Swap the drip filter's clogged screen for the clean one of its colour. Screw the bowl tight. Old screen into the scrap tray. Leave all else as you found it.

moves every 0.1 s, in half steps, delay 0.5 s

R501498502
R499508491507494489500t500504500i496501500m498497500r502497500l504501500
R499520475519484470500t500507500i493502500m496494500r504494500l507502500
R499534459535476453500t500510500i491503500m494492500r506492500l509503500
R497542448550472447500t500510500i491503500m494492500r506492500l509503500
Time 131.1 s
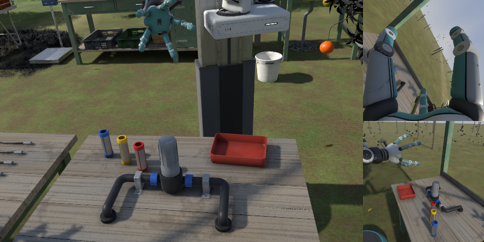C531 R483568496520507402402494480159t500410647i585472647m553573647r447573647l415472647e519478585

R497548444557470447500t500508500i490503500m494492500r506492500l509503500
R496548442565478452500t500506500i490503500m494492500r506492500l510503500
R498548443571484460500t500505500i490504500m494491500r506491500l510504500
R500546442575490469500t500506500i490504500m494491500r506491500l510504500
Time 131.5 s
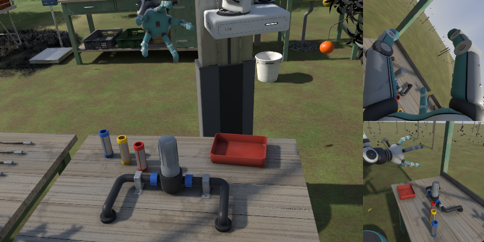C531 R484571493529512405404511472152t500416647i580474647m549568647r451568647l420474647e516480583

R502546441577500480500t500507500i490504500m494491500r506491500l510503500
R503546442577508489500t500507500i489503500m493491500r507491500l511503500
R504544444576514494500t500508500i491503500m494492500r506492500l510503500
R502544445573522501500t500508500i496501500m497497500r503497500l504501500
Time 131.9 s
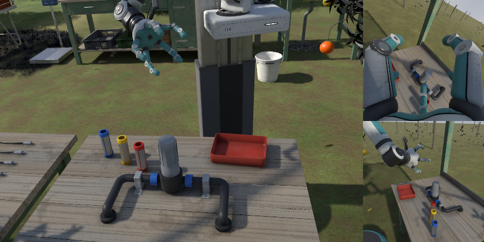C531 R483582481554534423423557471128t500427647i567478647m542558647r458558647l432478647e508488573

R502544445569530510500t500509500i497501500m498497500r502497500l503501500
R505544446566536517500t500499500
R505544446560542522500t500507499i484505497m490487497r510487497l516505497
R505544446553546526500t500502500i499500500m500499500r501499500l501501500
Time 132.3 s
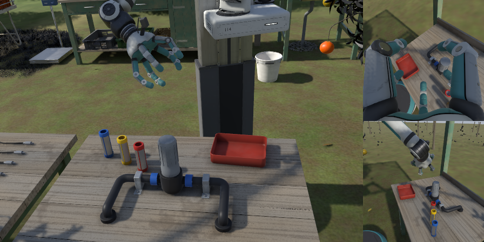C531 R483595468561564454434573515102t500436647i554483647m533546647r467545647l446482647e505499558

R505544446546550531500t500505500
R506546448538556536500r496506501
R506546448531560540500i503499500l497499500
R506542452525556538500
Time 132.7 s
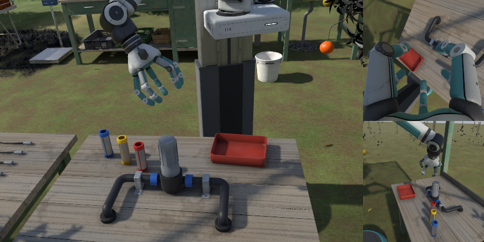C531 R483604458548584476437553557094t500442647i551484647m531543647r469543647l449483647e508506548

R506534464517546532500
R503522477506532522500
R502508492
R501500502499504503500
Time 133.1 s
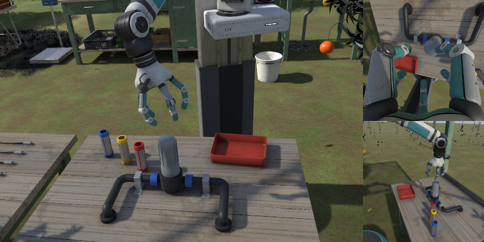C531 R482615446521597492458516589089t500447647i550484647m531542647r470542647l450484647e514516536

hold
hold
hold
hold
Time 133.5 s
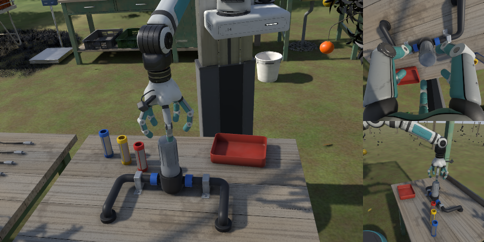C531 R482621439501600500484500599090t500447647i550484647m531542647r469543647l450484647e520525529

R501498506
R501496506
hold
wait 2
R497516511t500503500i497501500m498498500r502497500l503501500
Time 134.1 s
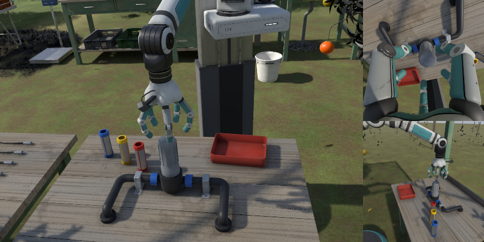C531 R482622439500600500484500599090t500447647i550484647m531542647r469543647l450484647e520526528

R495534519501502502500t500504499i495502499m496496499r503495499l505501499
R493550520t500514497i481506496m487483496r512483496l520506496
R495556515500502500500t500502500i499501500m499499500r501499500l502500500
R498562508t500502501i500500501m500500501r500500501l500500501
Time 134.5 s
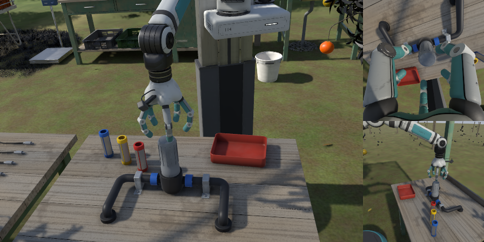C531 R482621439500600500484500599090t500447647i550484647m531542647r469543647l450484647e520525529

R500558504t500502502i501500502m501501502r499501502l499500502
R502548503t500504500i496501500m498497500r502497500l504501500
R501534502t500504500i495501500
R501516502t500507498i491503498m494492498r506492498l509503498
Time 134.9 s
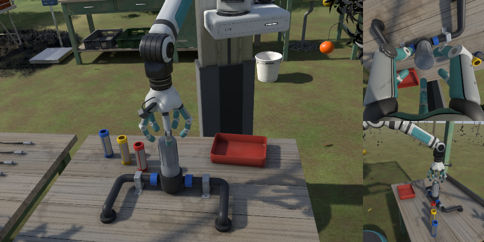C531 R481630442500600500485500599068t500456645i540487645m524533645r476533645l461487645e519526528

Rt500512496i485505495m490486495r509487495l515505495
Rt500501500i499500500m500499500r500500501l500500501
Rt500497501i503499501m502503501r498503502l496499502
Rt500509498i487504496m492489496r507491497l512504497
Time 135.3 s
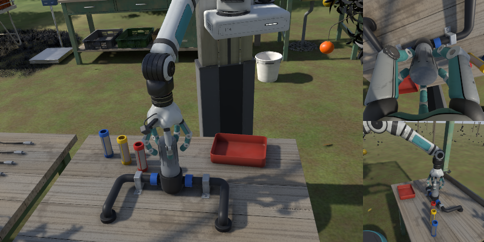C531 R481641443500600500486500599068t500458647i540487646m525534647r475534646l460487646e518532527

Rt500522491i471510486m482475486r518476486l529510486
Rt500529486i461513477m477468477r523469477l537512477
R502498503r521471478
Rt500527486r520471479l535510478
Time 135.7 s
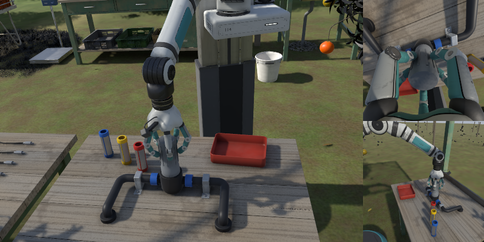C531 R481643443500600500486500599057t500462646i536488646m521529646r479528645l466489646e518534526

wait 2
R502496503500484500500
R502496503500466500500
R500496504500444500500
R500496504500422500500i463507478m483467478r524474479l534514478
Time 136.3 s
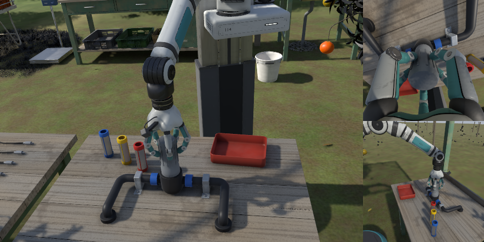C531 R481643443500600500486500599050t500465645i533489645m519526645r482525645l469491645e518534526

R500496504500406500500
R500496504500396500500
R499496503500392500500
R499496503500392500500
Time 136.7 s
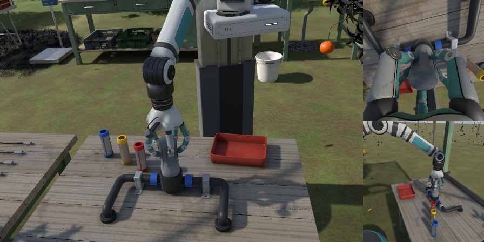C531 R481643443500600500470500595050t500465645i533492645m516528645r479523645l469488645e518534526

R501496502500394500500
R501496502500394500500
R501496502500394500500
R501496502500394500500l535510478
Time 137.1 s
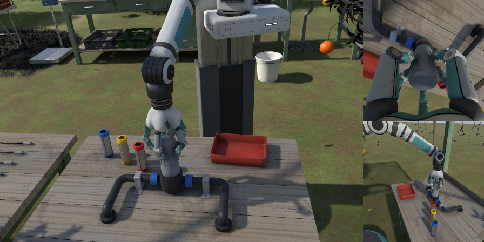C531 R480643443500600500417500555050t500465645i533489645m519526645r482525645l469490645e518534526

R501496502500394500500
R501496502500394500500
R501496502500396500500
R501496502500396500500
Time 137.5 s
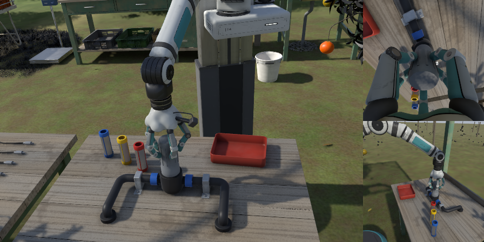C531 R480643442500600500402500481050t500465645i533489645m519526645r482525645l469491645e517534526

R503496501500394500500
R503496501500394500500
R504496502500394500500
R504496502500394500500
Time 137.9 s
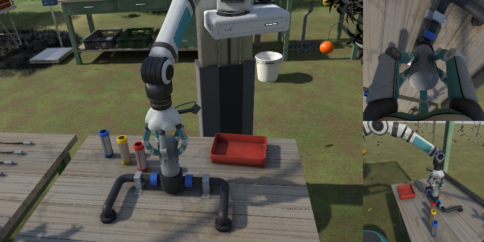C531 R480643442500600500443500418050t500465645i533489645m519526645r482525645l469490645e517535526

R504496502500394500500
R502496503500394500500
R502496503500394500500
R502496503500394500500i463509478m481468478l535509478
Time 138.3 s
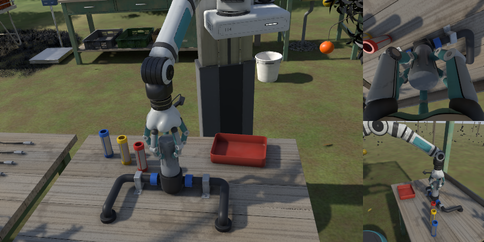C531 R480643442500600500516500401050t500465645i533489645m519526645r482525645l469490645e517535526

R502496503500394500500
R502496503500394500500
R502496503500394500500
R502496503500394500500
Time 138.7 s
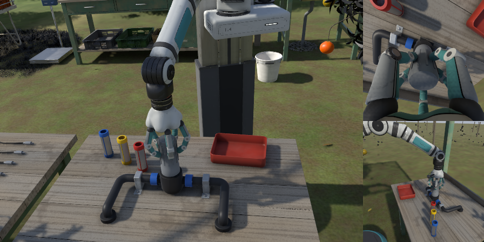C531 R481642442500600500581500441050t500465645i533489645m519526645r482525645l469490645e518535526

R502496503500396500500t500525488i466509481m482471481r520475483l533508482
R502496503500414500500t500512496i483504494m491486494r510488494l516504494
R502496503500438500500t500499500i499500500m500499500r500499500l501500500
R502498503500464500500i500500499m500500499r500501500l499500500
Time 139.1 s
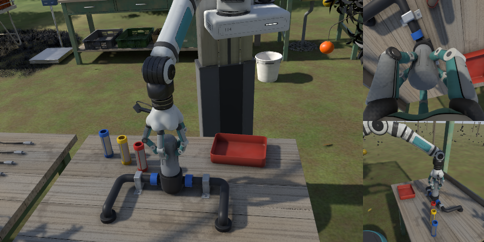C531 R481642442500600501599500515050t500465645i533489645m519526645r482525645l469490645e518535526

Ri500500499m500500499
Rt500500499r500500499l500500499
Rt500499500i500499500m501501500r499501500l499500500
Rt500495500i504498500m504505500r496506500l494498500
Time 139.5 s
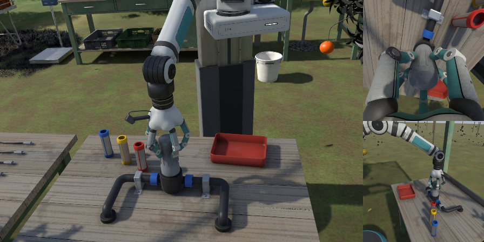C531 R481642442500600501568500573051t500464646i534489646m519527646r482526645l468490645e518534526

Rt500493501i506498501m506507501r494508501l491497501
R501496502500502500500m504506501l493498501
R499496503498528501500t500498501r497504501
R499498503498562501500
R499498503500588500500t500501500
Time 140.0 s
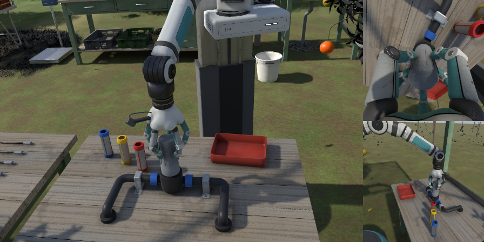C531 R481642442500600501560500580056t500462645i536488646m521528645r480527645l467489645e518534526

R499498503500600500500
R499498503500604500500
R501496502498606501500
R501496502498606501500
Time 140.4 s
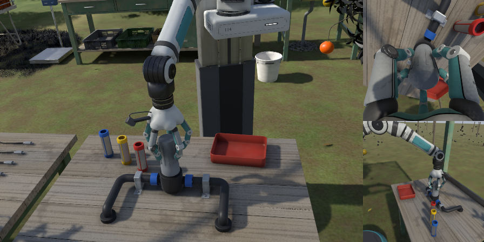C531 R481642442500600500566500575071t500455646i541486646m525535646r475534646l459487646e518534526

R500496500500606500500
R499498503500608500500
R499500503500608500500
R501496502498606501500
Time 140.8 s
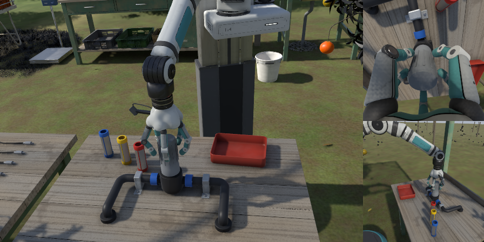C531 R481642442500600501599500516072t500456647i541486646m525535646r474535646l459487646e518534526

R501498502500606500500
R501496502500606500500
R499498503500606500500
R501496502498606501500
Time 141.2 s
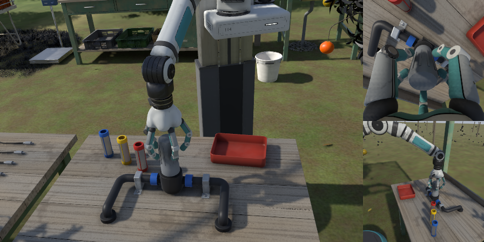C531 R481642442500600501581501441072t500456647i541486646m525535646r474535646l459487646e518534526

R502498503498606501500
R502498503500606500500
R501498502500606500500
R501498502498606501500
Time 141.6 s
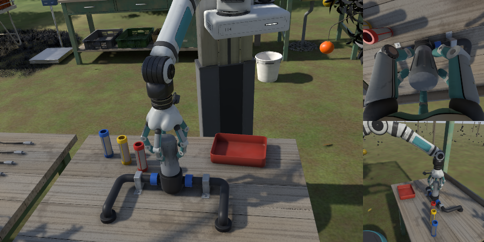C531 R481642442500600501516501401072t500456647i541486646m525535646r474535646l459487646e518534526

R501496502498606501500
R501496502500606500500
R500498504500606500500
R500498504498606501500t500502500i498501500m499499500r501499500l502500500
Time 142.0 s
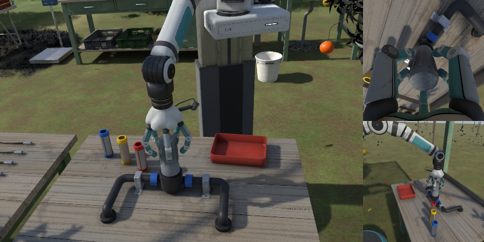C531 R481642442500600501442500418072t500456647i541486646m525535646r474535646l459487646e518534526

R501498502498604501500t500505500i495502500m497496500r503496500l505501500
R501498502500592500500t500508500i492503500m495493500r505493500l508503500
R502498503500558500500t500510500i490503500m494491500r506492500l510503500
R501496502498524501500t500504499i495502499m497496499r503496499l505502499
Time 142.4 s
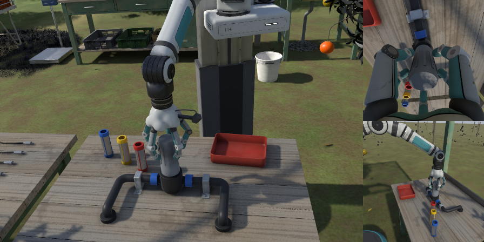C531 R481642442500600501402500482072t500456647i541486646m525535646r474535646l459487646e518534526

R501496502498496501500t500513495i482506493m490485493r511485493l518506493
R501496502500474500500t500524488i468511482m481474483r519474483l531510482
R501496502500440500500t500529484i461512475m477468476r523468476l538512475
R501494502500410500500t500528485l537511476
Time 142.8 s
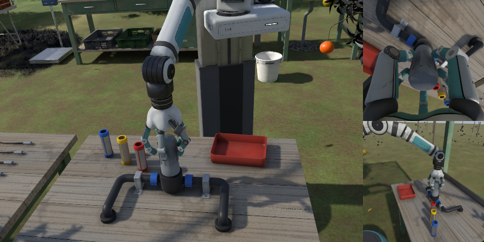C531 R481642442500600501418499558059t500462647i536488647m522531646r478530646l464488646e518534526

R501494502500396500500i463511476m478469477r523469477
R502494503500394500500
R502494503500394500500
R501494502500394500500
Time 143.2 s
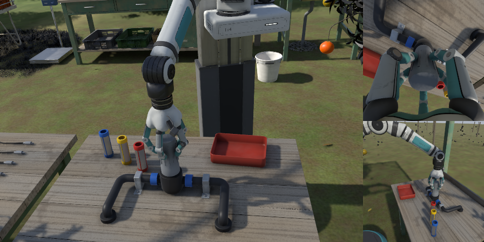C531 R481642442500600500417499555052t500466646i532490646m519527645r480527645l468490646e518534526

R501494502502392499500
R502494503500392500500
R502494503500394500500
R502494503500394500500
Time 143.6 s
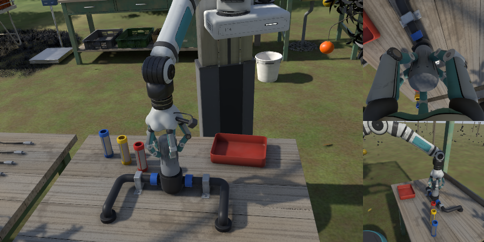C531 R481642442499600500401499488051t500467645i532490645m519527645r480527645l468490645e518534526

R502494503502394499500
R501494502500394500500
R501494502500394500500
R502494503500392500500
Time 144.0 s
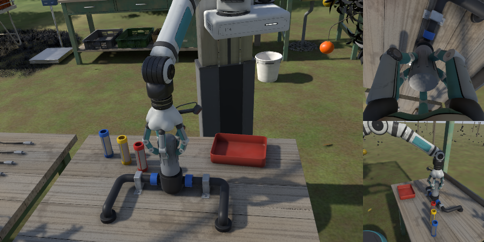C531 R481642442500600500438500421051t500467645i532490645m519527645r480527645l468490645e518534526

R502494503500392500500
R501494502500394500500
R501494502501394502500
R501494502501394502500
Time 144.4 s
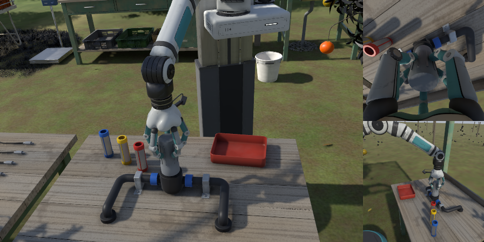C531 R481642442500600500511500401051t500467645i532490645m519527645r480527645l468490645e518534526

R501494502500394500500i463510477m479469478l538510477
R501494502500394500500
R502494503500392500500
R502494503500392500500
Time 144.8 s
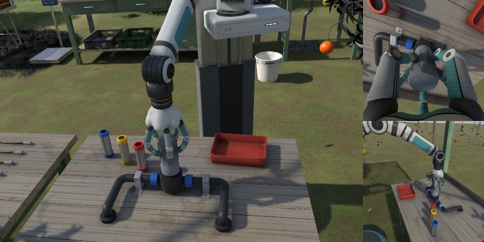C531 R481642442500600500578500437051t500467645i532490645m519527645r480527645l468490645e518534526

R501494502500400500500t500520491i472508485m485477486r517478486l528508485
R501494502500420500500t500506498i491503497m495493497r505493497l509503497
R501494502500444500500t500499500i500500501m500500501r500500501l500500501
R501494502498472501500i501500500m500501500r499500500l499500500
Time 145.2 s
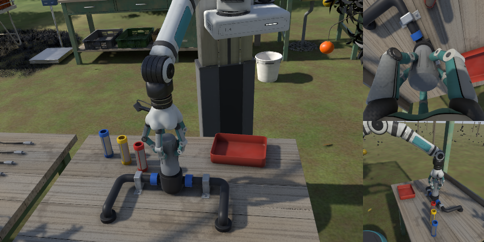C531 R481642442500600500600500510051t500467645i532490645m519527645r480527645l468490645e518534526

Rr500500499
Rt500500499m500500499r500500499l500500499
R502498503t500497499i502499499m502501499r499502499l498499499
Rt500492500i507497500m505505500r496506500l493497500
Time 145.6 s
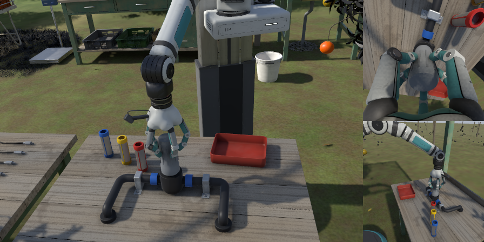C531 R481642442500600500569500572052t500466645i532490646m519527645r480527645l468490646e518534526

Rt500492501i508496500m505506500
Rt500495501i505498501m504504501r497505501l495498501
R500498504500512500500
R499498503500544500500
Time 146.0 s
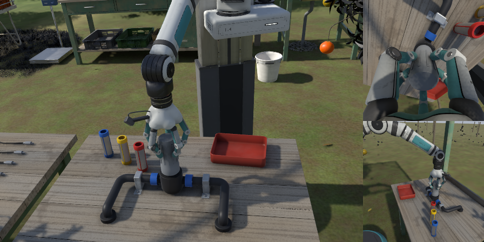C531 R481641442500600500560500580056t500464646i534490646m520530646r478529646l466490646e518533526

R501498502500576500500
R502498503500596500500
R502498503500602500500
R501498502500606500500
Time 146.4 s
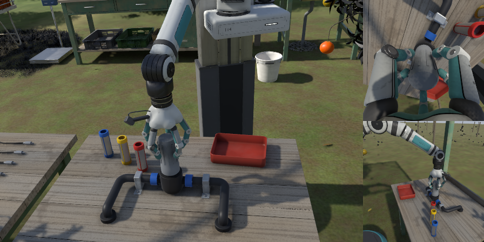C531 R481641442500600500560500580070t500456646i541487646m525535646r475534646l459487646e518533526

R501498502500606500500
R501498502500606500500
R501496502500606500500
R501496502500606500500
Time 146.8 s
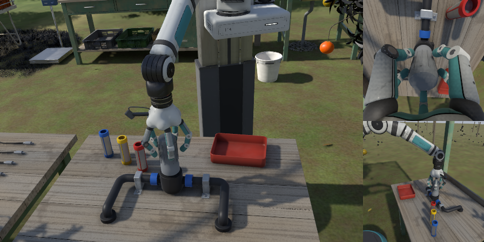C531 R481641442500600500590500543072t500456646i542487647m526535646r474535646l459487647e518533526

R502496503500606500500
R502498503500606500500
R501498502500606500500
R501498502500606500500
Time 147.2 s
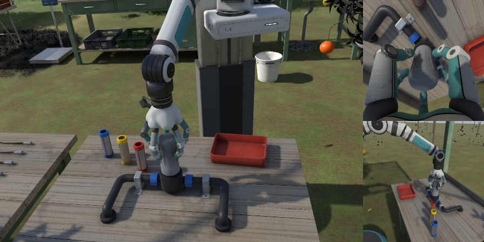C531 R481641442500600500595500468072t500456646i542487647m526535646r474535646l459487647e518533526

R499498503500608500500
R499496503498608501500
R501496502498606501500
R502496503500606500500
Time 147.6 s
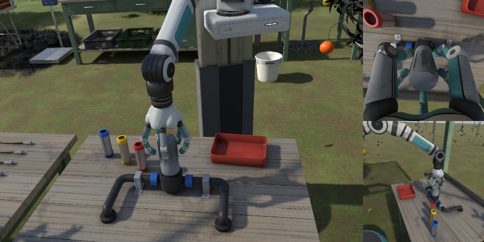C531 R481641442500600500536500407072t500456646i542487647m526535646r474535646l459487647e518534526

R502500503500606500500
R501498502500606500500
R501498502500606500500
R501498502498606501500
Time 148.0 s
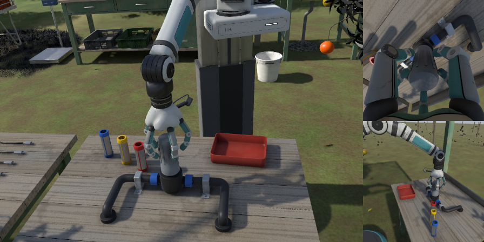C531 R481641442500600500468500405072t500456646i542487647m526535646r474535646l459487647e518534526

R502498503498606501500t500499501i499500500
R502496503500604500500t500503501i496501500m498497500r502497500l504501500
R499496503500600500500t500506500i493502500m496495500r504494500l507502500
R499498503500576500500t500509500i490503500m494492500r506492500l510503500
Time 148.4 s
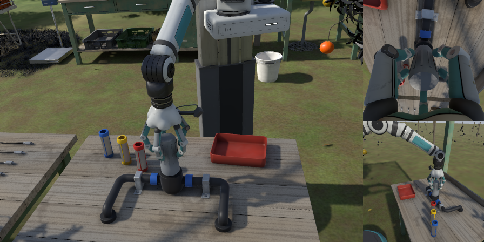C531 R481641442500600500411500455072t500456646i542487647m526535646r474535646l459487647e518534526

R501498502498542501500t500510500i495502500m494492500r506492500l506502500
R501498502498510501500t500505500i495502500m497496500r503496500l505502500
R501496502500488500500t500501500i498501500m499500500r500499500l502500500
R501498502500456500500t500513494i481506492m489485492r510485492l518505492
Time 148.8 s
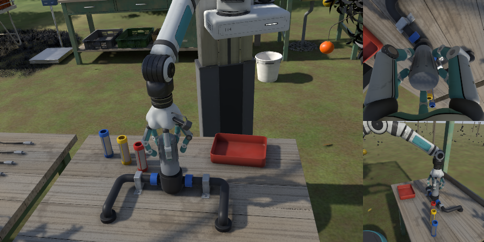C531 R481641442500600501408500539069t500457647i539487647m525534646r475534646l460487647e518534526

R501498502500422500500t500524488i468510482m481473483r519474483l532510482
R502496503500400500500t500528485i463511477m479469478r523470478l537512477
R502494503500394500500t500528485i462511476m478468477r524469477l538512476
R502494503500394500500t500529485i461512475m477467476r524468476l539511475
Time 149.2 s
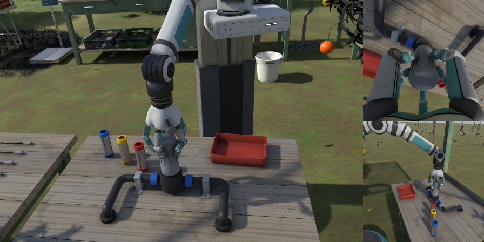C531 R481641442500600500421500562055t500465647i534489647m521528647r480528647l466490647e518533526

R501494502500394500500t500529484m477467475r523467475
R501494502500394500500l539511475
R501494502500392500500
R502494503500392500500
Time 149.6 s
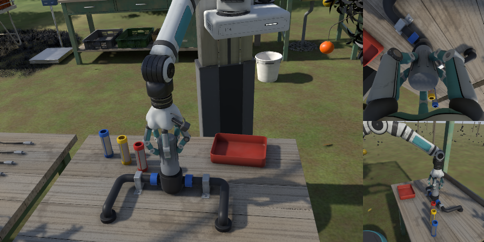C531 R481641442500600500401500517051t500467646i532490646m519527646r480527646l468490646e518534526

R502494503500394500500
R501494502500394500500
R501494502500394500500
R501494502500394500500
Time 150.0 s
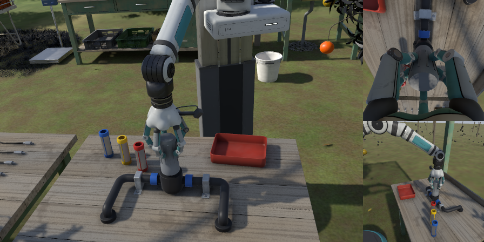C531 R481641442500600500418500443051t500467646i531490646m519527646r481527646l468491646e518533526

R501494502500394500500
R501494502500392500500
R501494502501392502500
R501494502501394502500
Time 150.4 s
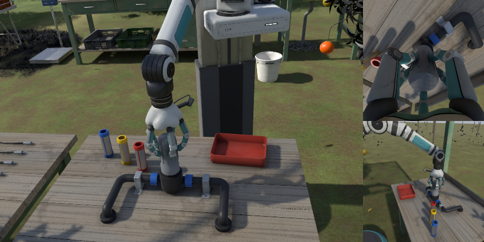C531 R481641442500600500482500402051t500467646i531490646m519527646r481527646l468491646e518533526

R501494502500394500500
R501494502500394500500
R502494503500394500500
R502494503500394500500
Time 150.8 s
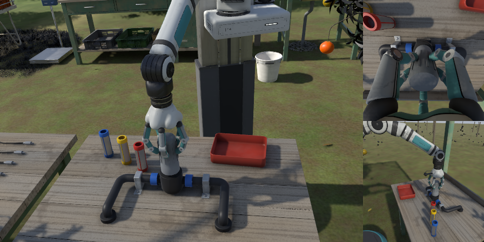C531 R481641442500600500556500417051t500467646i531490646m519527646r481527646l468491646e518533526

R501494502500392500500
R501494502500392500500t500528486i462511477m478468477r523469477l538510477
R502494503500408500500t500514494i480506491m488483491r512483491l520505491
R502494503500432500500t500499500i499500500m500499500r500499500l501500500
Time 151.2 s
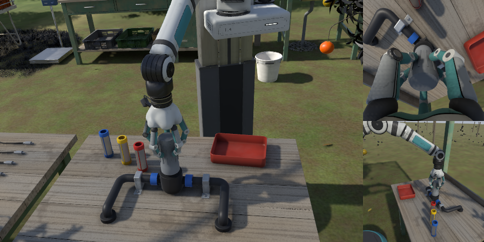C531 R481641442500600500598500481051t500467646i531490646m519527646r481527646l468491646e518533526

R501494502500460500500i501500500m500501500r499500500l499500500
R501496502
R502496503498496501500t500500499m500500499r500500499
Rt500499499i500499499m501500499r500501499l500500499
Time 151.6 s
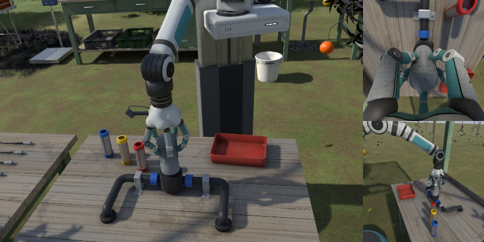C531 R481641442500600500583500556051t500467646i531490646m519527646r481527646l468491646e518533526

R502498503500500500500t500495500i505498500m503503500r498504500l495499500
R501498502t500491501i509496500m506507501r496507501l492497500
Rt500493501m505506501
Rt500497500i504499500l496498500
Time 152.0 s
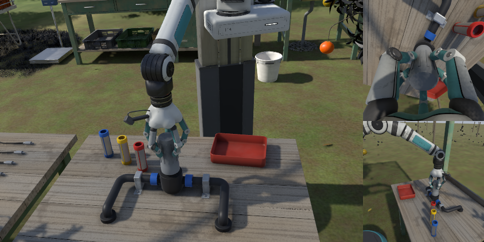C531 R481641442500600500560500580056t500464646i534490647m520529646r479529646l466490646e518533526

R502498503500522500500i501500500m501501500l499499500
R502498503500556500500
R501498502500584500500r499500500
R499498503500598500500
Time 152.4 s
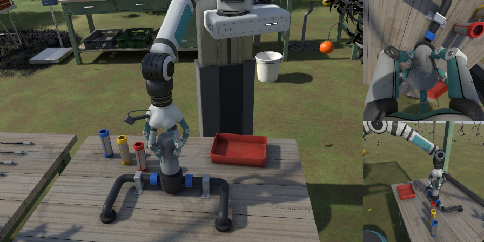C531 R481640442500600500560500580064t500459646i538488647m523532646r477532646l462489646e518533526

R499498503500604500500
R502496503500606500500
R502496503500606500500
R501498502500606500500
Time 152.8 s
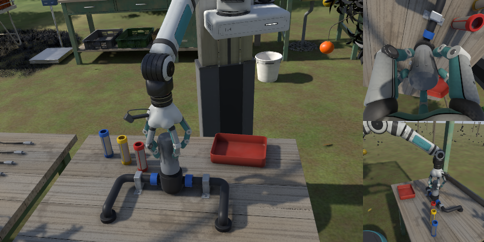C531 R481640442500600500574500568072t500456646i542486647m526535647r475535647l458487646e518533526

R501498502501606502500
R501498502501606502500
R501498502498606501500
R502498503498606501500
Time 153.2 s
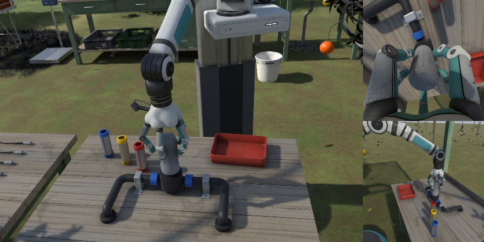C531 R481640442500600500600500500072t500456646i542486647m526535647r474535647l458487646e518533526

R502496503500606500500
R501496502500606500500
R499498503500608500500
R501498502500608500500
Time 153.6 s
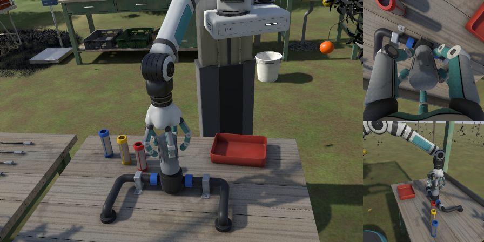C531 R481640442500600501571501430072t500456646i542486647m526535647r474535647l458487646e518533526

R502498503498606501500
R502498503498606501500
R501496502500606500500
R501498502500606500500
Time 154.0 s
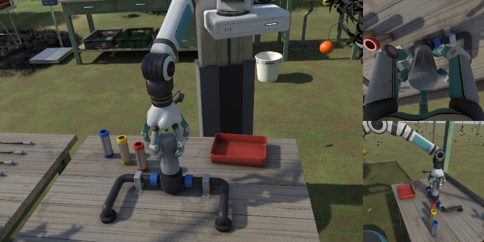C531 R481640442500600500501500400072t500456646i542486647m526535647r474535647l458487646e518533526

R501498502500606500500
R501498502498606501500
R499496503498606501500t500501500i498500500m499499500r501499500l501500500
R500496504498604501500t500504500i495501500m497496500r503496500l504501500
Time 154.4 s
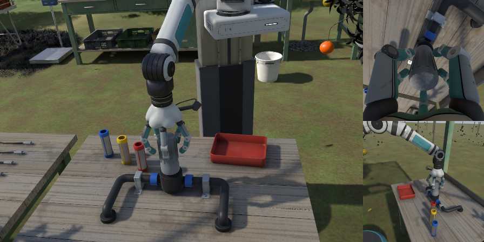C531 R481640442499600500430500428072t500456646i542486647m526535647r474535647l458487646e518533526

R502498503500596500500t500508500i492502500m495493500r505493500l508502500
R501498502500566500500t500510500i490503500m494491500r506492500l510503500
R501498502500530500500t500507500i495502500m497496500r503496500l509503500
R501498502500500500500t500499500i495502500m497496500r503496500l504502500
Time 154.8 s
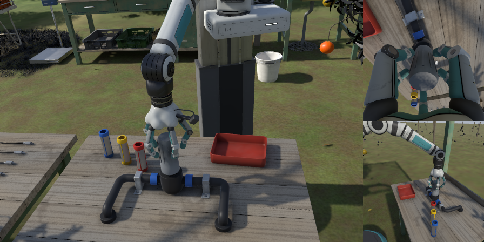C531 R481641442500600501400500498072t500456646i542486647m526535647r474535647l458487646e518533526

R502498503500480500500t500505498i493503497m495493497r505493497l506502497
R501498502500448500500t500517493i477507489m485480489r514480489l522507490
R501496502500414500500t500528486i464511478m478469477r522470478l535512479
R502496503500396500500t500530484i460512474m476466474r525467474l538513475
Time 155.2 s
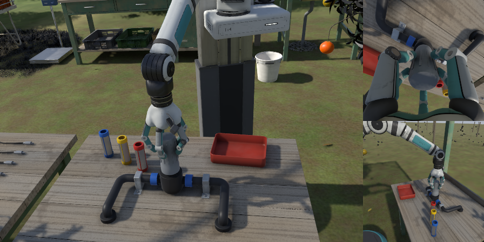C531 R481641442500600501419499559057t500464646i535488647m521529647r478529647l465488646e518533526

R502494503499394498500i461511475
R501494502499394498500l537513476
R501494502500394500500r524468475
R502494503500394500500
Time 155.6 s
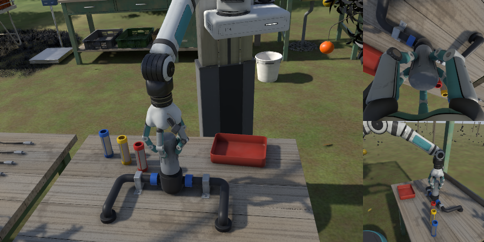C531 R481641442500600501412499547052t500465646i533490646m520527647r480527646l468489646e518533526

R502494503500394500500
R502494503500392500500
R502494503500392500500
R502494503500394500500
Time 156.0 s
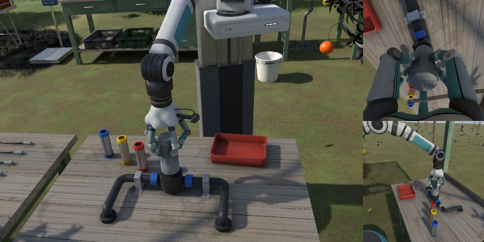C531 R481641442500600500404500473051t500466646i532491646m519527646r480526646l469489646e518533526

R502494503500394500500
R502494503500394500500i461509475m478466475r525469475l537514476
R502494503500394500500
R502494503500394500500
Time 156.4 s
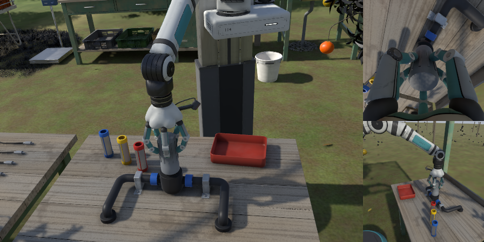C531 R481641442500600500451500413051t500466646i532491646m519527646r480526646l469489646e518533526

R502494503500392500500
R502494503500392500500
R502494503501394502500l538511476
R502494503501394502500
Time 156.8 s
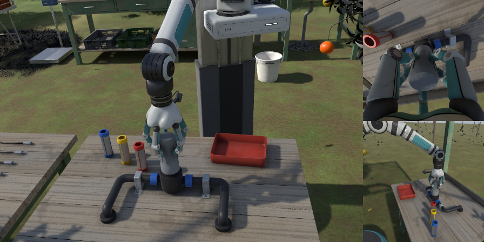C531 R481640442500600500535500406051t500466646i532490646m519527646r481527646l469490646e518532527

R502494503500394500500
R500494504500394500500i461512475m476467475r522467476l538510476
R500492504500394500500
R501492502500396500500
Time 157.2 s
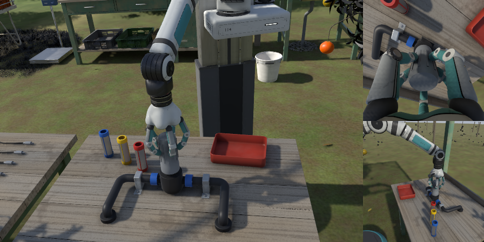C531 R481640442500600500587500450051t500466646i531489646m520526646r482527646l468491646e518532527

R501494502500414500500
R501494502500438500500
R502492503500468500500
hold
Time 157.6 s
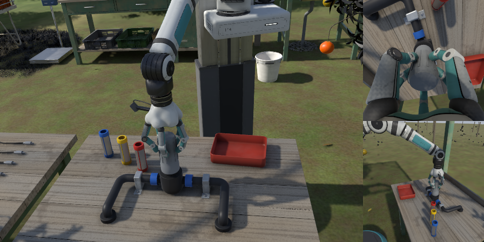C531 R481640442500600500597500525051t500466646i532489646m520526646r482527646l468491646e518532527

R502496503500498500500
R501498502
hold
R501494502m475468475l538509476
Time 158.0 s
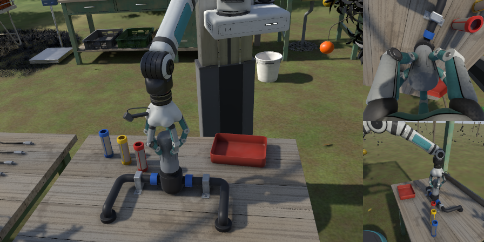C531 R481639442500600500564500577051t500466646i532489646m520526646r481527646l468490646e518532527

R501476502
R502452503
R502428503
R501412502
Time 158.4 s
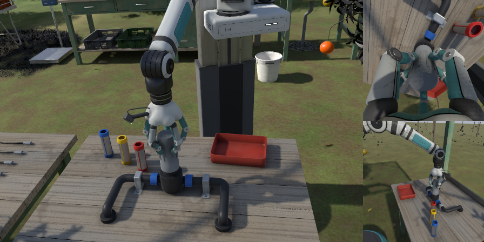C531 R481639442500600500560500580051t500466646i532489646m520526646r481527646l468490646e518532527

R501406502
R501406502
R504416502
R505428501
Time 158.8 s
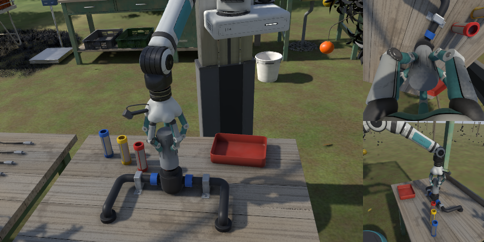C531 R481634442500600500560500580051t500466646i532490646m519527646r481526646l469489646e518529528

R521454499500502500500
R537480496500504500500
R557508494500508500500
R573530494500508500500m477467475l538511476
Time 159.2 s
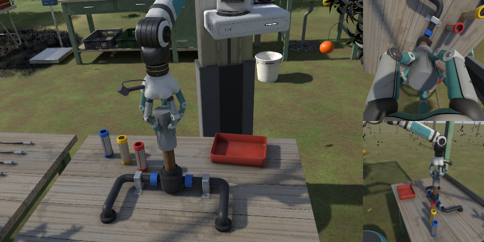C531 R481616442500600500560500580051t500466646i532490646m519527646r480526646l469489646e520520531

R586542493500510500500
R595546487500510500500
R598548488500510500500
R598550488500510500500
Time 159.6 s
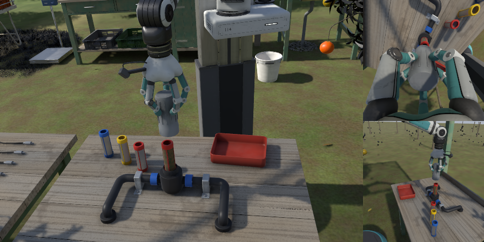C531 R486606441500600500561500579051t500466646i532490646m519527646r480526646l469489646e524515532

R596550489500510500500
R596550489500510500500
R596548489500510500500
R596550489499510498500
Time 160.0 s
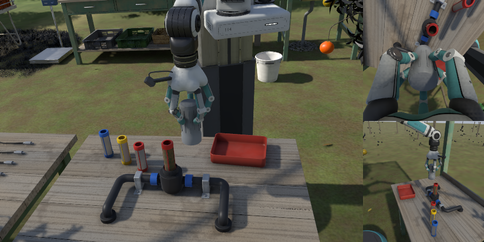C531 R502614439500600500566500575051t500466646i532490646m519527646r481526646l469489646e530515530

R593550488497510499500
R587556490500510500500
R568566492500508500500
R542576496i461510475m478466475
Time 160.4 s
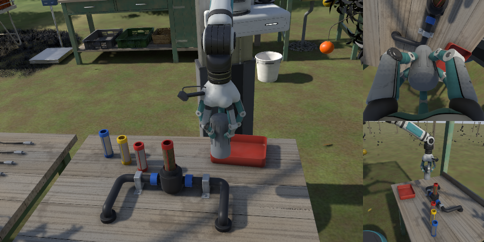C531 R522625436500600501572500570051t500466646i532490646m519527646r481526646l469489646e538518526

R518578499
R504574502
R499556503
R498536504
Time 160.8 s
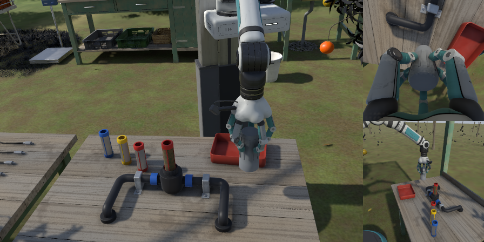C531 R542637433499600501577500564051t500466646i532490646m519527646r481526646l469489646e548525522

R498522501
R499518503
R499510503m476468475
hold
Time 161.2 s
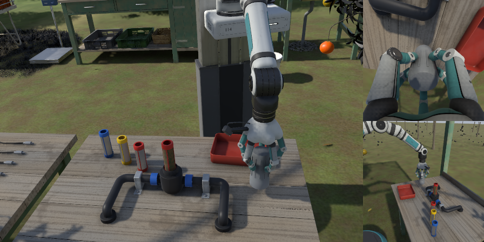C531 R548653432499600501578500563051t500466646i532489646m520526646r481527646l468490646e550537518

R498498501
hold
Rt500529485i464511479m477469478r521469479l535508482
Rt500518493i477506491m484478488r514478489l526505489
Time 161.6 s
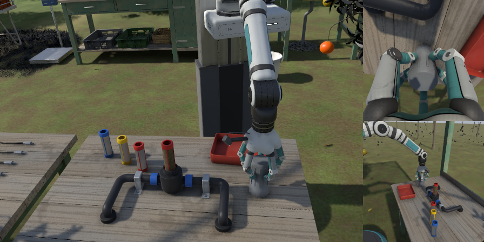C531 R548660432500600501578500563051t500466646i532489646m520526646r481527646l468490646e550542517

Rt500498503i508497505m497497501r501497502l492495505
Rt500466506i551483502m516523506r482524507l447482501
Rt500452502i574477487m530543501r470543501l424477486
Rt500457498i560482483m525536500r471541498l435481479
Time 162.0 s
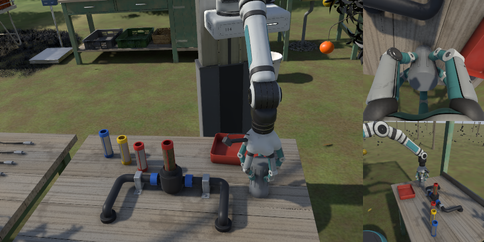C531 R548661432500600500578500563051t500466646i532489646m520526646r481527646l468490646e550542517

Rt500475494i531491483m516523495r482525494
Ri512496491m509513496r492511496l487496490
Rt500496498i510497492m506508497l494498495
Rt500499500
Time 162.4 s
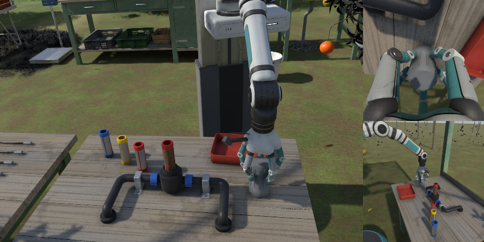C531 R548660432500600500578500563064t500456650i546484652m523530649r477530650l454483652e550542517

Rt500499500
R499496503t500504500m500499500r500499500
R499478503t500509500m497496500r503496500
R499454503t500512500m495494500r505494500
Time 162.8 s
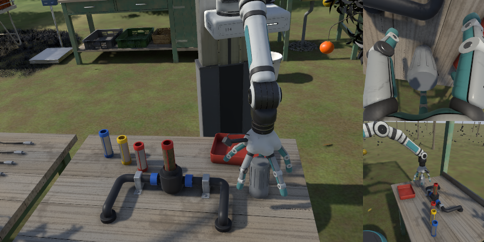C531 R548661432500600500578500563158t500412647i606466635m550568648r449571648l391465632e550542517

R495428503497504499500t500510500m494492500r506493500
R488412507495506499500t500507500m494492500r506492500
R469410514487514501500t500505500m494492500r506492500
R450420521479522501500t500504500m494492500r506492500
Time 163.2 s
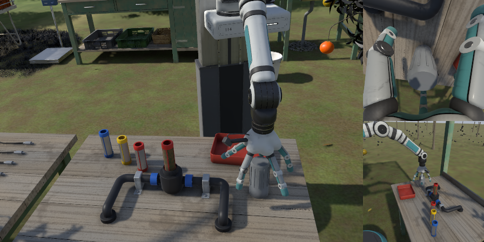C531 R548661432500600500578500563159t500411647i613464629m553572647r447572647l387464629e550542517

R427440530469532500500t500505500m494491500r506492500
R412460536461540498500t500506500m494491500r506492500
R404476539459542497500t500507500m494491500r506492500
R406484538459542497500t500507500m493491500r506492500
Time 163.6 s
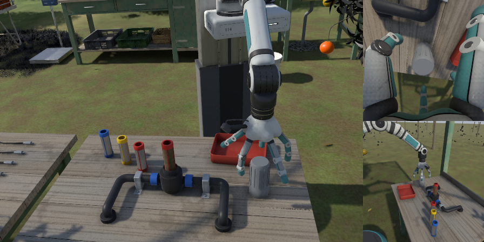C531 R547647432500600498579501561138t500425647i613464629m546563647r454563647l387464629e550530520

R414490535460540499500t500507500m493491500r506491500
R422490530460534499500t500507500m493491500r506491500
R427490530461532498500t500508500m493491500r506491500
R417490533460536496500t500508500m497496500r504495500
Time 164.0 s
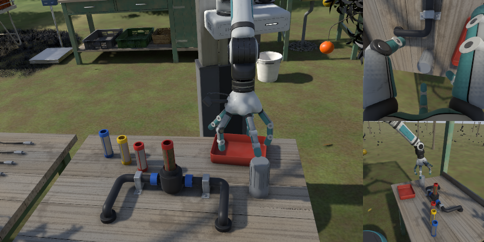C531 R533634437497597477591512540117t500431647i613464629m538553647r462553647l387464629e544509531

R405490536459538494500t500509500m497496500r503495500
R403488537457538495500t500510499r503496499
R413490534459534497500t500505499
R435492525467524499500t500505500
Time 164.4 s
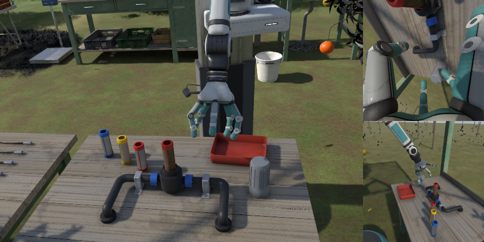C531 R515632444488586451598518508094t500440647i613464629m530542647r469543647l387464629e537500539

R461494516478516499500t500503500m498497499r502497499
R484496508t500500501m500499499r500500501
Rt500501500r500501500
Rm501501500r499501500
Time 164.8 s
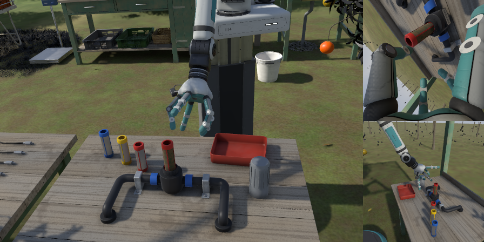C531 R496629450476570432597512477076t500452647i613464629m526536647r473536647l387464629e529499543

hold
R498502497t500502500m499499500r501498500
R492520484m499499500r501499500
R486536473498500501500t500505499i499500501m498497499r503496499l503501502
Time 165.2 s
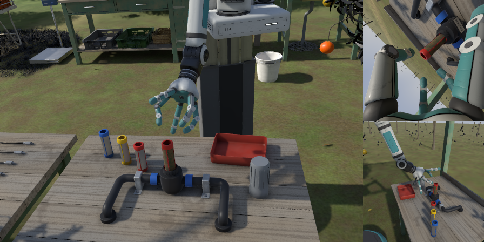C531 R486628454467558425593506463070t500456647i613464629m524534646r475534646l387464629e525501542

R485544467t500502500i500500499m499499500r501499500l500499500
R485540467t500504500m498497500r502497500l499499499
R488536472t500504501m498497501r502497501
R489526478t500504500
R494514490t500504500m498497500r503496500
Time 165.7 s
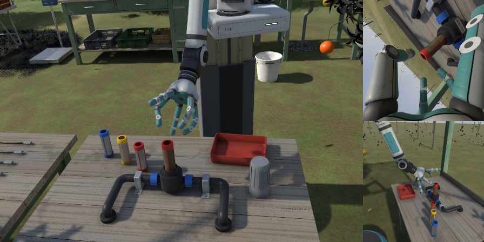C531 R485630452467558425593506463068t500458647i613464629m525534646r475534646l387464629e524503541

Rt500501500m500499500r501499500
Rt500505499i503499497m498497499r502497499l499500499
Rt500502500i504499496m499499500r501498500l498500498
Rt500505500m497496500r503496500
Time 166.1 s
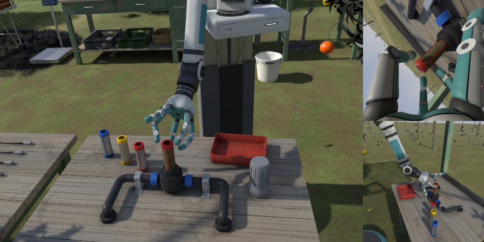C531 R482639445467557425593506463061t500463647i609465632m523531646r477531646l388463630e522512535

Rt500506500m495494500r505494500
Rt500509500m494492500r506492500
Rt500505500m493491500r506491500
Rt500504500m497496500r503496500
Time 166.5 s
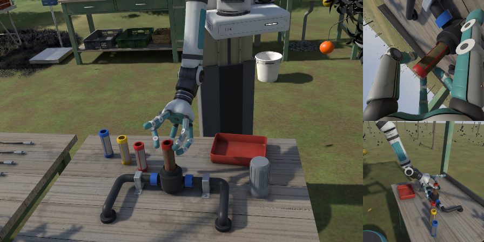C531 R481641443467557425593506463054t500466646i609465633m521529646r479528647l389464631e521515534

Rt500503498m499499498r501498498l498499498
R501498502t500508496i501499499m498496497r503496497l500499500
Rt500512494i498500502m495493495r506493495l504501503
Ri495501504l506502505
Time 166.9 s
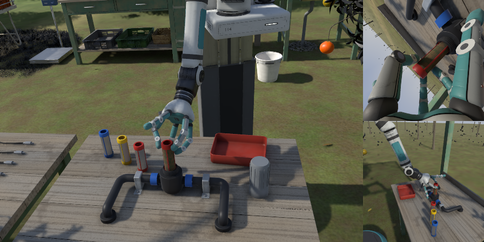C531 R481641443467557425593506463039t500474646i609465633m517523647r484522647l390464632e521515534

Ri494502504m495492496r505492496l506502505
Ri495502504l506502505
Ri494502504l506502504
Ri494502504l504501503
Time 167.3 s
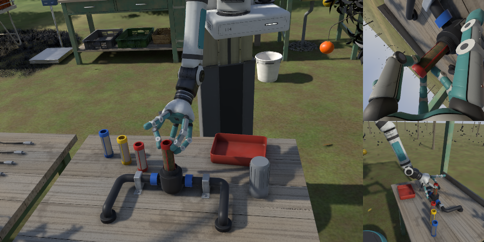C531 R481641443467557425593506463036t500475646i609465633m516522647r485520647l390464632e521515534

hold
Ri496501502l503501502
Ri497501502m495491496l501501500
R498496501i497501502
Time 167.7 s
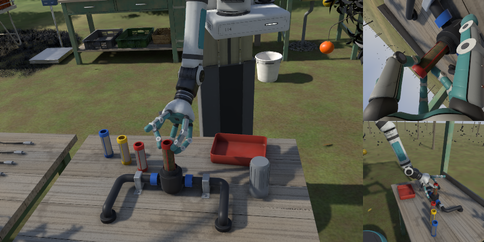C531 R481641443467557425593506463035t500476646i602467638m516522646r486520646l396466637e521515534

Ri497501502l501501501
Ri499500500l505502503
hold
Ri499500500r504492496l501500501
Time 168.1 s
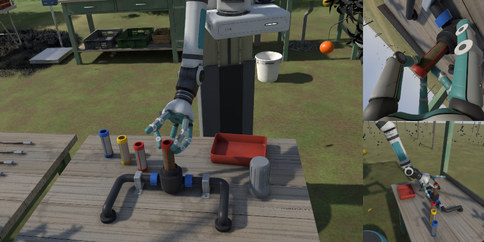C531 R481641443467557425593506463035t500476646i596469642m516522646r486520646l402468641e521515534

Ri498501501m496491496l501500500
R501480502
R501458502i497501501l499500499
R502438503l502500501
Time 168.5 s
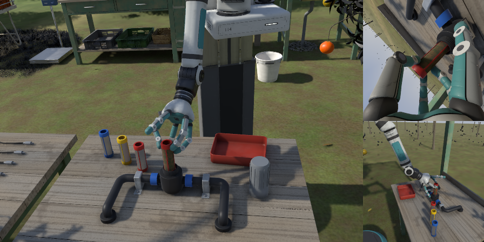C531 R481641443467557425593506463035t500476646i593470644m515522646r486520646l403469642e521515534

R503432505
R518442510500494500500
R536460521502488499500
R556484532502482499500
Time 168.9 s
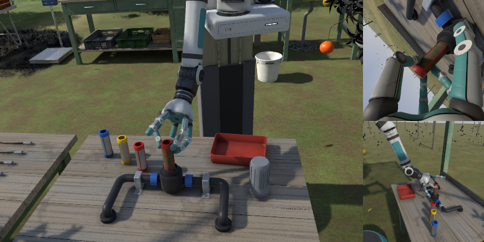C531 R481640443467557425593506463035t500476646i592470644m516522646r486520646l407470644e521514534

R573506540503478501500
R586520546503474501500
R594522548502470499500
R595522550502468499500
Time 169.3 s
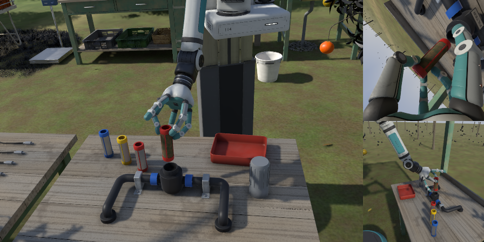C531 R482627444468557425593506465035t500476646i589471645m516521646r486520646l408470644e524504540

R594522551502468499500
R594522551502466499500
R595522550502466499500
R595522550502464499500r503491496
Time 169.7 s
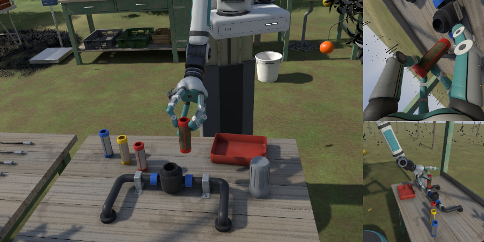C531 R497627451479559422598507479035t500476646i589471645m516521646r486520646l409470645e527499543

R594522551502464499500
R584522547501466497500
R576522541499470498500
R552530529500478500500
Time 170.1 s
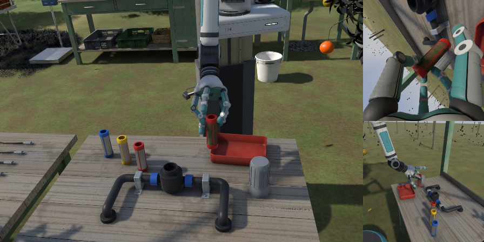C531 R518632461498560420600507503035t500476646i589471645m516521646r486520646l409470645e530498543

R529536518500486500500
R511530507
hold
hold
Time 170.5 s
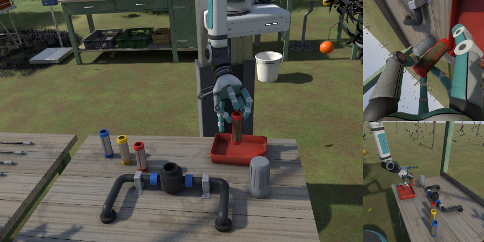C531 R539637471518561423596506527034t500476646i589471645m516521646r486520646l409470645e533499540

hold
R499520503
R498542501
R498552501
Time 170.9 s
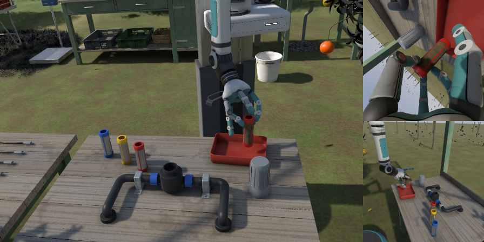C531 R547644475527561425592506538034t500476646i589471645m516521646r486520646l409470645e533505536

R499546503
R500536504
R499524503t500508496m497493497r502493497
Rt500503499m499498499r501498499
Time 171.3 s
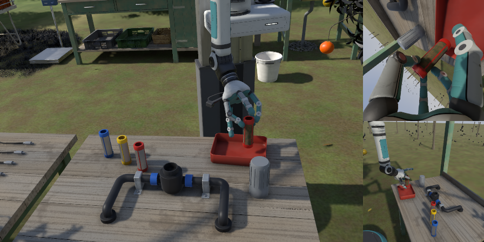C531 R547646475527561425592506538034t500476646i589471645m516521646r486520646l409470645e533507534

Rt500499500m500501500r500501500
R500498500
Rt500499500m501501500r499500500
Rr499500500
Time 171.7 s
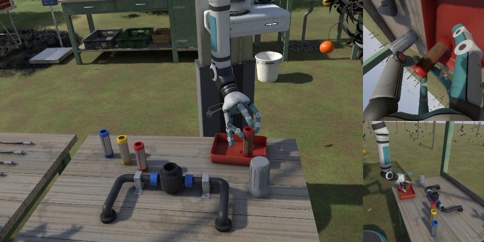C531 R547656475527560425592506538035t500476646i589471645m516521646r486520646l409470645e531517528

R499498503t500497500m502502500r498502500
Rr498503500
Ri503499499m501501500l497499499
Rt500498500i511497494r498502500l490497494
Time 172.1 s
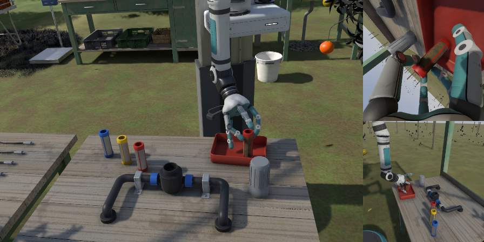C531 R547657475527561425592506538038t500474647i589471645m516522646r486522646l409470645e531518528

Ri515495491m500501500l486496490
Ri514495490l488497491
Ri512496491l490497492
Ri509497493l492497493
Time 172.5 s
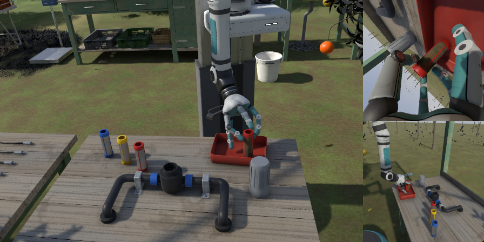C531 R547657475527561425592506538042t500471647i589471645m517524646r484523647l409470645e531518528

Rl494498495
R499494503t500498500m501501500r499501500
R499476503t500494500i501500499m503504500r497504500
R501452502t500491500m505507500r495507500
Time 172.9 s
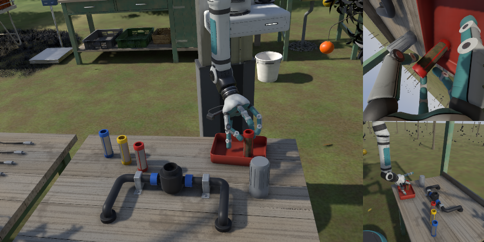C531 R547657475527561425592506538045t500470647i603466637m518525646r482525647l396466637e531518528

R498430501t500490500m507509500r494509500
R496418500500502500500
R479424501503514498500i502499498
R460440499506528499500
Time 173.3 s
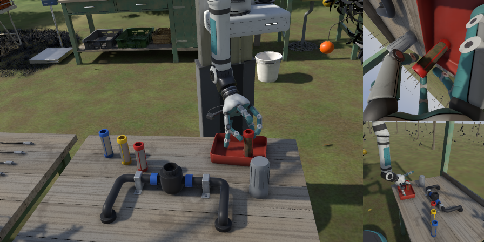C531 R547657475527561425592506538046t500469647i612463630m518525646r482525647l388463629e531517528

R440466497507542500500r499500500
R427490495507552500500i501500499
R416506496507558500500
R411510495507562500500
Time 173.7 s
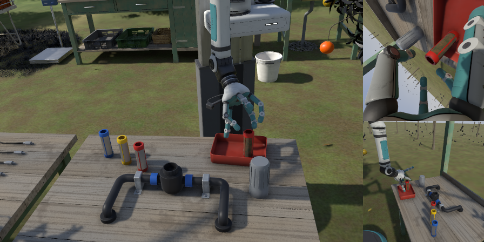C531 R546644475526561425593506537067t500458647i611464631m524533646r476534647l387463629e533505536

R408510494504564500500
R408510494503564501500
R405512494504564502500
R404512492502564503500
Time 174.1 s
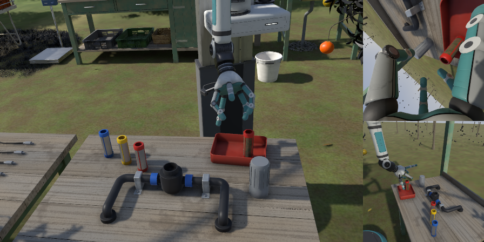C531 R534636475506564424599504511070t500457647i613463629m526535646r475535647l387463629e536496543

R402512491500564504500
R403514493499564505500
R400514492498564508500
R400512492496564509500
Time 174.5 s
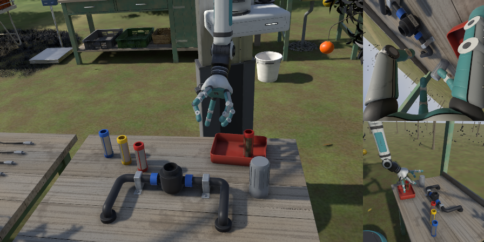C531 R514638473473567431594503466071t500457647i611464631m526535646r475535647l387463629e537498541

R400512492495562510500
R405512494496556512500
R425512496499544510500
R451508499500528507500
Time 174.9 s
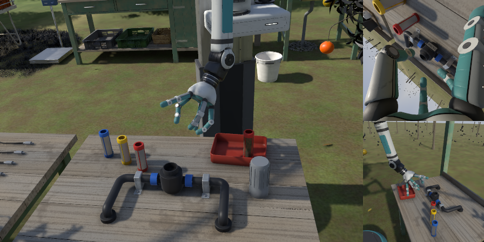C531 R493641472444567451569505428071t500457647i611464631m526535646r475535647l387463629e536503536

R478502502498514504500
hold
hold
hold
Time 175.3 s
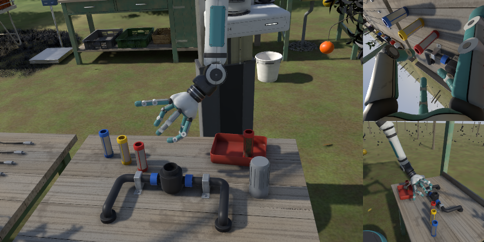C531 R472644471424561478532505405071t500457647i611464631m526535646r475535647l387463629e532514530

R484518496501498502500t500502500m499499500r501499500
R468536489501496502500t500505500m497496500r503496500
R461546489500496500500t500505500
R464542491t500505500m497496500r503496500
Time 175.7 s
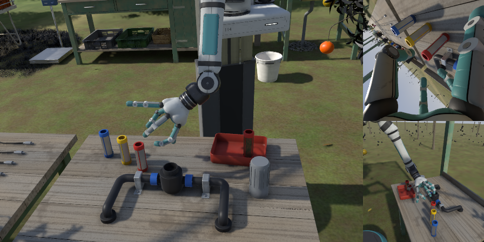C531 R465645471420559488519505402071t500457647i611464631m526535646r475535647l387463629e530519528

R467538496500500500500t500505500m497496500r503496500
R473530498500502500500t500504500r503496500
R485516498t500501500m499499500r501499500
Rt500504499i501500499m498498499r502497499l501500501
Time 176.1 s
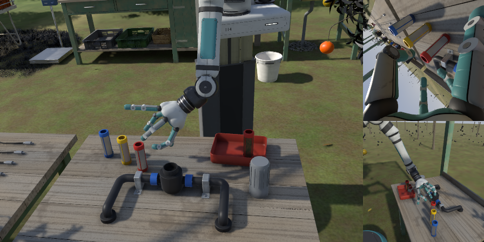C531 R462649470420558487520506402067t500459647i611464631m525534646r476533647l387463629e528524526

Rt500501500i502499498m500499500r501499500l500500499
Rt500502500m498497500r502498500
Rt500504501i502499498m496495501r503496501
Rt500508500m494492500r505493500
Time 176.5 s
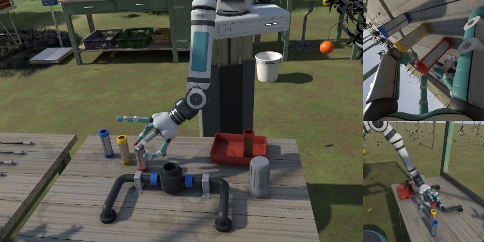C531 R455657468420558487520506402055t500466647i611464631m521529646r479528647l387463629e523532525

Rt500510500m493491500r506491500
Rt500503499m499498499r502497499l496499497
Rt500506497i498501502m497496497r503497497l498499498
Rt500510494i495502505m495493495r504494496l502501502
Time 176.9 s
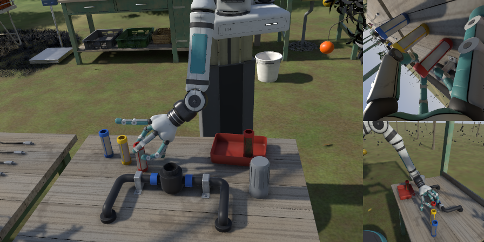C531 R454658468420558487520506402051t500468646i612464630m520528646r481527646l389464631e523533525

Rt500510495i493502506m495492496l506502505
Ri493502506m495491496r504494497l506502505
Rt500509496i494502505l506502505
Ri494502505l506502505
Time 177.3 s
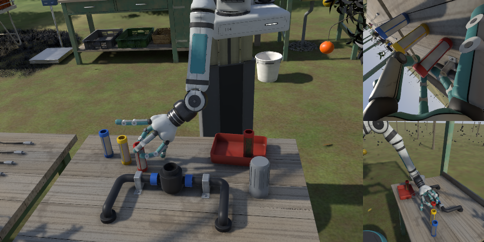C531 R454658468420558487520506402037t500474647i613463629m516522647r485520647l391464632e523533524

Rl506502504
Rl503501502
R499494503i498501501l502501501
R501472502l503501502
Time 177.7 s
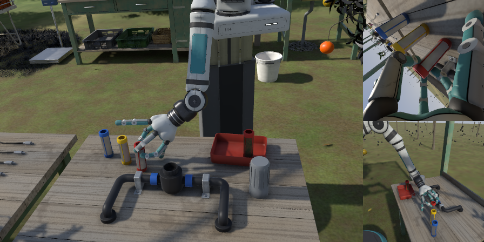C531 R454658468420558487520506402035t500476646i606465635m515522646r486520645l394466635e523533524

R504446500500498500500i498501501l504501502
R514420492501488497500i496501502m496491496l504501502
R524410481501474495500i495501503
R539416467501458495500i495501503r503494498l503501502
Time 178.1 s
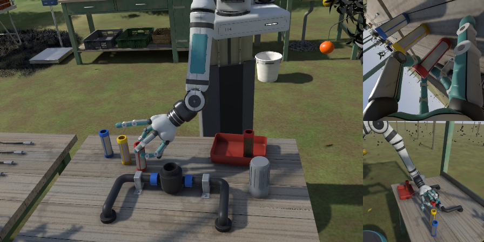C531 R454658468420558487520506402034t500476646i601467639m515522646r486520645l401468640e523533524

R551434458503444493500
R556450453503438493500
R554462454501438495500
R550470459499444498500
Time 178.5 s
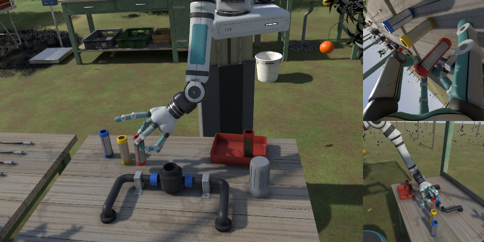C531 R456648467421559484524506403034t500476646i598468641m515522646r486520645l405469642e524524527

R545472462497448499500
R541478464498452501500
R538490466498454501500
R535508472497460502500
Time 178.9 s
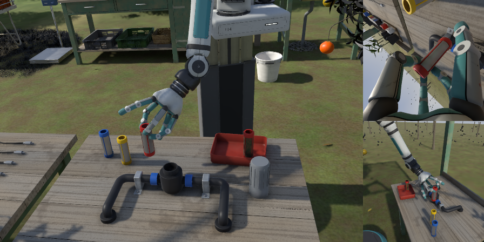C531 R465634457434563458557506418034t500476646i593469644m516522646r487520646l407470644e526509535

R522526482497476499500
R509532492497490499500
R502518499
R500504504500498500500
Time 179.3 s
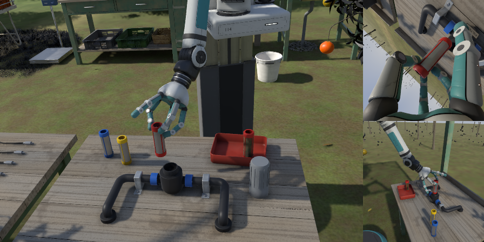C531 R476628448455563437584506446034t500476646i593469644m516522646r487520646l408470644e525503540

hold
hold
R502498499
R504500495m495490496l499500499
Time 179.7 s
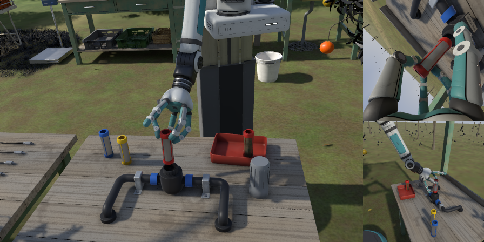C531 R481632443468562428593506463034t500476646i593469644m516522646r487520646l408470644e523507538

R506504494
R503506498
R502508499r502494497l502500501
R501508502
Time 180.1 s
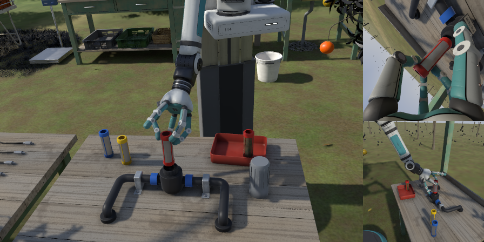C531 R481633443468562428593506464034t500476646i593469644m516522646r487520646l408470644e523508538

R501508502
R499508503
R499510503
R499510503
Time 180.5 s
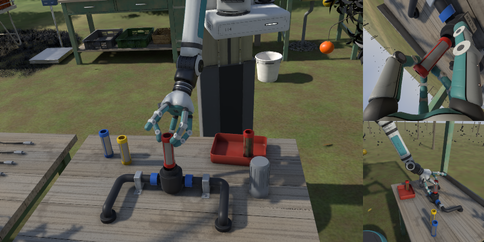C531 R482634442468562428593506464034t500475646i593469644m516521646r487520646l407470644e523509537

R501510502
R501508502
R501510502
R499510503
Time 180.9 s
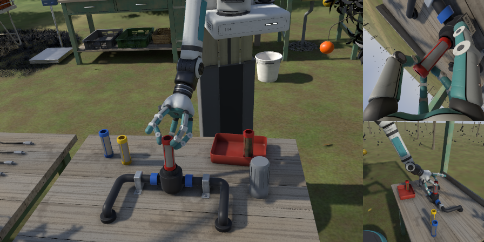C531 R482636442468562428593506464034t500475646i593469644m516521646r486519645l409470645e522510536

R499508503
R501504502
Rm496490495r502495498
hold
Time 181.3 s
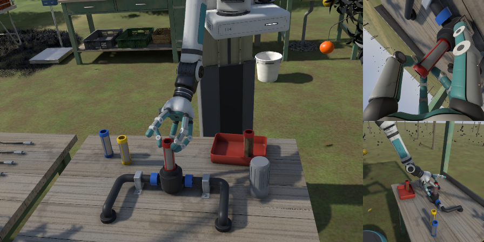C531 R482639442468562428593506464034t500475646i593469644m516521646r486519645l409470645e522512535

R501498502
hold
hold
hold
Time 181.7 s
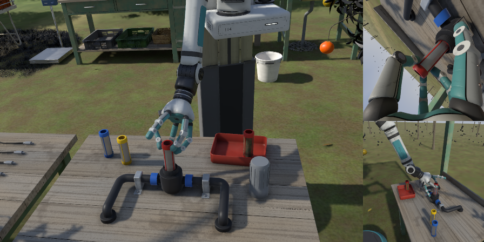C531 R481641442468562428593506464034t500475646i593469644m515521646r486519645l409470645e522514534

hold
hold
Rt501508497i499501500m498492497r501498500l501501500
Rt500492503i498501501m507505503r492511505
Rt500465507i496502502m520524507r482525507l503501501
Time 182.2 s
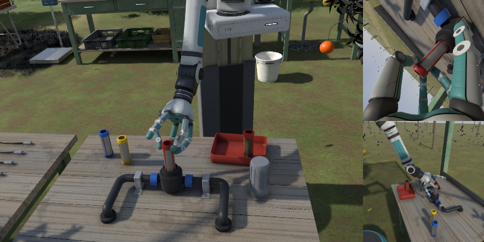C531 R482641442468562428593506464034t500475646i593469644m515521646r486519645l409470645e522514534

Rt500451505i495502502m529539505r469544503l503501502
Rt500452498i495502502m525537500r471541498l503501502
Rt500469494m520530494r479530494
Rt500485495m512518494l502501500
Rt500493497r496506497
Rt500496498
Rt500497499
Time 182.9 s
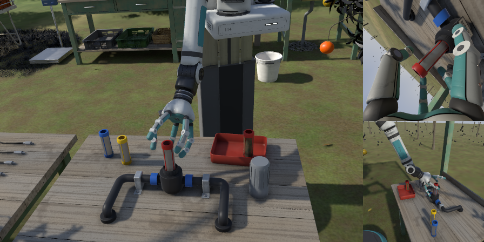C531 R482641442468562428593506464094t500443653i589471646m532542653r468543653l412471646e522514534

R501486502t500507500i496501500m499498500r501498500l502501500
R501464502t500512501i493502500m496495500r504495500l506502500
R504446502501498502500t500512500i491503500m495493500r505493500l509503500
R511436503505494501500t500509500i491503500m494492500r506492500l510503500
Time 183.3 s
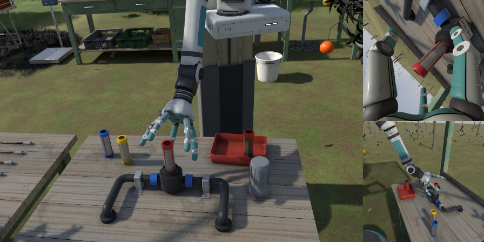C531 R482641442468562428593506464159t500412647i586472647m552571647r448572647l415473647e522514534

R527446498511488503500i491503499m494492499r506492499l510503499
R548470495521482504500t500504500i490503500m494491500r506492500l510503500
R571494490530472508500t500504500i490503500m494492500r506492500l510503500
R587508485537464511500t500505500i490503500m494491500r506492500l510503500
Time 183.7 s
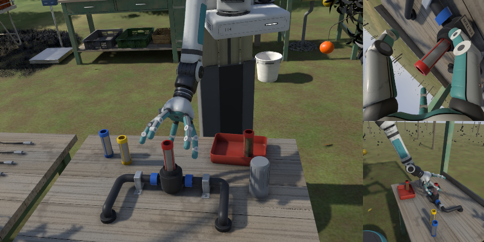C531 R482638442468562428593506464154t500417647i582474647m551570647r449570647l418474647e522511535

R597516484541458510500t500506500i489503500m493491500r506491500l510503500
R602518483546454507500t500507500i489504500m493491500r506491500l510503500
R600518484546452507500t500508500i489504500m493491500r506491500l510503500
R602518483545452506500t500508500i496502500m497496500r503497500l505502500
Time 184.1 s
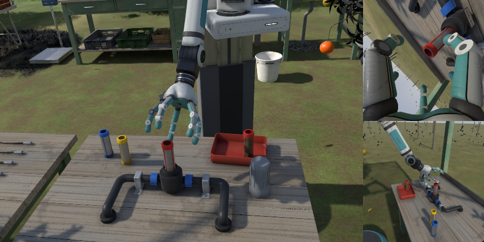C531 R487628441473567431595510472131t500427647i570477647m543559647r457559647l431478647e526503540

R601520486543450505500t500508500i496501500m498496500r503496500l505502500
R600518484541450506500t500508500m499498500
R598520485540450504500t500500499i495502499m497495499r503495499l505501499
R596520485539450502500t500504499i490503498m494492498r507491498l510503498
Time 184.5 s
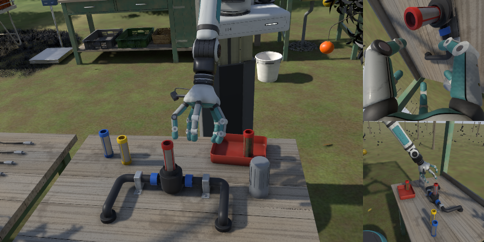C531 R507632438486584448598520506109t500434647i557481647m535548647r464549647l443481647e534503537

R582516488535456500500t500503500i501500500m500501500r501500500l499500500
R559510493525470499500i503499501m502503501r498502501l497499501
R534506498513482499500r497504501
R513502502
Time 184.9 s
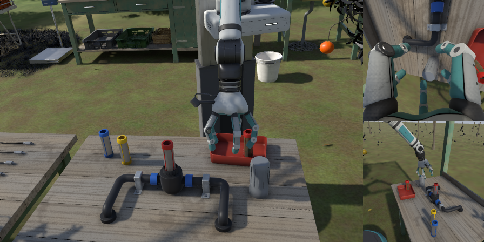C531 R529636435496596474587516546093t500444647i551484647m531543647r468544647l450484647e542511530

hold
R498498501
hold
hold
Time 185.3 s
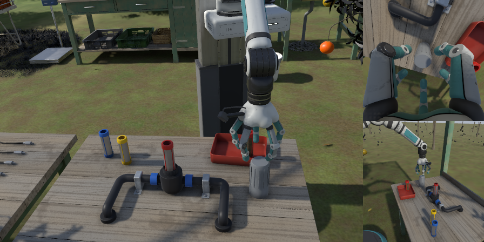C531 R546640432499600498569502573086t500448647i548485646m529541646r471540647l453485646e549526522

hold
hold
hold
R497498502
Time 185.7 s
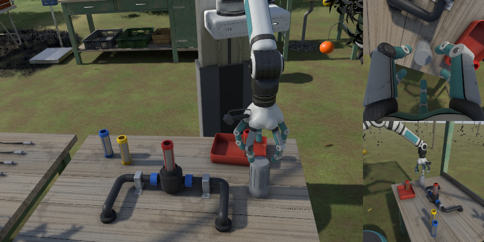C531 R548640432500600500566500575088t500448647i549484647m530542647r470542647l451484647e550527521

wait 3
R498516501t500503500i497501500m498497500r502497500l503501500
R497534499t500504499i495502499m497495499r503495499l505502499
R497548499t500514497i480506495m488483495r512483495l519506495
R497550499500500500500t500502500i498500500m499499500r501499500l502500500
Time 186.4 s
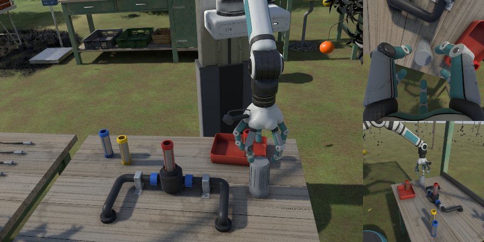C531 R548641432500600500566500575088t500448647i549484647m530542647r470542647l451484647e550527521

R499554503t500502501i500500501m500500501r500500501l500500501
R499552503t500502501i501500502m500501502r499501502l499500502
R499542503r502498501l503501501
R498528501i495502499m497496499r503495499l505502499
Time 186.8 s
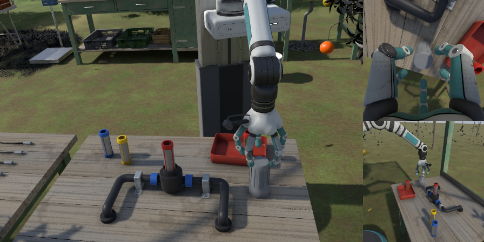C531 R548645431500600500566500575080t500452646i545486646m528538646r472538646l455485646e550530520

R499514503t500512497i483505495m490486495r511486495l516505495
R499504503t500501500i498500500m499499500r501498500l502501500
Rt500498501i504499502m502503502r498504502l496499502
Rt500502500i497502500m498497500r503497500l503501500
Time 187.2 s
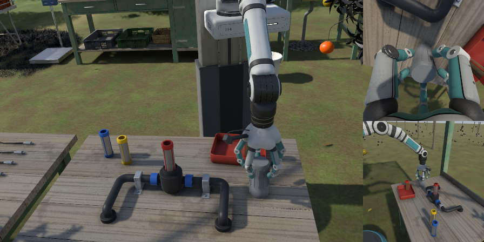C531 R547657431500600500566500575069t500458646i540487646m525534646r475534647l460487646e550539518

Rt500516494i478507491m487482491r514481491l521507491
Rt500527488i464512480m478470480r522469480l535511481
Rt500528486i462512476m477469477r523468476l537512477
hold
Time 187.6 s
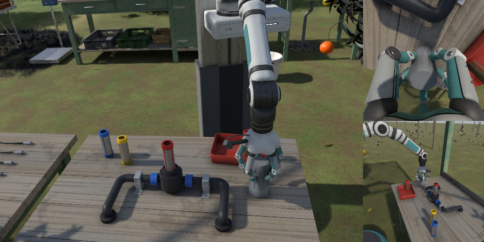C531 R547660431500600500566500575057t500463646i534488646m521529646r479529646l466489645e550542517

Ri464512477
hold
hold
R499472503
R498446501
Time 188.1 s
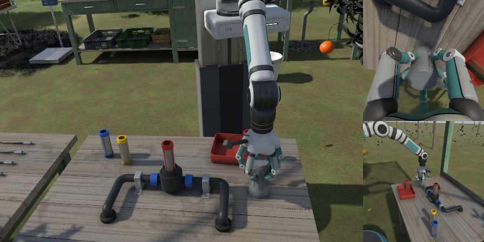C531 R547660431500600500566500575051t500466645i532489645m519527645r480527645l468489645e550542517

R492420502500502500500
R483410506
R466406506500506500500
R451412511500508500500
R433422512500512500500
R419434513502514499500
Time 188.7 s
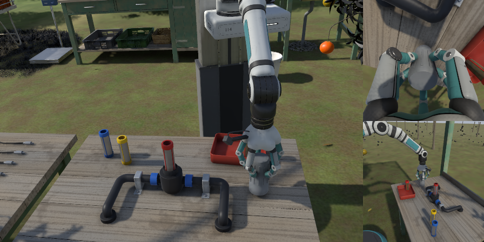C531 R547655431500600500566500575051t500466645i532490645m519527645r480527645l468489645e550538518

R409446515502516499500
R403452516500516500500
R401456517500516500500
R404458518500516500500
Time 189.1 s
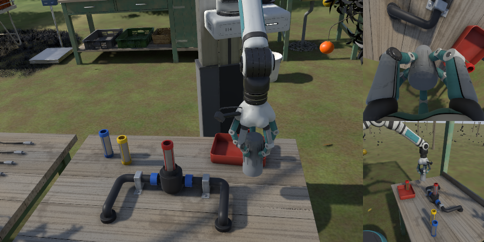C531 R541636432500600499569501572051t500466645i532490645m519527645r480527645l468489645e547525522

R404458518501516502500
R403456516501516502500
R403456516500516500500
R405458517500516500500i464513477m479469478r523470477l536513478
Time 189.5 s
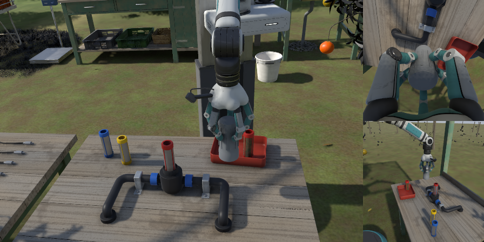C531 R520623436500600500578500563051t500466645i532490645m519527645r480527645l468489645e536517527

R416462515500514500500
R431470513500512500500
R457486510
R476500507501504502500
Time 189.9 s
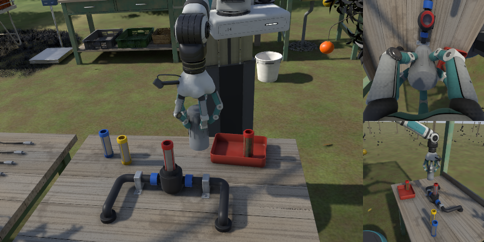C531 R502616439500600500584500555051t500466645i532490645m519527645r480527645l468489645e529516530

R490504503
hold
R502498503498500501500
hold
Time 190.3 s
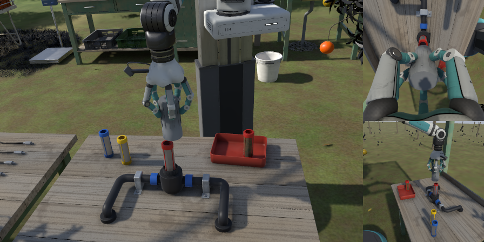C531 R484608442501600500589499546051t500467645i532490645m520527645r481527645l468490645e522516532

hold
hold
hold
R504498502
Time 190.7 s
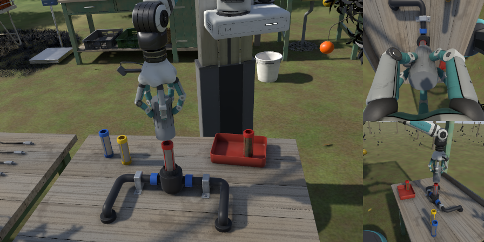C531 R480609442500600501590500544051t500467645i532490645m520527645r481527645l468490645e520518532

Rm478470478l536511478
R504496502
hold
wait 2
R499518503
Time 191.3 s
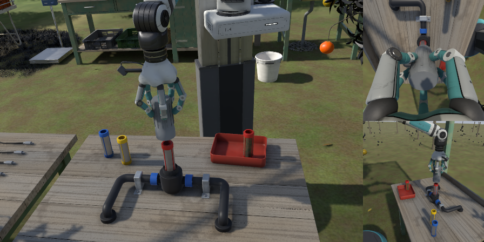C531 R481609442500600500590500544051t500467645i532490645m520527645r481527645l468490645e520517532

R499540503
R501560502
R501566502
R501570502
R499568503
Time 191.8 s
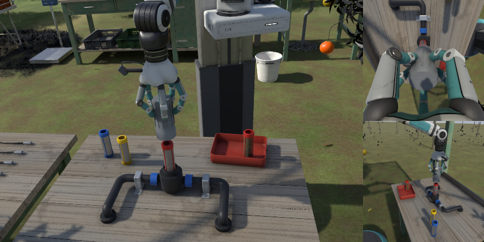C531 R481609442500600500590500544051t500467645i532490645m520527645r481527645l468490645e520517532

R501566502i464514476r523470477
R502558503
R502542503
R501524502
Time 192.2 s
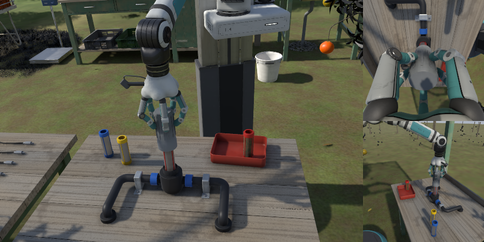C531 R481620442500600500590500544051t500467645i532490645m520527645r481527645l468490645e519522530

R501516502
R502512503
R502506503
hold
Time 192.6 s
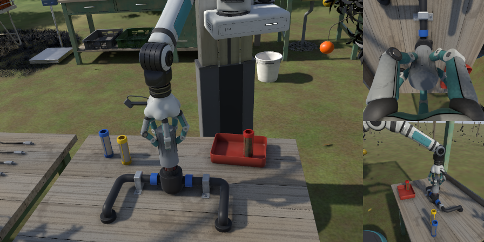C531 R481635442500600500590500544051t500467645i532490645m520527645r481527645l468490645e518530527

hold
R499500503500526500500
R501500502500556500500
R501500502500582500500
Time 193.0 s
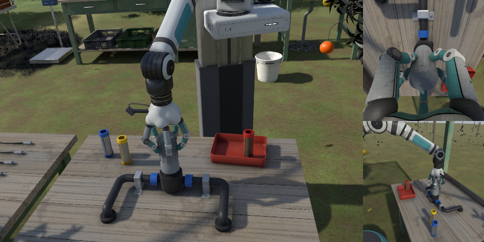C531 R481640442500600500590500544051t500467645i532490645m520527645r481527645l468490645e518532527

R501500502500598500500
R501500502500606500500
R502500503500608500500
R502500503499608498500
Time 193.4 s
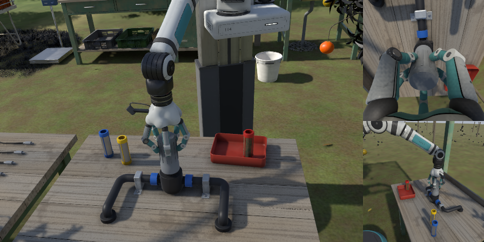C531 R481640442500600500595500532051t500467645i532490645m520527645r481527645l468490645e518533527

R501500502499608498500
R501500502500606500500
R502500503500606500500
R502500503500606500500
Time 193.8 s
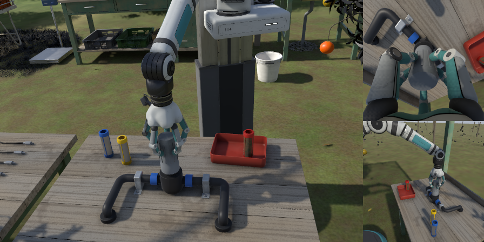C531 R481640442500600500589500454051t500467645i532490645m520527645r481527645l468490645e518533526

R501500502500608500500
R501500502500608500500
R501500502498606501500
R501500502498606501500
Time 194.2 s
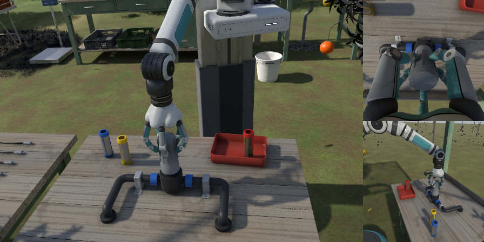C531 R481640442500600500540500408051t500467645i532490645m520527645r481527645l468490645e518533526

R501500502500606500500
R501500502500606500500
R501500502498606501500
R501500502498608501500
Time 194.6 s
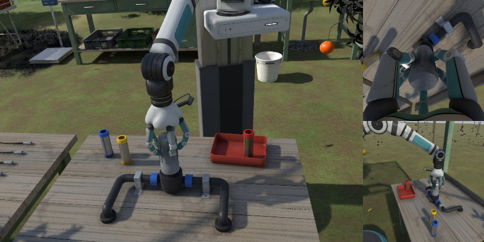C531 R481640442500600500463500407051t500467645i532490645m520527645r481527645l468490645e518533526

R501500502500608500500
R501500502500606500500
R501500502498606501500
R501500502498606501500
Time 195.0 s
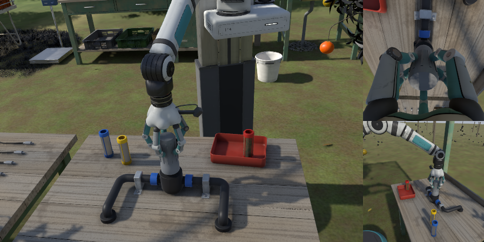C531 R481640442500600500409500459051t500467645i532490645m520527645r481527645l468490645e518534526

R501500502500608500500
R501500502500608500500
R501500502500606500500i464514477r524470477l536512478
R501500502500606500500t500523488i467513480m480472481r522472479l533511481
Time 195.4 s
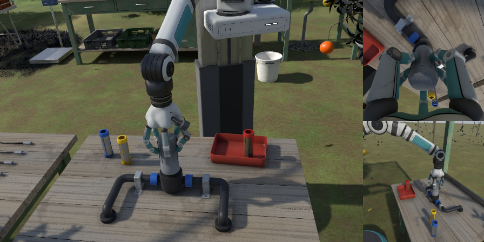C531 R481641442500600500407500536051t500467645i532490645m520527645r481527645l468490645e518534526

R501500502500590500500t500511496i484507493m490486494r511486493l516505494
R501500502500566500500t500499500i499500500m500499500r500499500l501500500
R501500502500538500500i500499500m500499500r499500500l500499500
Ri500500499m500500499l500499500
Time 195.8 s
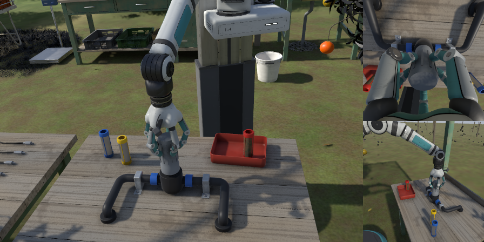C531 R481641442500600500459500591051t500467645i532490645m520527645r481527645l468490645e518534526

Rt500499500i500501500r500500499l500500499
Ri501500500m500501500r499500500l499499500
Rt500494500i506498500m503505500r496505500l494498500
Rt500492501i508497501m504507501r494507501l492497501
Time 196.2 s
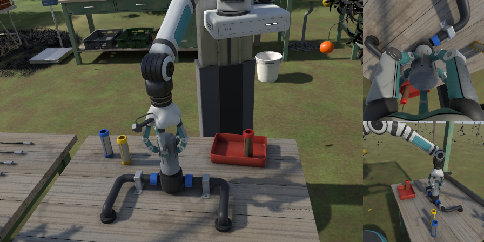C531 R481641442500600500516500599054t500465645i533489646m521528646r480529646l467490646e518534526

R499498503500496500500t500494501m504506501
R499496503500468500500i503499501m502503501r498503501
R502496503498436501500
R502496503498412501500
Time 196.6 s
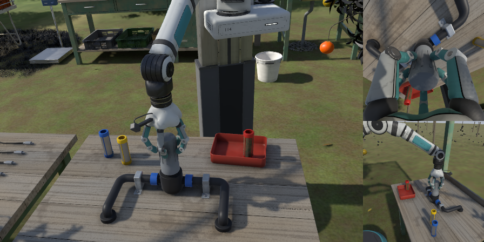C531 R481641442500600500519500598057t500464645i535489645m522530645r479530646l465489645e518534526

R501498502500398500500
R501500502500394500500
R501498502500394500500
R501496502500394500500
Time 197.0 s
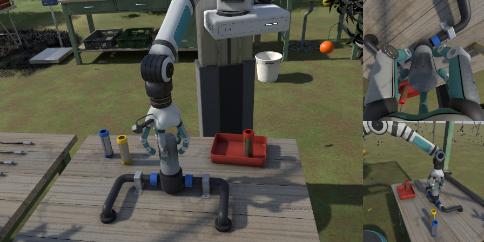C531 R480641442500600500503500600072t500457646i542487646m525536646r474536647l458487646e518534526

R502496503500394500500
R502498503500394500500
R501498502500394500500
R501498502500394500500
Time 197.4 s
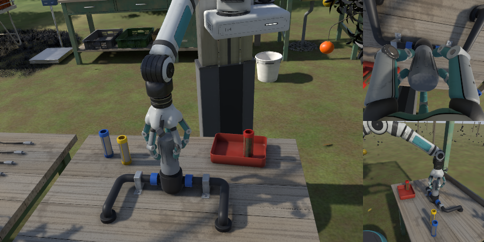C531 R481641442500600500436500576072t500457646i542487647m526536646r474536647l458487646e518534526

R501498502500394500500
R501496502500394500500
R501498502500394500500
R501498502500394500500
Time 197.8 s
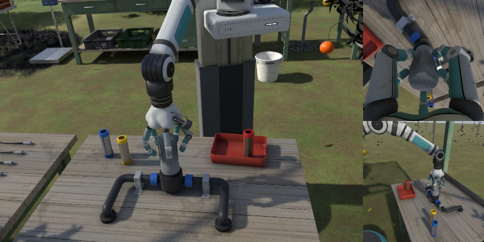C531 R481641442500600500400500509072t500457646i542487647m526536646r474536647l458487646e518533526

R502498503500394500500
R502498503500392500500
R501496502500392500500
R499498503500394500500
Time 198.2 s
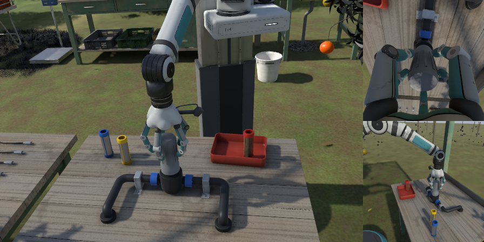C531 R481641442500600500423500437072t500457646i542487647m526536646r474536647l458487646e518534526

R499498503500394500500
R502498503500394500500
R502498503500394500500
R501498502500396500500t500501500i498501500m499498500r502497499l502500500
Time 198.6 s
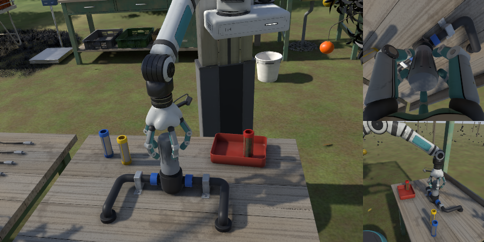C531 R481641442500600500490500400072t500457646i542487647m526536646r474536647l458487646e518533526

R501498502500398500500t500505500i494502500m497495500r504494499l505501500
R501496502500410500500t500508500i491503500m495493500r505492500l508502500
R502496503500444500500t500510500i490503500m494491500r506491500l510503500
Rt500504500i495501500m497496500r502496500l506502500
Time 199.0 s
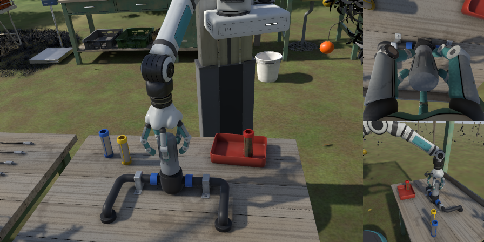C531 R481641442500600500570500429072t500457646i542487647m526536646r474536647l458487646e518533526

R501498502500506500500t500499500i500499500m501500500r501500500l504502500
R501498502500528500500t500508497i488504495m493490495r508490495l510504496
R501498502498564501500t500520492i472509486m483477487r517477487l525508488
R502498503498592501500t500529485i460514475m475468476r523467476l537511477
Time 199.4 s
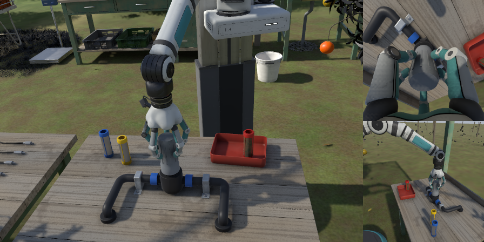C531 R481641442500600500598500480059t500463646i535489647m522531646r478530647l464488646e518534526

R501498502500604500500t500529484i460514474m476467475r524466475l538511476
R501498502500606500500r524467475
R501496502500608500500
R501496502500608500500m477467476
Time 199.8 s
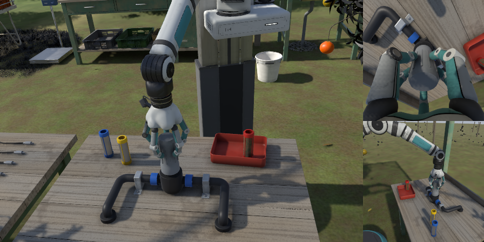C531 R481641442500600500595500469053t500466646i533489646m521528646r480528646l468490646e518534526

R501496502500606500500
R501496502498606501500
R501496502498606501500
R501496502500606500500
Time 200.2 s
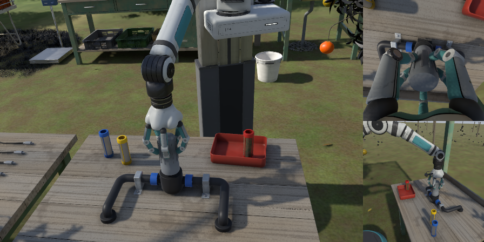C531 R481641442500600500548500412051t500467645i532489646m519527646r480527646l469490646e518534526

R501496502500606500500
R501496502500608500500
R501496502500608500500
R501496502500606500500i462515475m478467476l538510476
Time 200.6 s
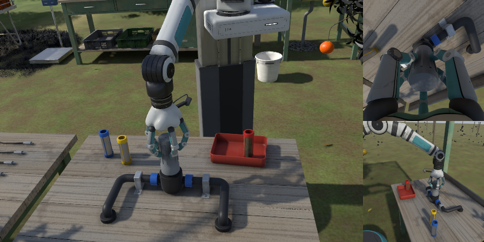C531 R481642442500600500472500404051t500467645i532489646m519527646r480527646l469490646e518534526

R501496502500606500500
R501496502498606501500
R501496502498606501500
R501496502500606500500
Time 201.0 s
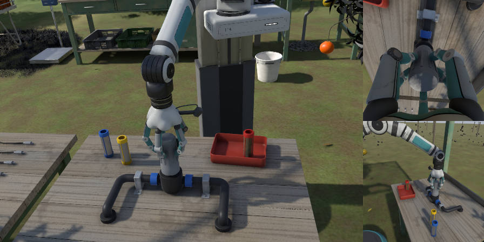C531 R481642442500600500413500451051t500467645i532489646m519527646r480526646l469490646e518534526

R501496502500608500500
R501496502500608500500
R501496502500606500500
R501496502500606500500
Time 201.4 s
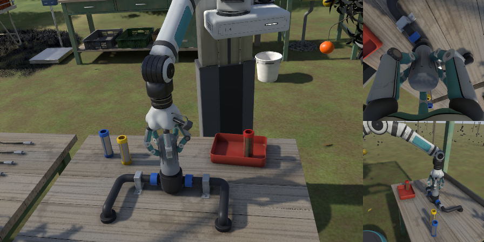C531 R481642442500600500404500526051t500467645i532490646m519527646r480526646l469490646e518534526

R501496502500600500500t500519491i473511486m485476486r517477486l527507486
R501496502500578500500t500505499i493503498m496494498r504494498l507502498
R501496502500552500500t500499500i500500501m500500501r500500501l500500501
R501498502500526500500i501500500m500500499r500500499l500499500
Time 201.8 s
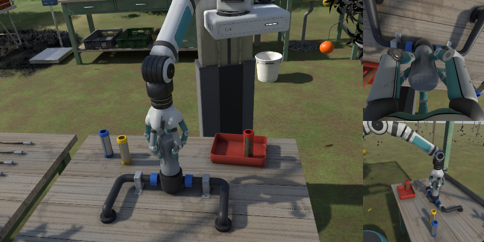C531 R481642442500600500450500587051t500467645i532490646m519528646r480527646l469490646e518534526

Rt500500499m500500499r500500499l500499499
Rt500500499i500500499m500500499l500499499
Rt500497500i503499500m501502500r498502500l497499500
Rt500491501i508497500m505506500r495506500l492497500
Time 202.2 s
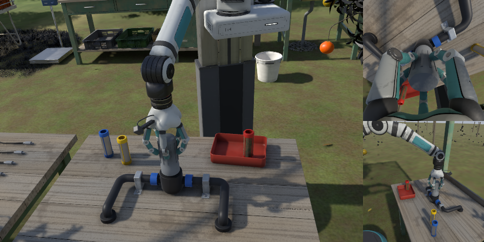C531 R481642442500600500512500599053t500466646i533489647m520529646r480528647l468490646e518534526

Ri508497500m505506500r494507500
R502498503498494501500t500495501i505498500m504504500r497505500l495498500
R502498503498466501500r499502500
R502496503500432500500
R499498503500410500500
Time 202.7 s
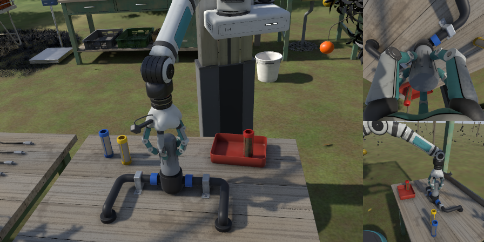C531 R481642442500600500519500598057t500464645i535489647m521530646r478530646l466489646e518535526

R499498503500398500500
R501498502500394500500
R501496502500394500500
R501496502500394500500
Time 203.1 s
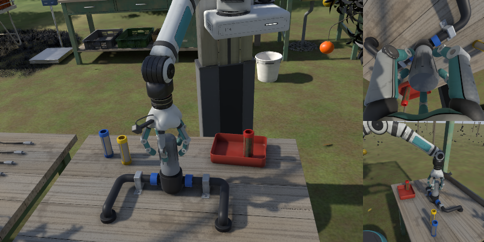C531 R481642442500600500509500600073t500456647i542486647m526536646r474536646l459487646e518534526

R502496503500394500500
R502498503500394500500
R501498502500394500500
R501498502500394500500
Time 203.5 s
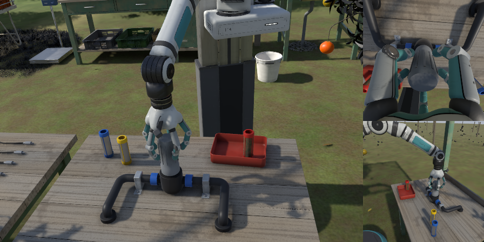C531 R481642442500600500442500581073t500456647i542486647m526536646r474536646l459486646e518534526

R501498502500394500500
R501498502500394500500
R501498502500394500500
R500498504500394500500
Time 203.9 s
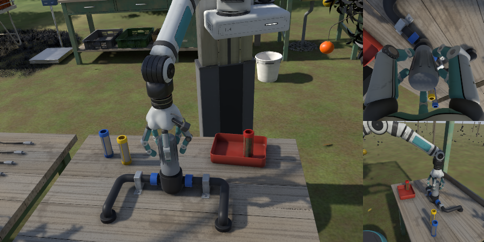C531 R481642442500600500401500517073t500456647i542486647m526536646r474536646l459486646e518534526

R500496504500394500500
R501496502500394500500
R501498502500392500500
R501498502500392500500
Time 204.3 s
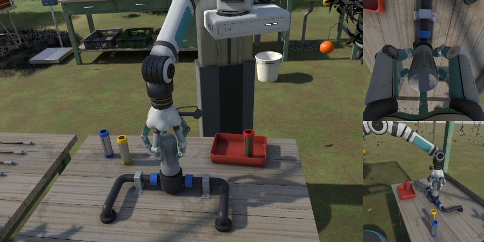C531 R481642442500600500418500443073t500456647i542486647m526536646r474536646l459486646e518534526

R501498502500394500500
R502498503500394500500
R502498503500394500500
R501496502500396500500t500503500i497501500m499498500r501498500l502501500
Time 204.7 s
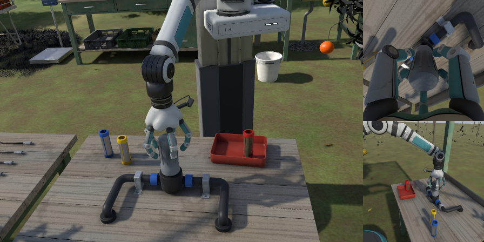C531 R481642442500600500482500402073t500456647i542486647m526536646r474536646l459486646e518534526

R501496502500398500500t500507500i494502500m497496500r504495500l505502500
R501498502500414500500t500509500i491503500m495493500r505493500l508503500
R502498503500448500500t500507500i490504500m494492500r506491500l510503500
Rt500505500i495502500m494492500r503496500l504501500
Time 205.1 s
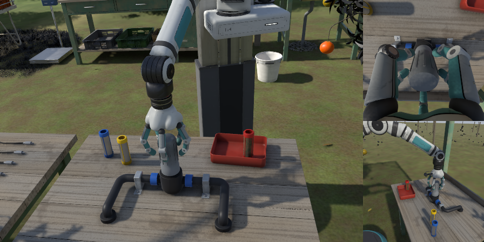C531 R481642442500600500557500418073t500456647i542486647m526536646r474536646l459486646e518534526

R501496502498508501500t500501500i500500499m498497500r503496500
R501498502498532501500t500510496i487504495m494491496r508490495l512504495
R501498502500568500500t500521490i471509485m484479487r517477486l527509486
R501498502500594500500t500530484i461513476m477469477r523468476l537512477
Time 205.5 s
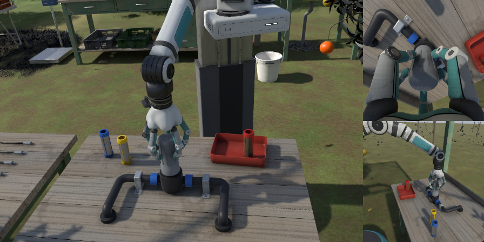C531 R481642442500600500597500475062t500463647i537488647m523532646r477532646l463488646e518534526

R501496502500606500500m477469477l537512477
R501496502500606500500t500530484i461513475m477468476r523468476l538511477
R501496502500606500500
R501496502498606501500
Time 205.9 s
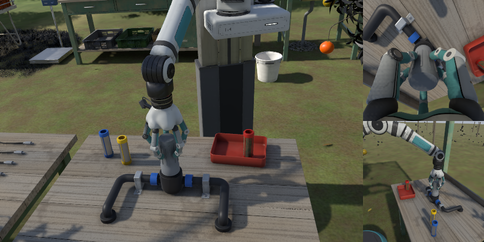C531 R481642442500600500596500474054t500465647i533489647m521528647r480528647l467489646e518534526

R501496502498608501500
R501496502500608500500
R501496502500606500500
R501496502500606500500
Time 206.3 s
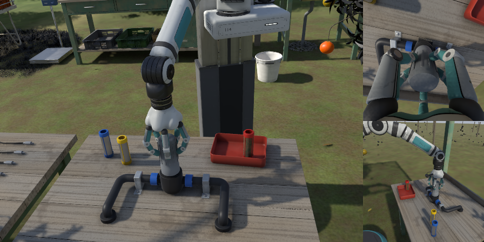C531 R481642442500600501555500416051t500467646i532489646m520527646r481527646l469490645e518535526

R501496502498606501500
R501496502498606501500
R501496502500606500500
R501496502500608500500t500529484i461514475r522467476
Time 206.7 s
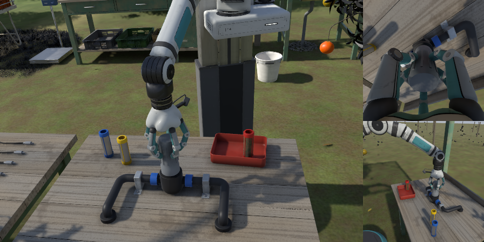C531 R481642442500600500480500402051t500467646i532489646m520527646r481527646l469490645e518534526

R501496502500608500500
R501496502500606500500
R501496502500606500500
R501496502500606500500
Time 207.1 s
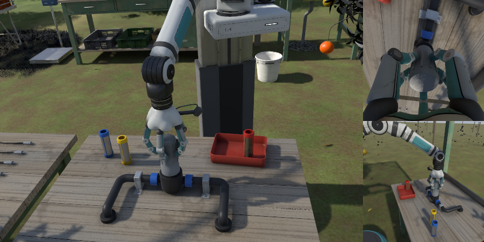C531 R481643442500600500417500444051t500467646i532489646m520527646r481527646l469490645e518534526

R501496502500606500500
R501496502500606500500
R501496502500608500500m478467475r524467475l538511476
R501496502500608500500
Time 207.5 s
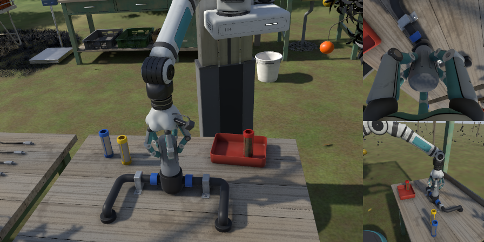C531 R481643442500600500402500519051t500467646i532490646m519528646r480527646l469490645e518534526

R501496502500598500500t500518492i475509488m486478488r516478488l525507488
R501496502500574500500t500503499i495502499m497496499r503496499l505501499
R501496502500548500500t500499500i500500501m500501500r499500500l500500501
R502496503500524500500i500500499l500500499
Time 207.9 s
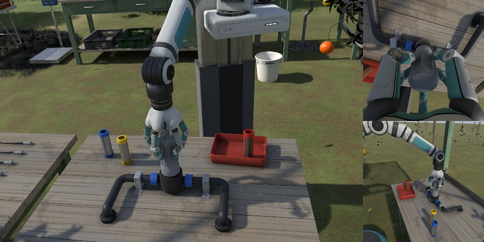C531 R481643442500600500443500582051t500467646i532490646m519528646r480527646l469490645e518535526

R502498503t500500499i500500499m500500499r500500499l500500499
Rt500500499i500500499r500500499l500500499
Rt500497500i503499500m502502500r498502500l497499500
Rt500491500i508498500m505506500r495506500l492497500
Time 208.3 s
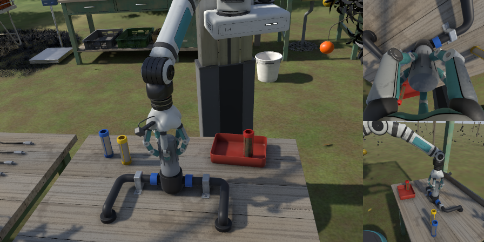C531 R481643442500600500512500599054t500466646i533490647m520529646r480528647l468490646e518535526

Ri508497500m505506500
R501498502500492500500t500495500i505498500
R501498502500462500500
R499498503500430500500
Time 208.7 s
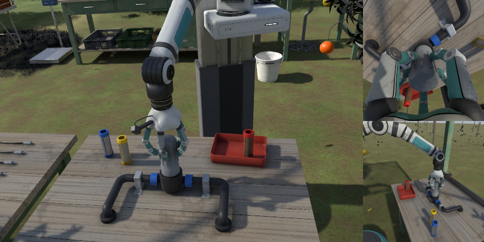C531 R481643442500600500519500598056t500465646i534489646m521530646r479529646l466490646e518535526

R500498504500406500500
R502498503500396500500
R501496502498392501500l500500501
R501496502498392501500
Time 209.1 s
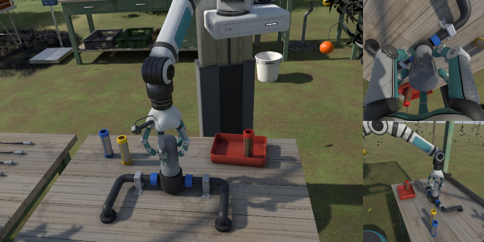C531 R481643442500600500517500599071t500456646i542486646m526535646r474535646l459487646e518535526

R501498502500390500500
R502498503500390500500t500500501m500499501
R501498502500392500500
R501496502500392500500
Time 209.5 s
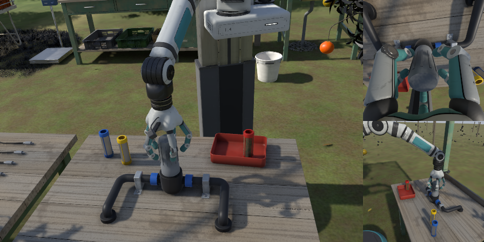C531 R481643442500600500456500590073t500456646i542486646m526536646r474535646l458487646e518535526

R502498503500390500500
R501498502500390500500
R499498503500392500500
R499498503500392500500
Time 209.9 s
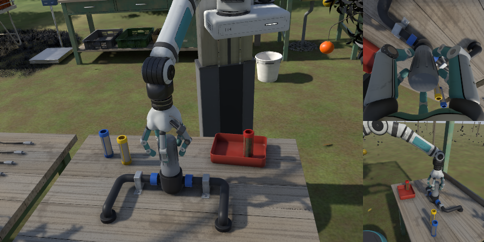C531 R481643442500600500405500531073t500456646i542486646m526536646r474535646l458487647e518534526

R501496502500392500500
R502496503500390500500
R502498503500390500500
R501498502500392500500
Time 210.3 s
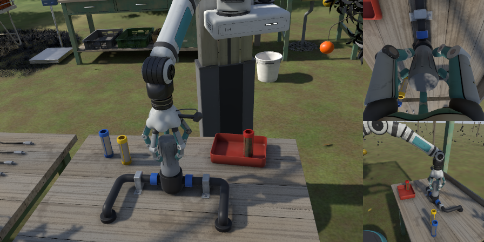C531 R481643442500600500412500453072t500456647i542486646m526535647r474535646l458487647e518534526

R501498502500392500500
R501498502500390500500
R502498503500390500500
R502496503500392500500
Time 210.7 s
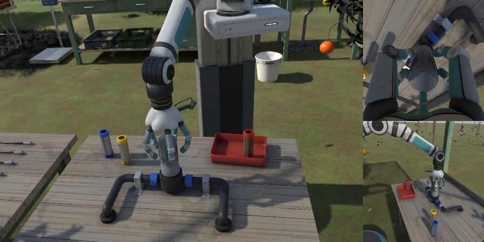C531 R481643442500600500472500404072t500456647i542486646m526535647r474535646l458487647e518534526

R501496502498392501500
R501498502498392501500t500503500i498501500m498498500r501499500l503501500
R501498502500398500500t500506500i495502500m496495500r503496500l506502500
R501498502500414500500t500509500i492503500m494493500r505494500l509503500
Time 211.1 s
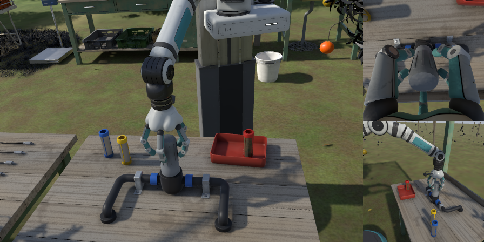C531 R481643442500600500549500413072t500456647i542486646m526535647r474535646l458487647e518535526

R501498502500444500500t500507500i490503501m493491500r506492501l510503500
R500498504500472500500t500506499i496501500m496495499r504495500l506502499
Rt500501500i499500500m500499500r503496500l502500500
Rt500507497i490503496m494491496r506493496l510503496
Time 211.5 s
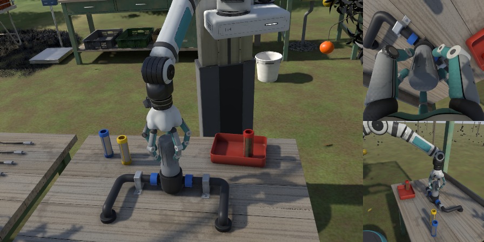C531 R481643442500600500597500474071t500457647i542486646m526535647r474535646l459487647e518534526

Rt500518492i475508488m485478488r515480489l525508488
R501496502t500528486i463512479m478468478r522470479l537512478
R501496502500510500500t500529485i461512476m477466475r523468477l539513475
R501496502498546501500t500529485i461512476m477466475r523468476
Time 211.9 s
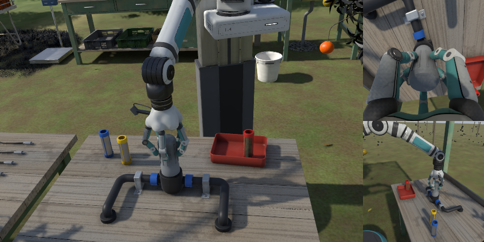C531 R481643442500600500598500518055t500465647i534489647m520529647r479528647l467489647e518535526

R502494503498584501500r523469477
R502494503500602500500t500528485i462512476r522469477l538511476
R501496502500606500500t500528486i463512477m477467476r522470478l537511477
R501494502500606500500
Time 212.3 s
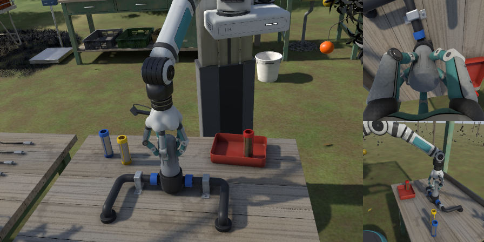C531 R481643442500600500598500519051t500467646i532490646m519528646r480527646l469490646e518535526

R502494503500606500500
R502496503500606500500
R502494503500606500500t500527486i463511478m478467477r521470479
R501494502500606500500
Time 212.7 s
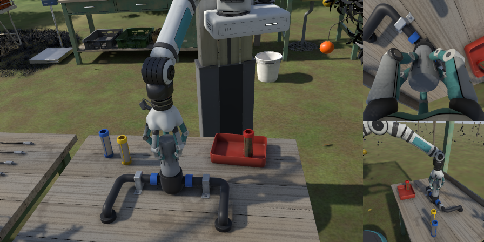C531 R481643442500600500595500469051t500467646i532490646m519527646r481527646l469490646e518535526

R501494502500606500500
R502494503500606500500
R501494502500606500500
R501494502500606500500
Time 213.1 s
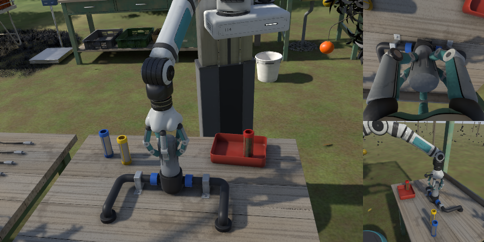C531 R481643442500600500546500411051t500467646i532490646m519528646r481527646l469490646e518535526

R501494502501606502500
R501494502500606500500
R501494502500606500500
R501494502500606500500
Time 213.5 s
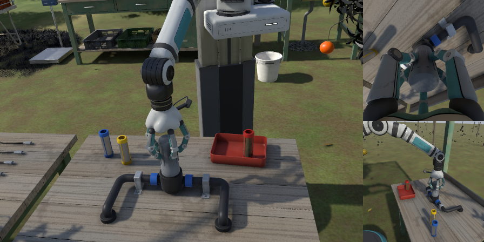C531 R481643442500600500471500404051t500467646i532490646m519527646r481526646l469490646e517535526

R501494502500604500500
R501494502500592500500
R501494502500576500500
R501494502500556500500
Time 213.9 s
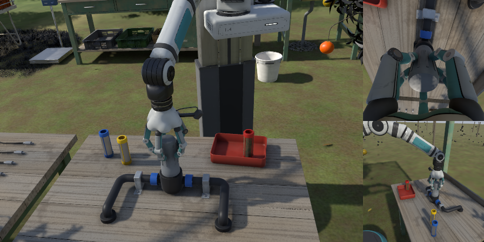C531 R481643442500600500412500452051t500467646i532489646m519527646r481526646l469490646e518535526

R501494502500544500500
R501494502500540500500
R501494502500538500500
R501494502500538500500
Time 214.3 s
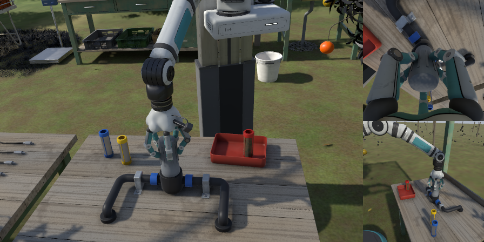C531 R481644442500600500403500524051t500467646i532489646m519527646r481526646l469490646e517535526

R501494502500538500500
R501494502500538500500i464513479m477469477l537509478
R500494500500540500500
R500494500500540500500
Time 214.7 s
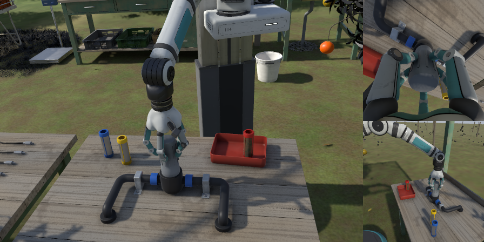C531 R481644442500600500418500557051t500467646i532489646m520527646r481527646l469491646e518535526

R498494501498540501500i464515478m474470477r516467479l537505478
R498494501500542500500i466518478m472473477r514466479l538501478
R500494500500540500500i468522479m469475477r511464479l539498478
R500494500500532500500t500526487i470525480m467477478r508463480l539494479
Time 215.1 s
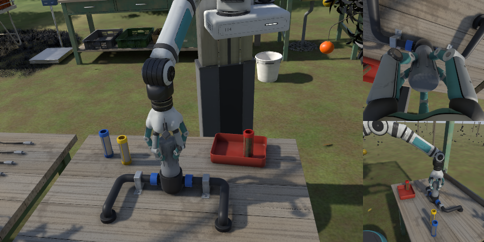C531 R481644442500600500436500577051t500467646i532489646m521527646r482527646l469491646e518535526

R501498502500492500500i472527480m465479479r506461480l540489479
Ri473530480m463481478r504460479l541486478
hold
R502498503i473529480r506461479l542488477
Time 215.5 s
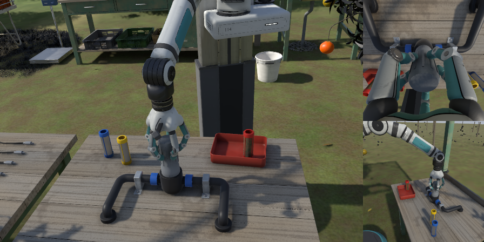C531 R481644442500600500458500591051t500467646i529483646m526522646r488530645l468498646e518535526

Ri474530480m465480479l543487477
R502498503500506500500t500516493i482520489m478485488r506473488l531497486
R502498503500504500500t500503499i497503499m496498499r501495499l505499499
R502498503500502500500t500499500i500499500m501500500r500501500l500500501
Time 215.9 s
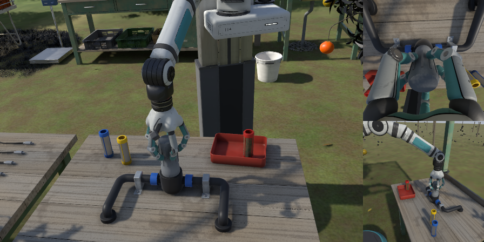C531 R481644442500600500457500590050t500467646i529484646m524523646r486530646l467497646e518536526

R502498503500500500500l500499500
R502498503500498500500i500501500m500501500l500499500
R502500503500496500500t500499500i501501500r499500500
R502490503t500496500i503500500m501503500r497502500l497498500
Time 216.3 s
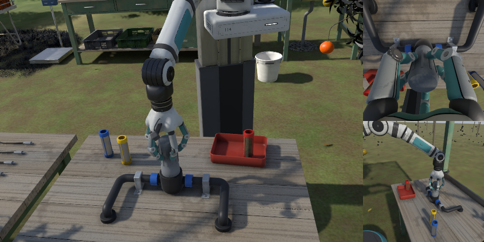C531 R481644442500600500456500590052t500466646i529484646m524523646r486531646l466497646e517536526

R502468503t500491500i510501500m502510500r492505500l492493500
R502440503498500501500t500489500i514502500m503513500r489506500l490491500
R502414503t500489500i514501500m504513500r489507500l490491500
R505402509493500504500t500490500i512499500m505511500r491507500l491493500
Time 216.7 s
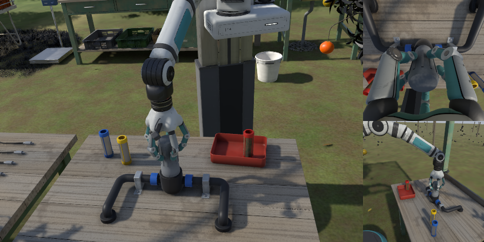C531 R481644442500600500455500589055t500465646i531482646m526524647r485533646l464497647e517536526

R508408516482500509500t500489500i510498500m505509500r492508500l491495500
R511424526472500512500i508498500m504507500r494507500l492496500
R513444530469500514500t500496500
R513458530467500515500r498502500
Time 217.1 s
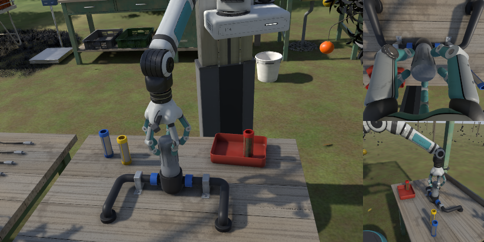C531 R481635442500600500454500589074t500454646i542484646m528535647r476537646l456489647e518531527

R515466528467500515500
R514466531467500515500
R514466531468500517500
R512468528472500515500
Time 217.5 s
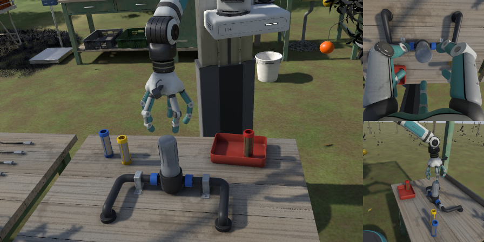C531 R482618445493599485454510588097t500443646i553482646m533545647r467546646l446483647e522511536

R509476518478500511500
R504486511487500505500
R503494505494500501500
hold
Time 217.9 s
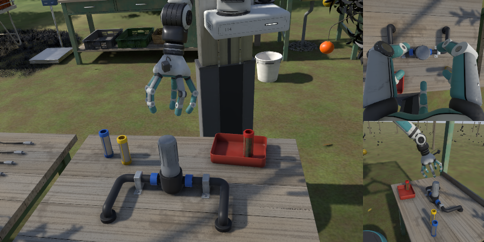C531 R485611451482591462451525584099t500442646i555482646m534546647r466547646l445482647e528494548

hold
hold
hold
hold
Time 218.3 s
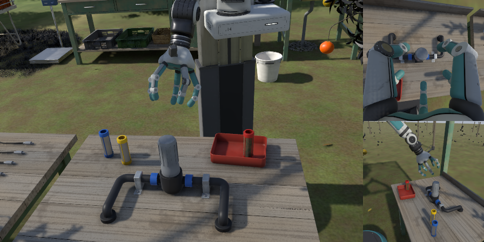C531 R486606454476583450449533580099t500442646i555482646m534546647r466547646l445482647e531487555

hold
hold
hold
hold
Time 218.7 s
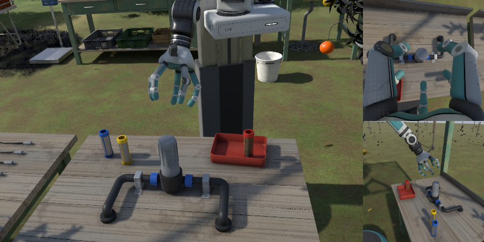C531 R486606454476583450450534580099t500442646i555482646m534546647r466547646l445482647e531487556

hold
hold
hold
hold
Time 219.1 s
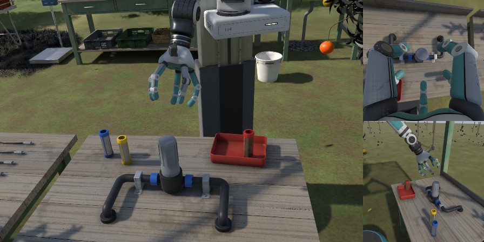C531 R486606453476583450450534580099t500442646i555482646m534546647r466547646l445482647e531487556

done
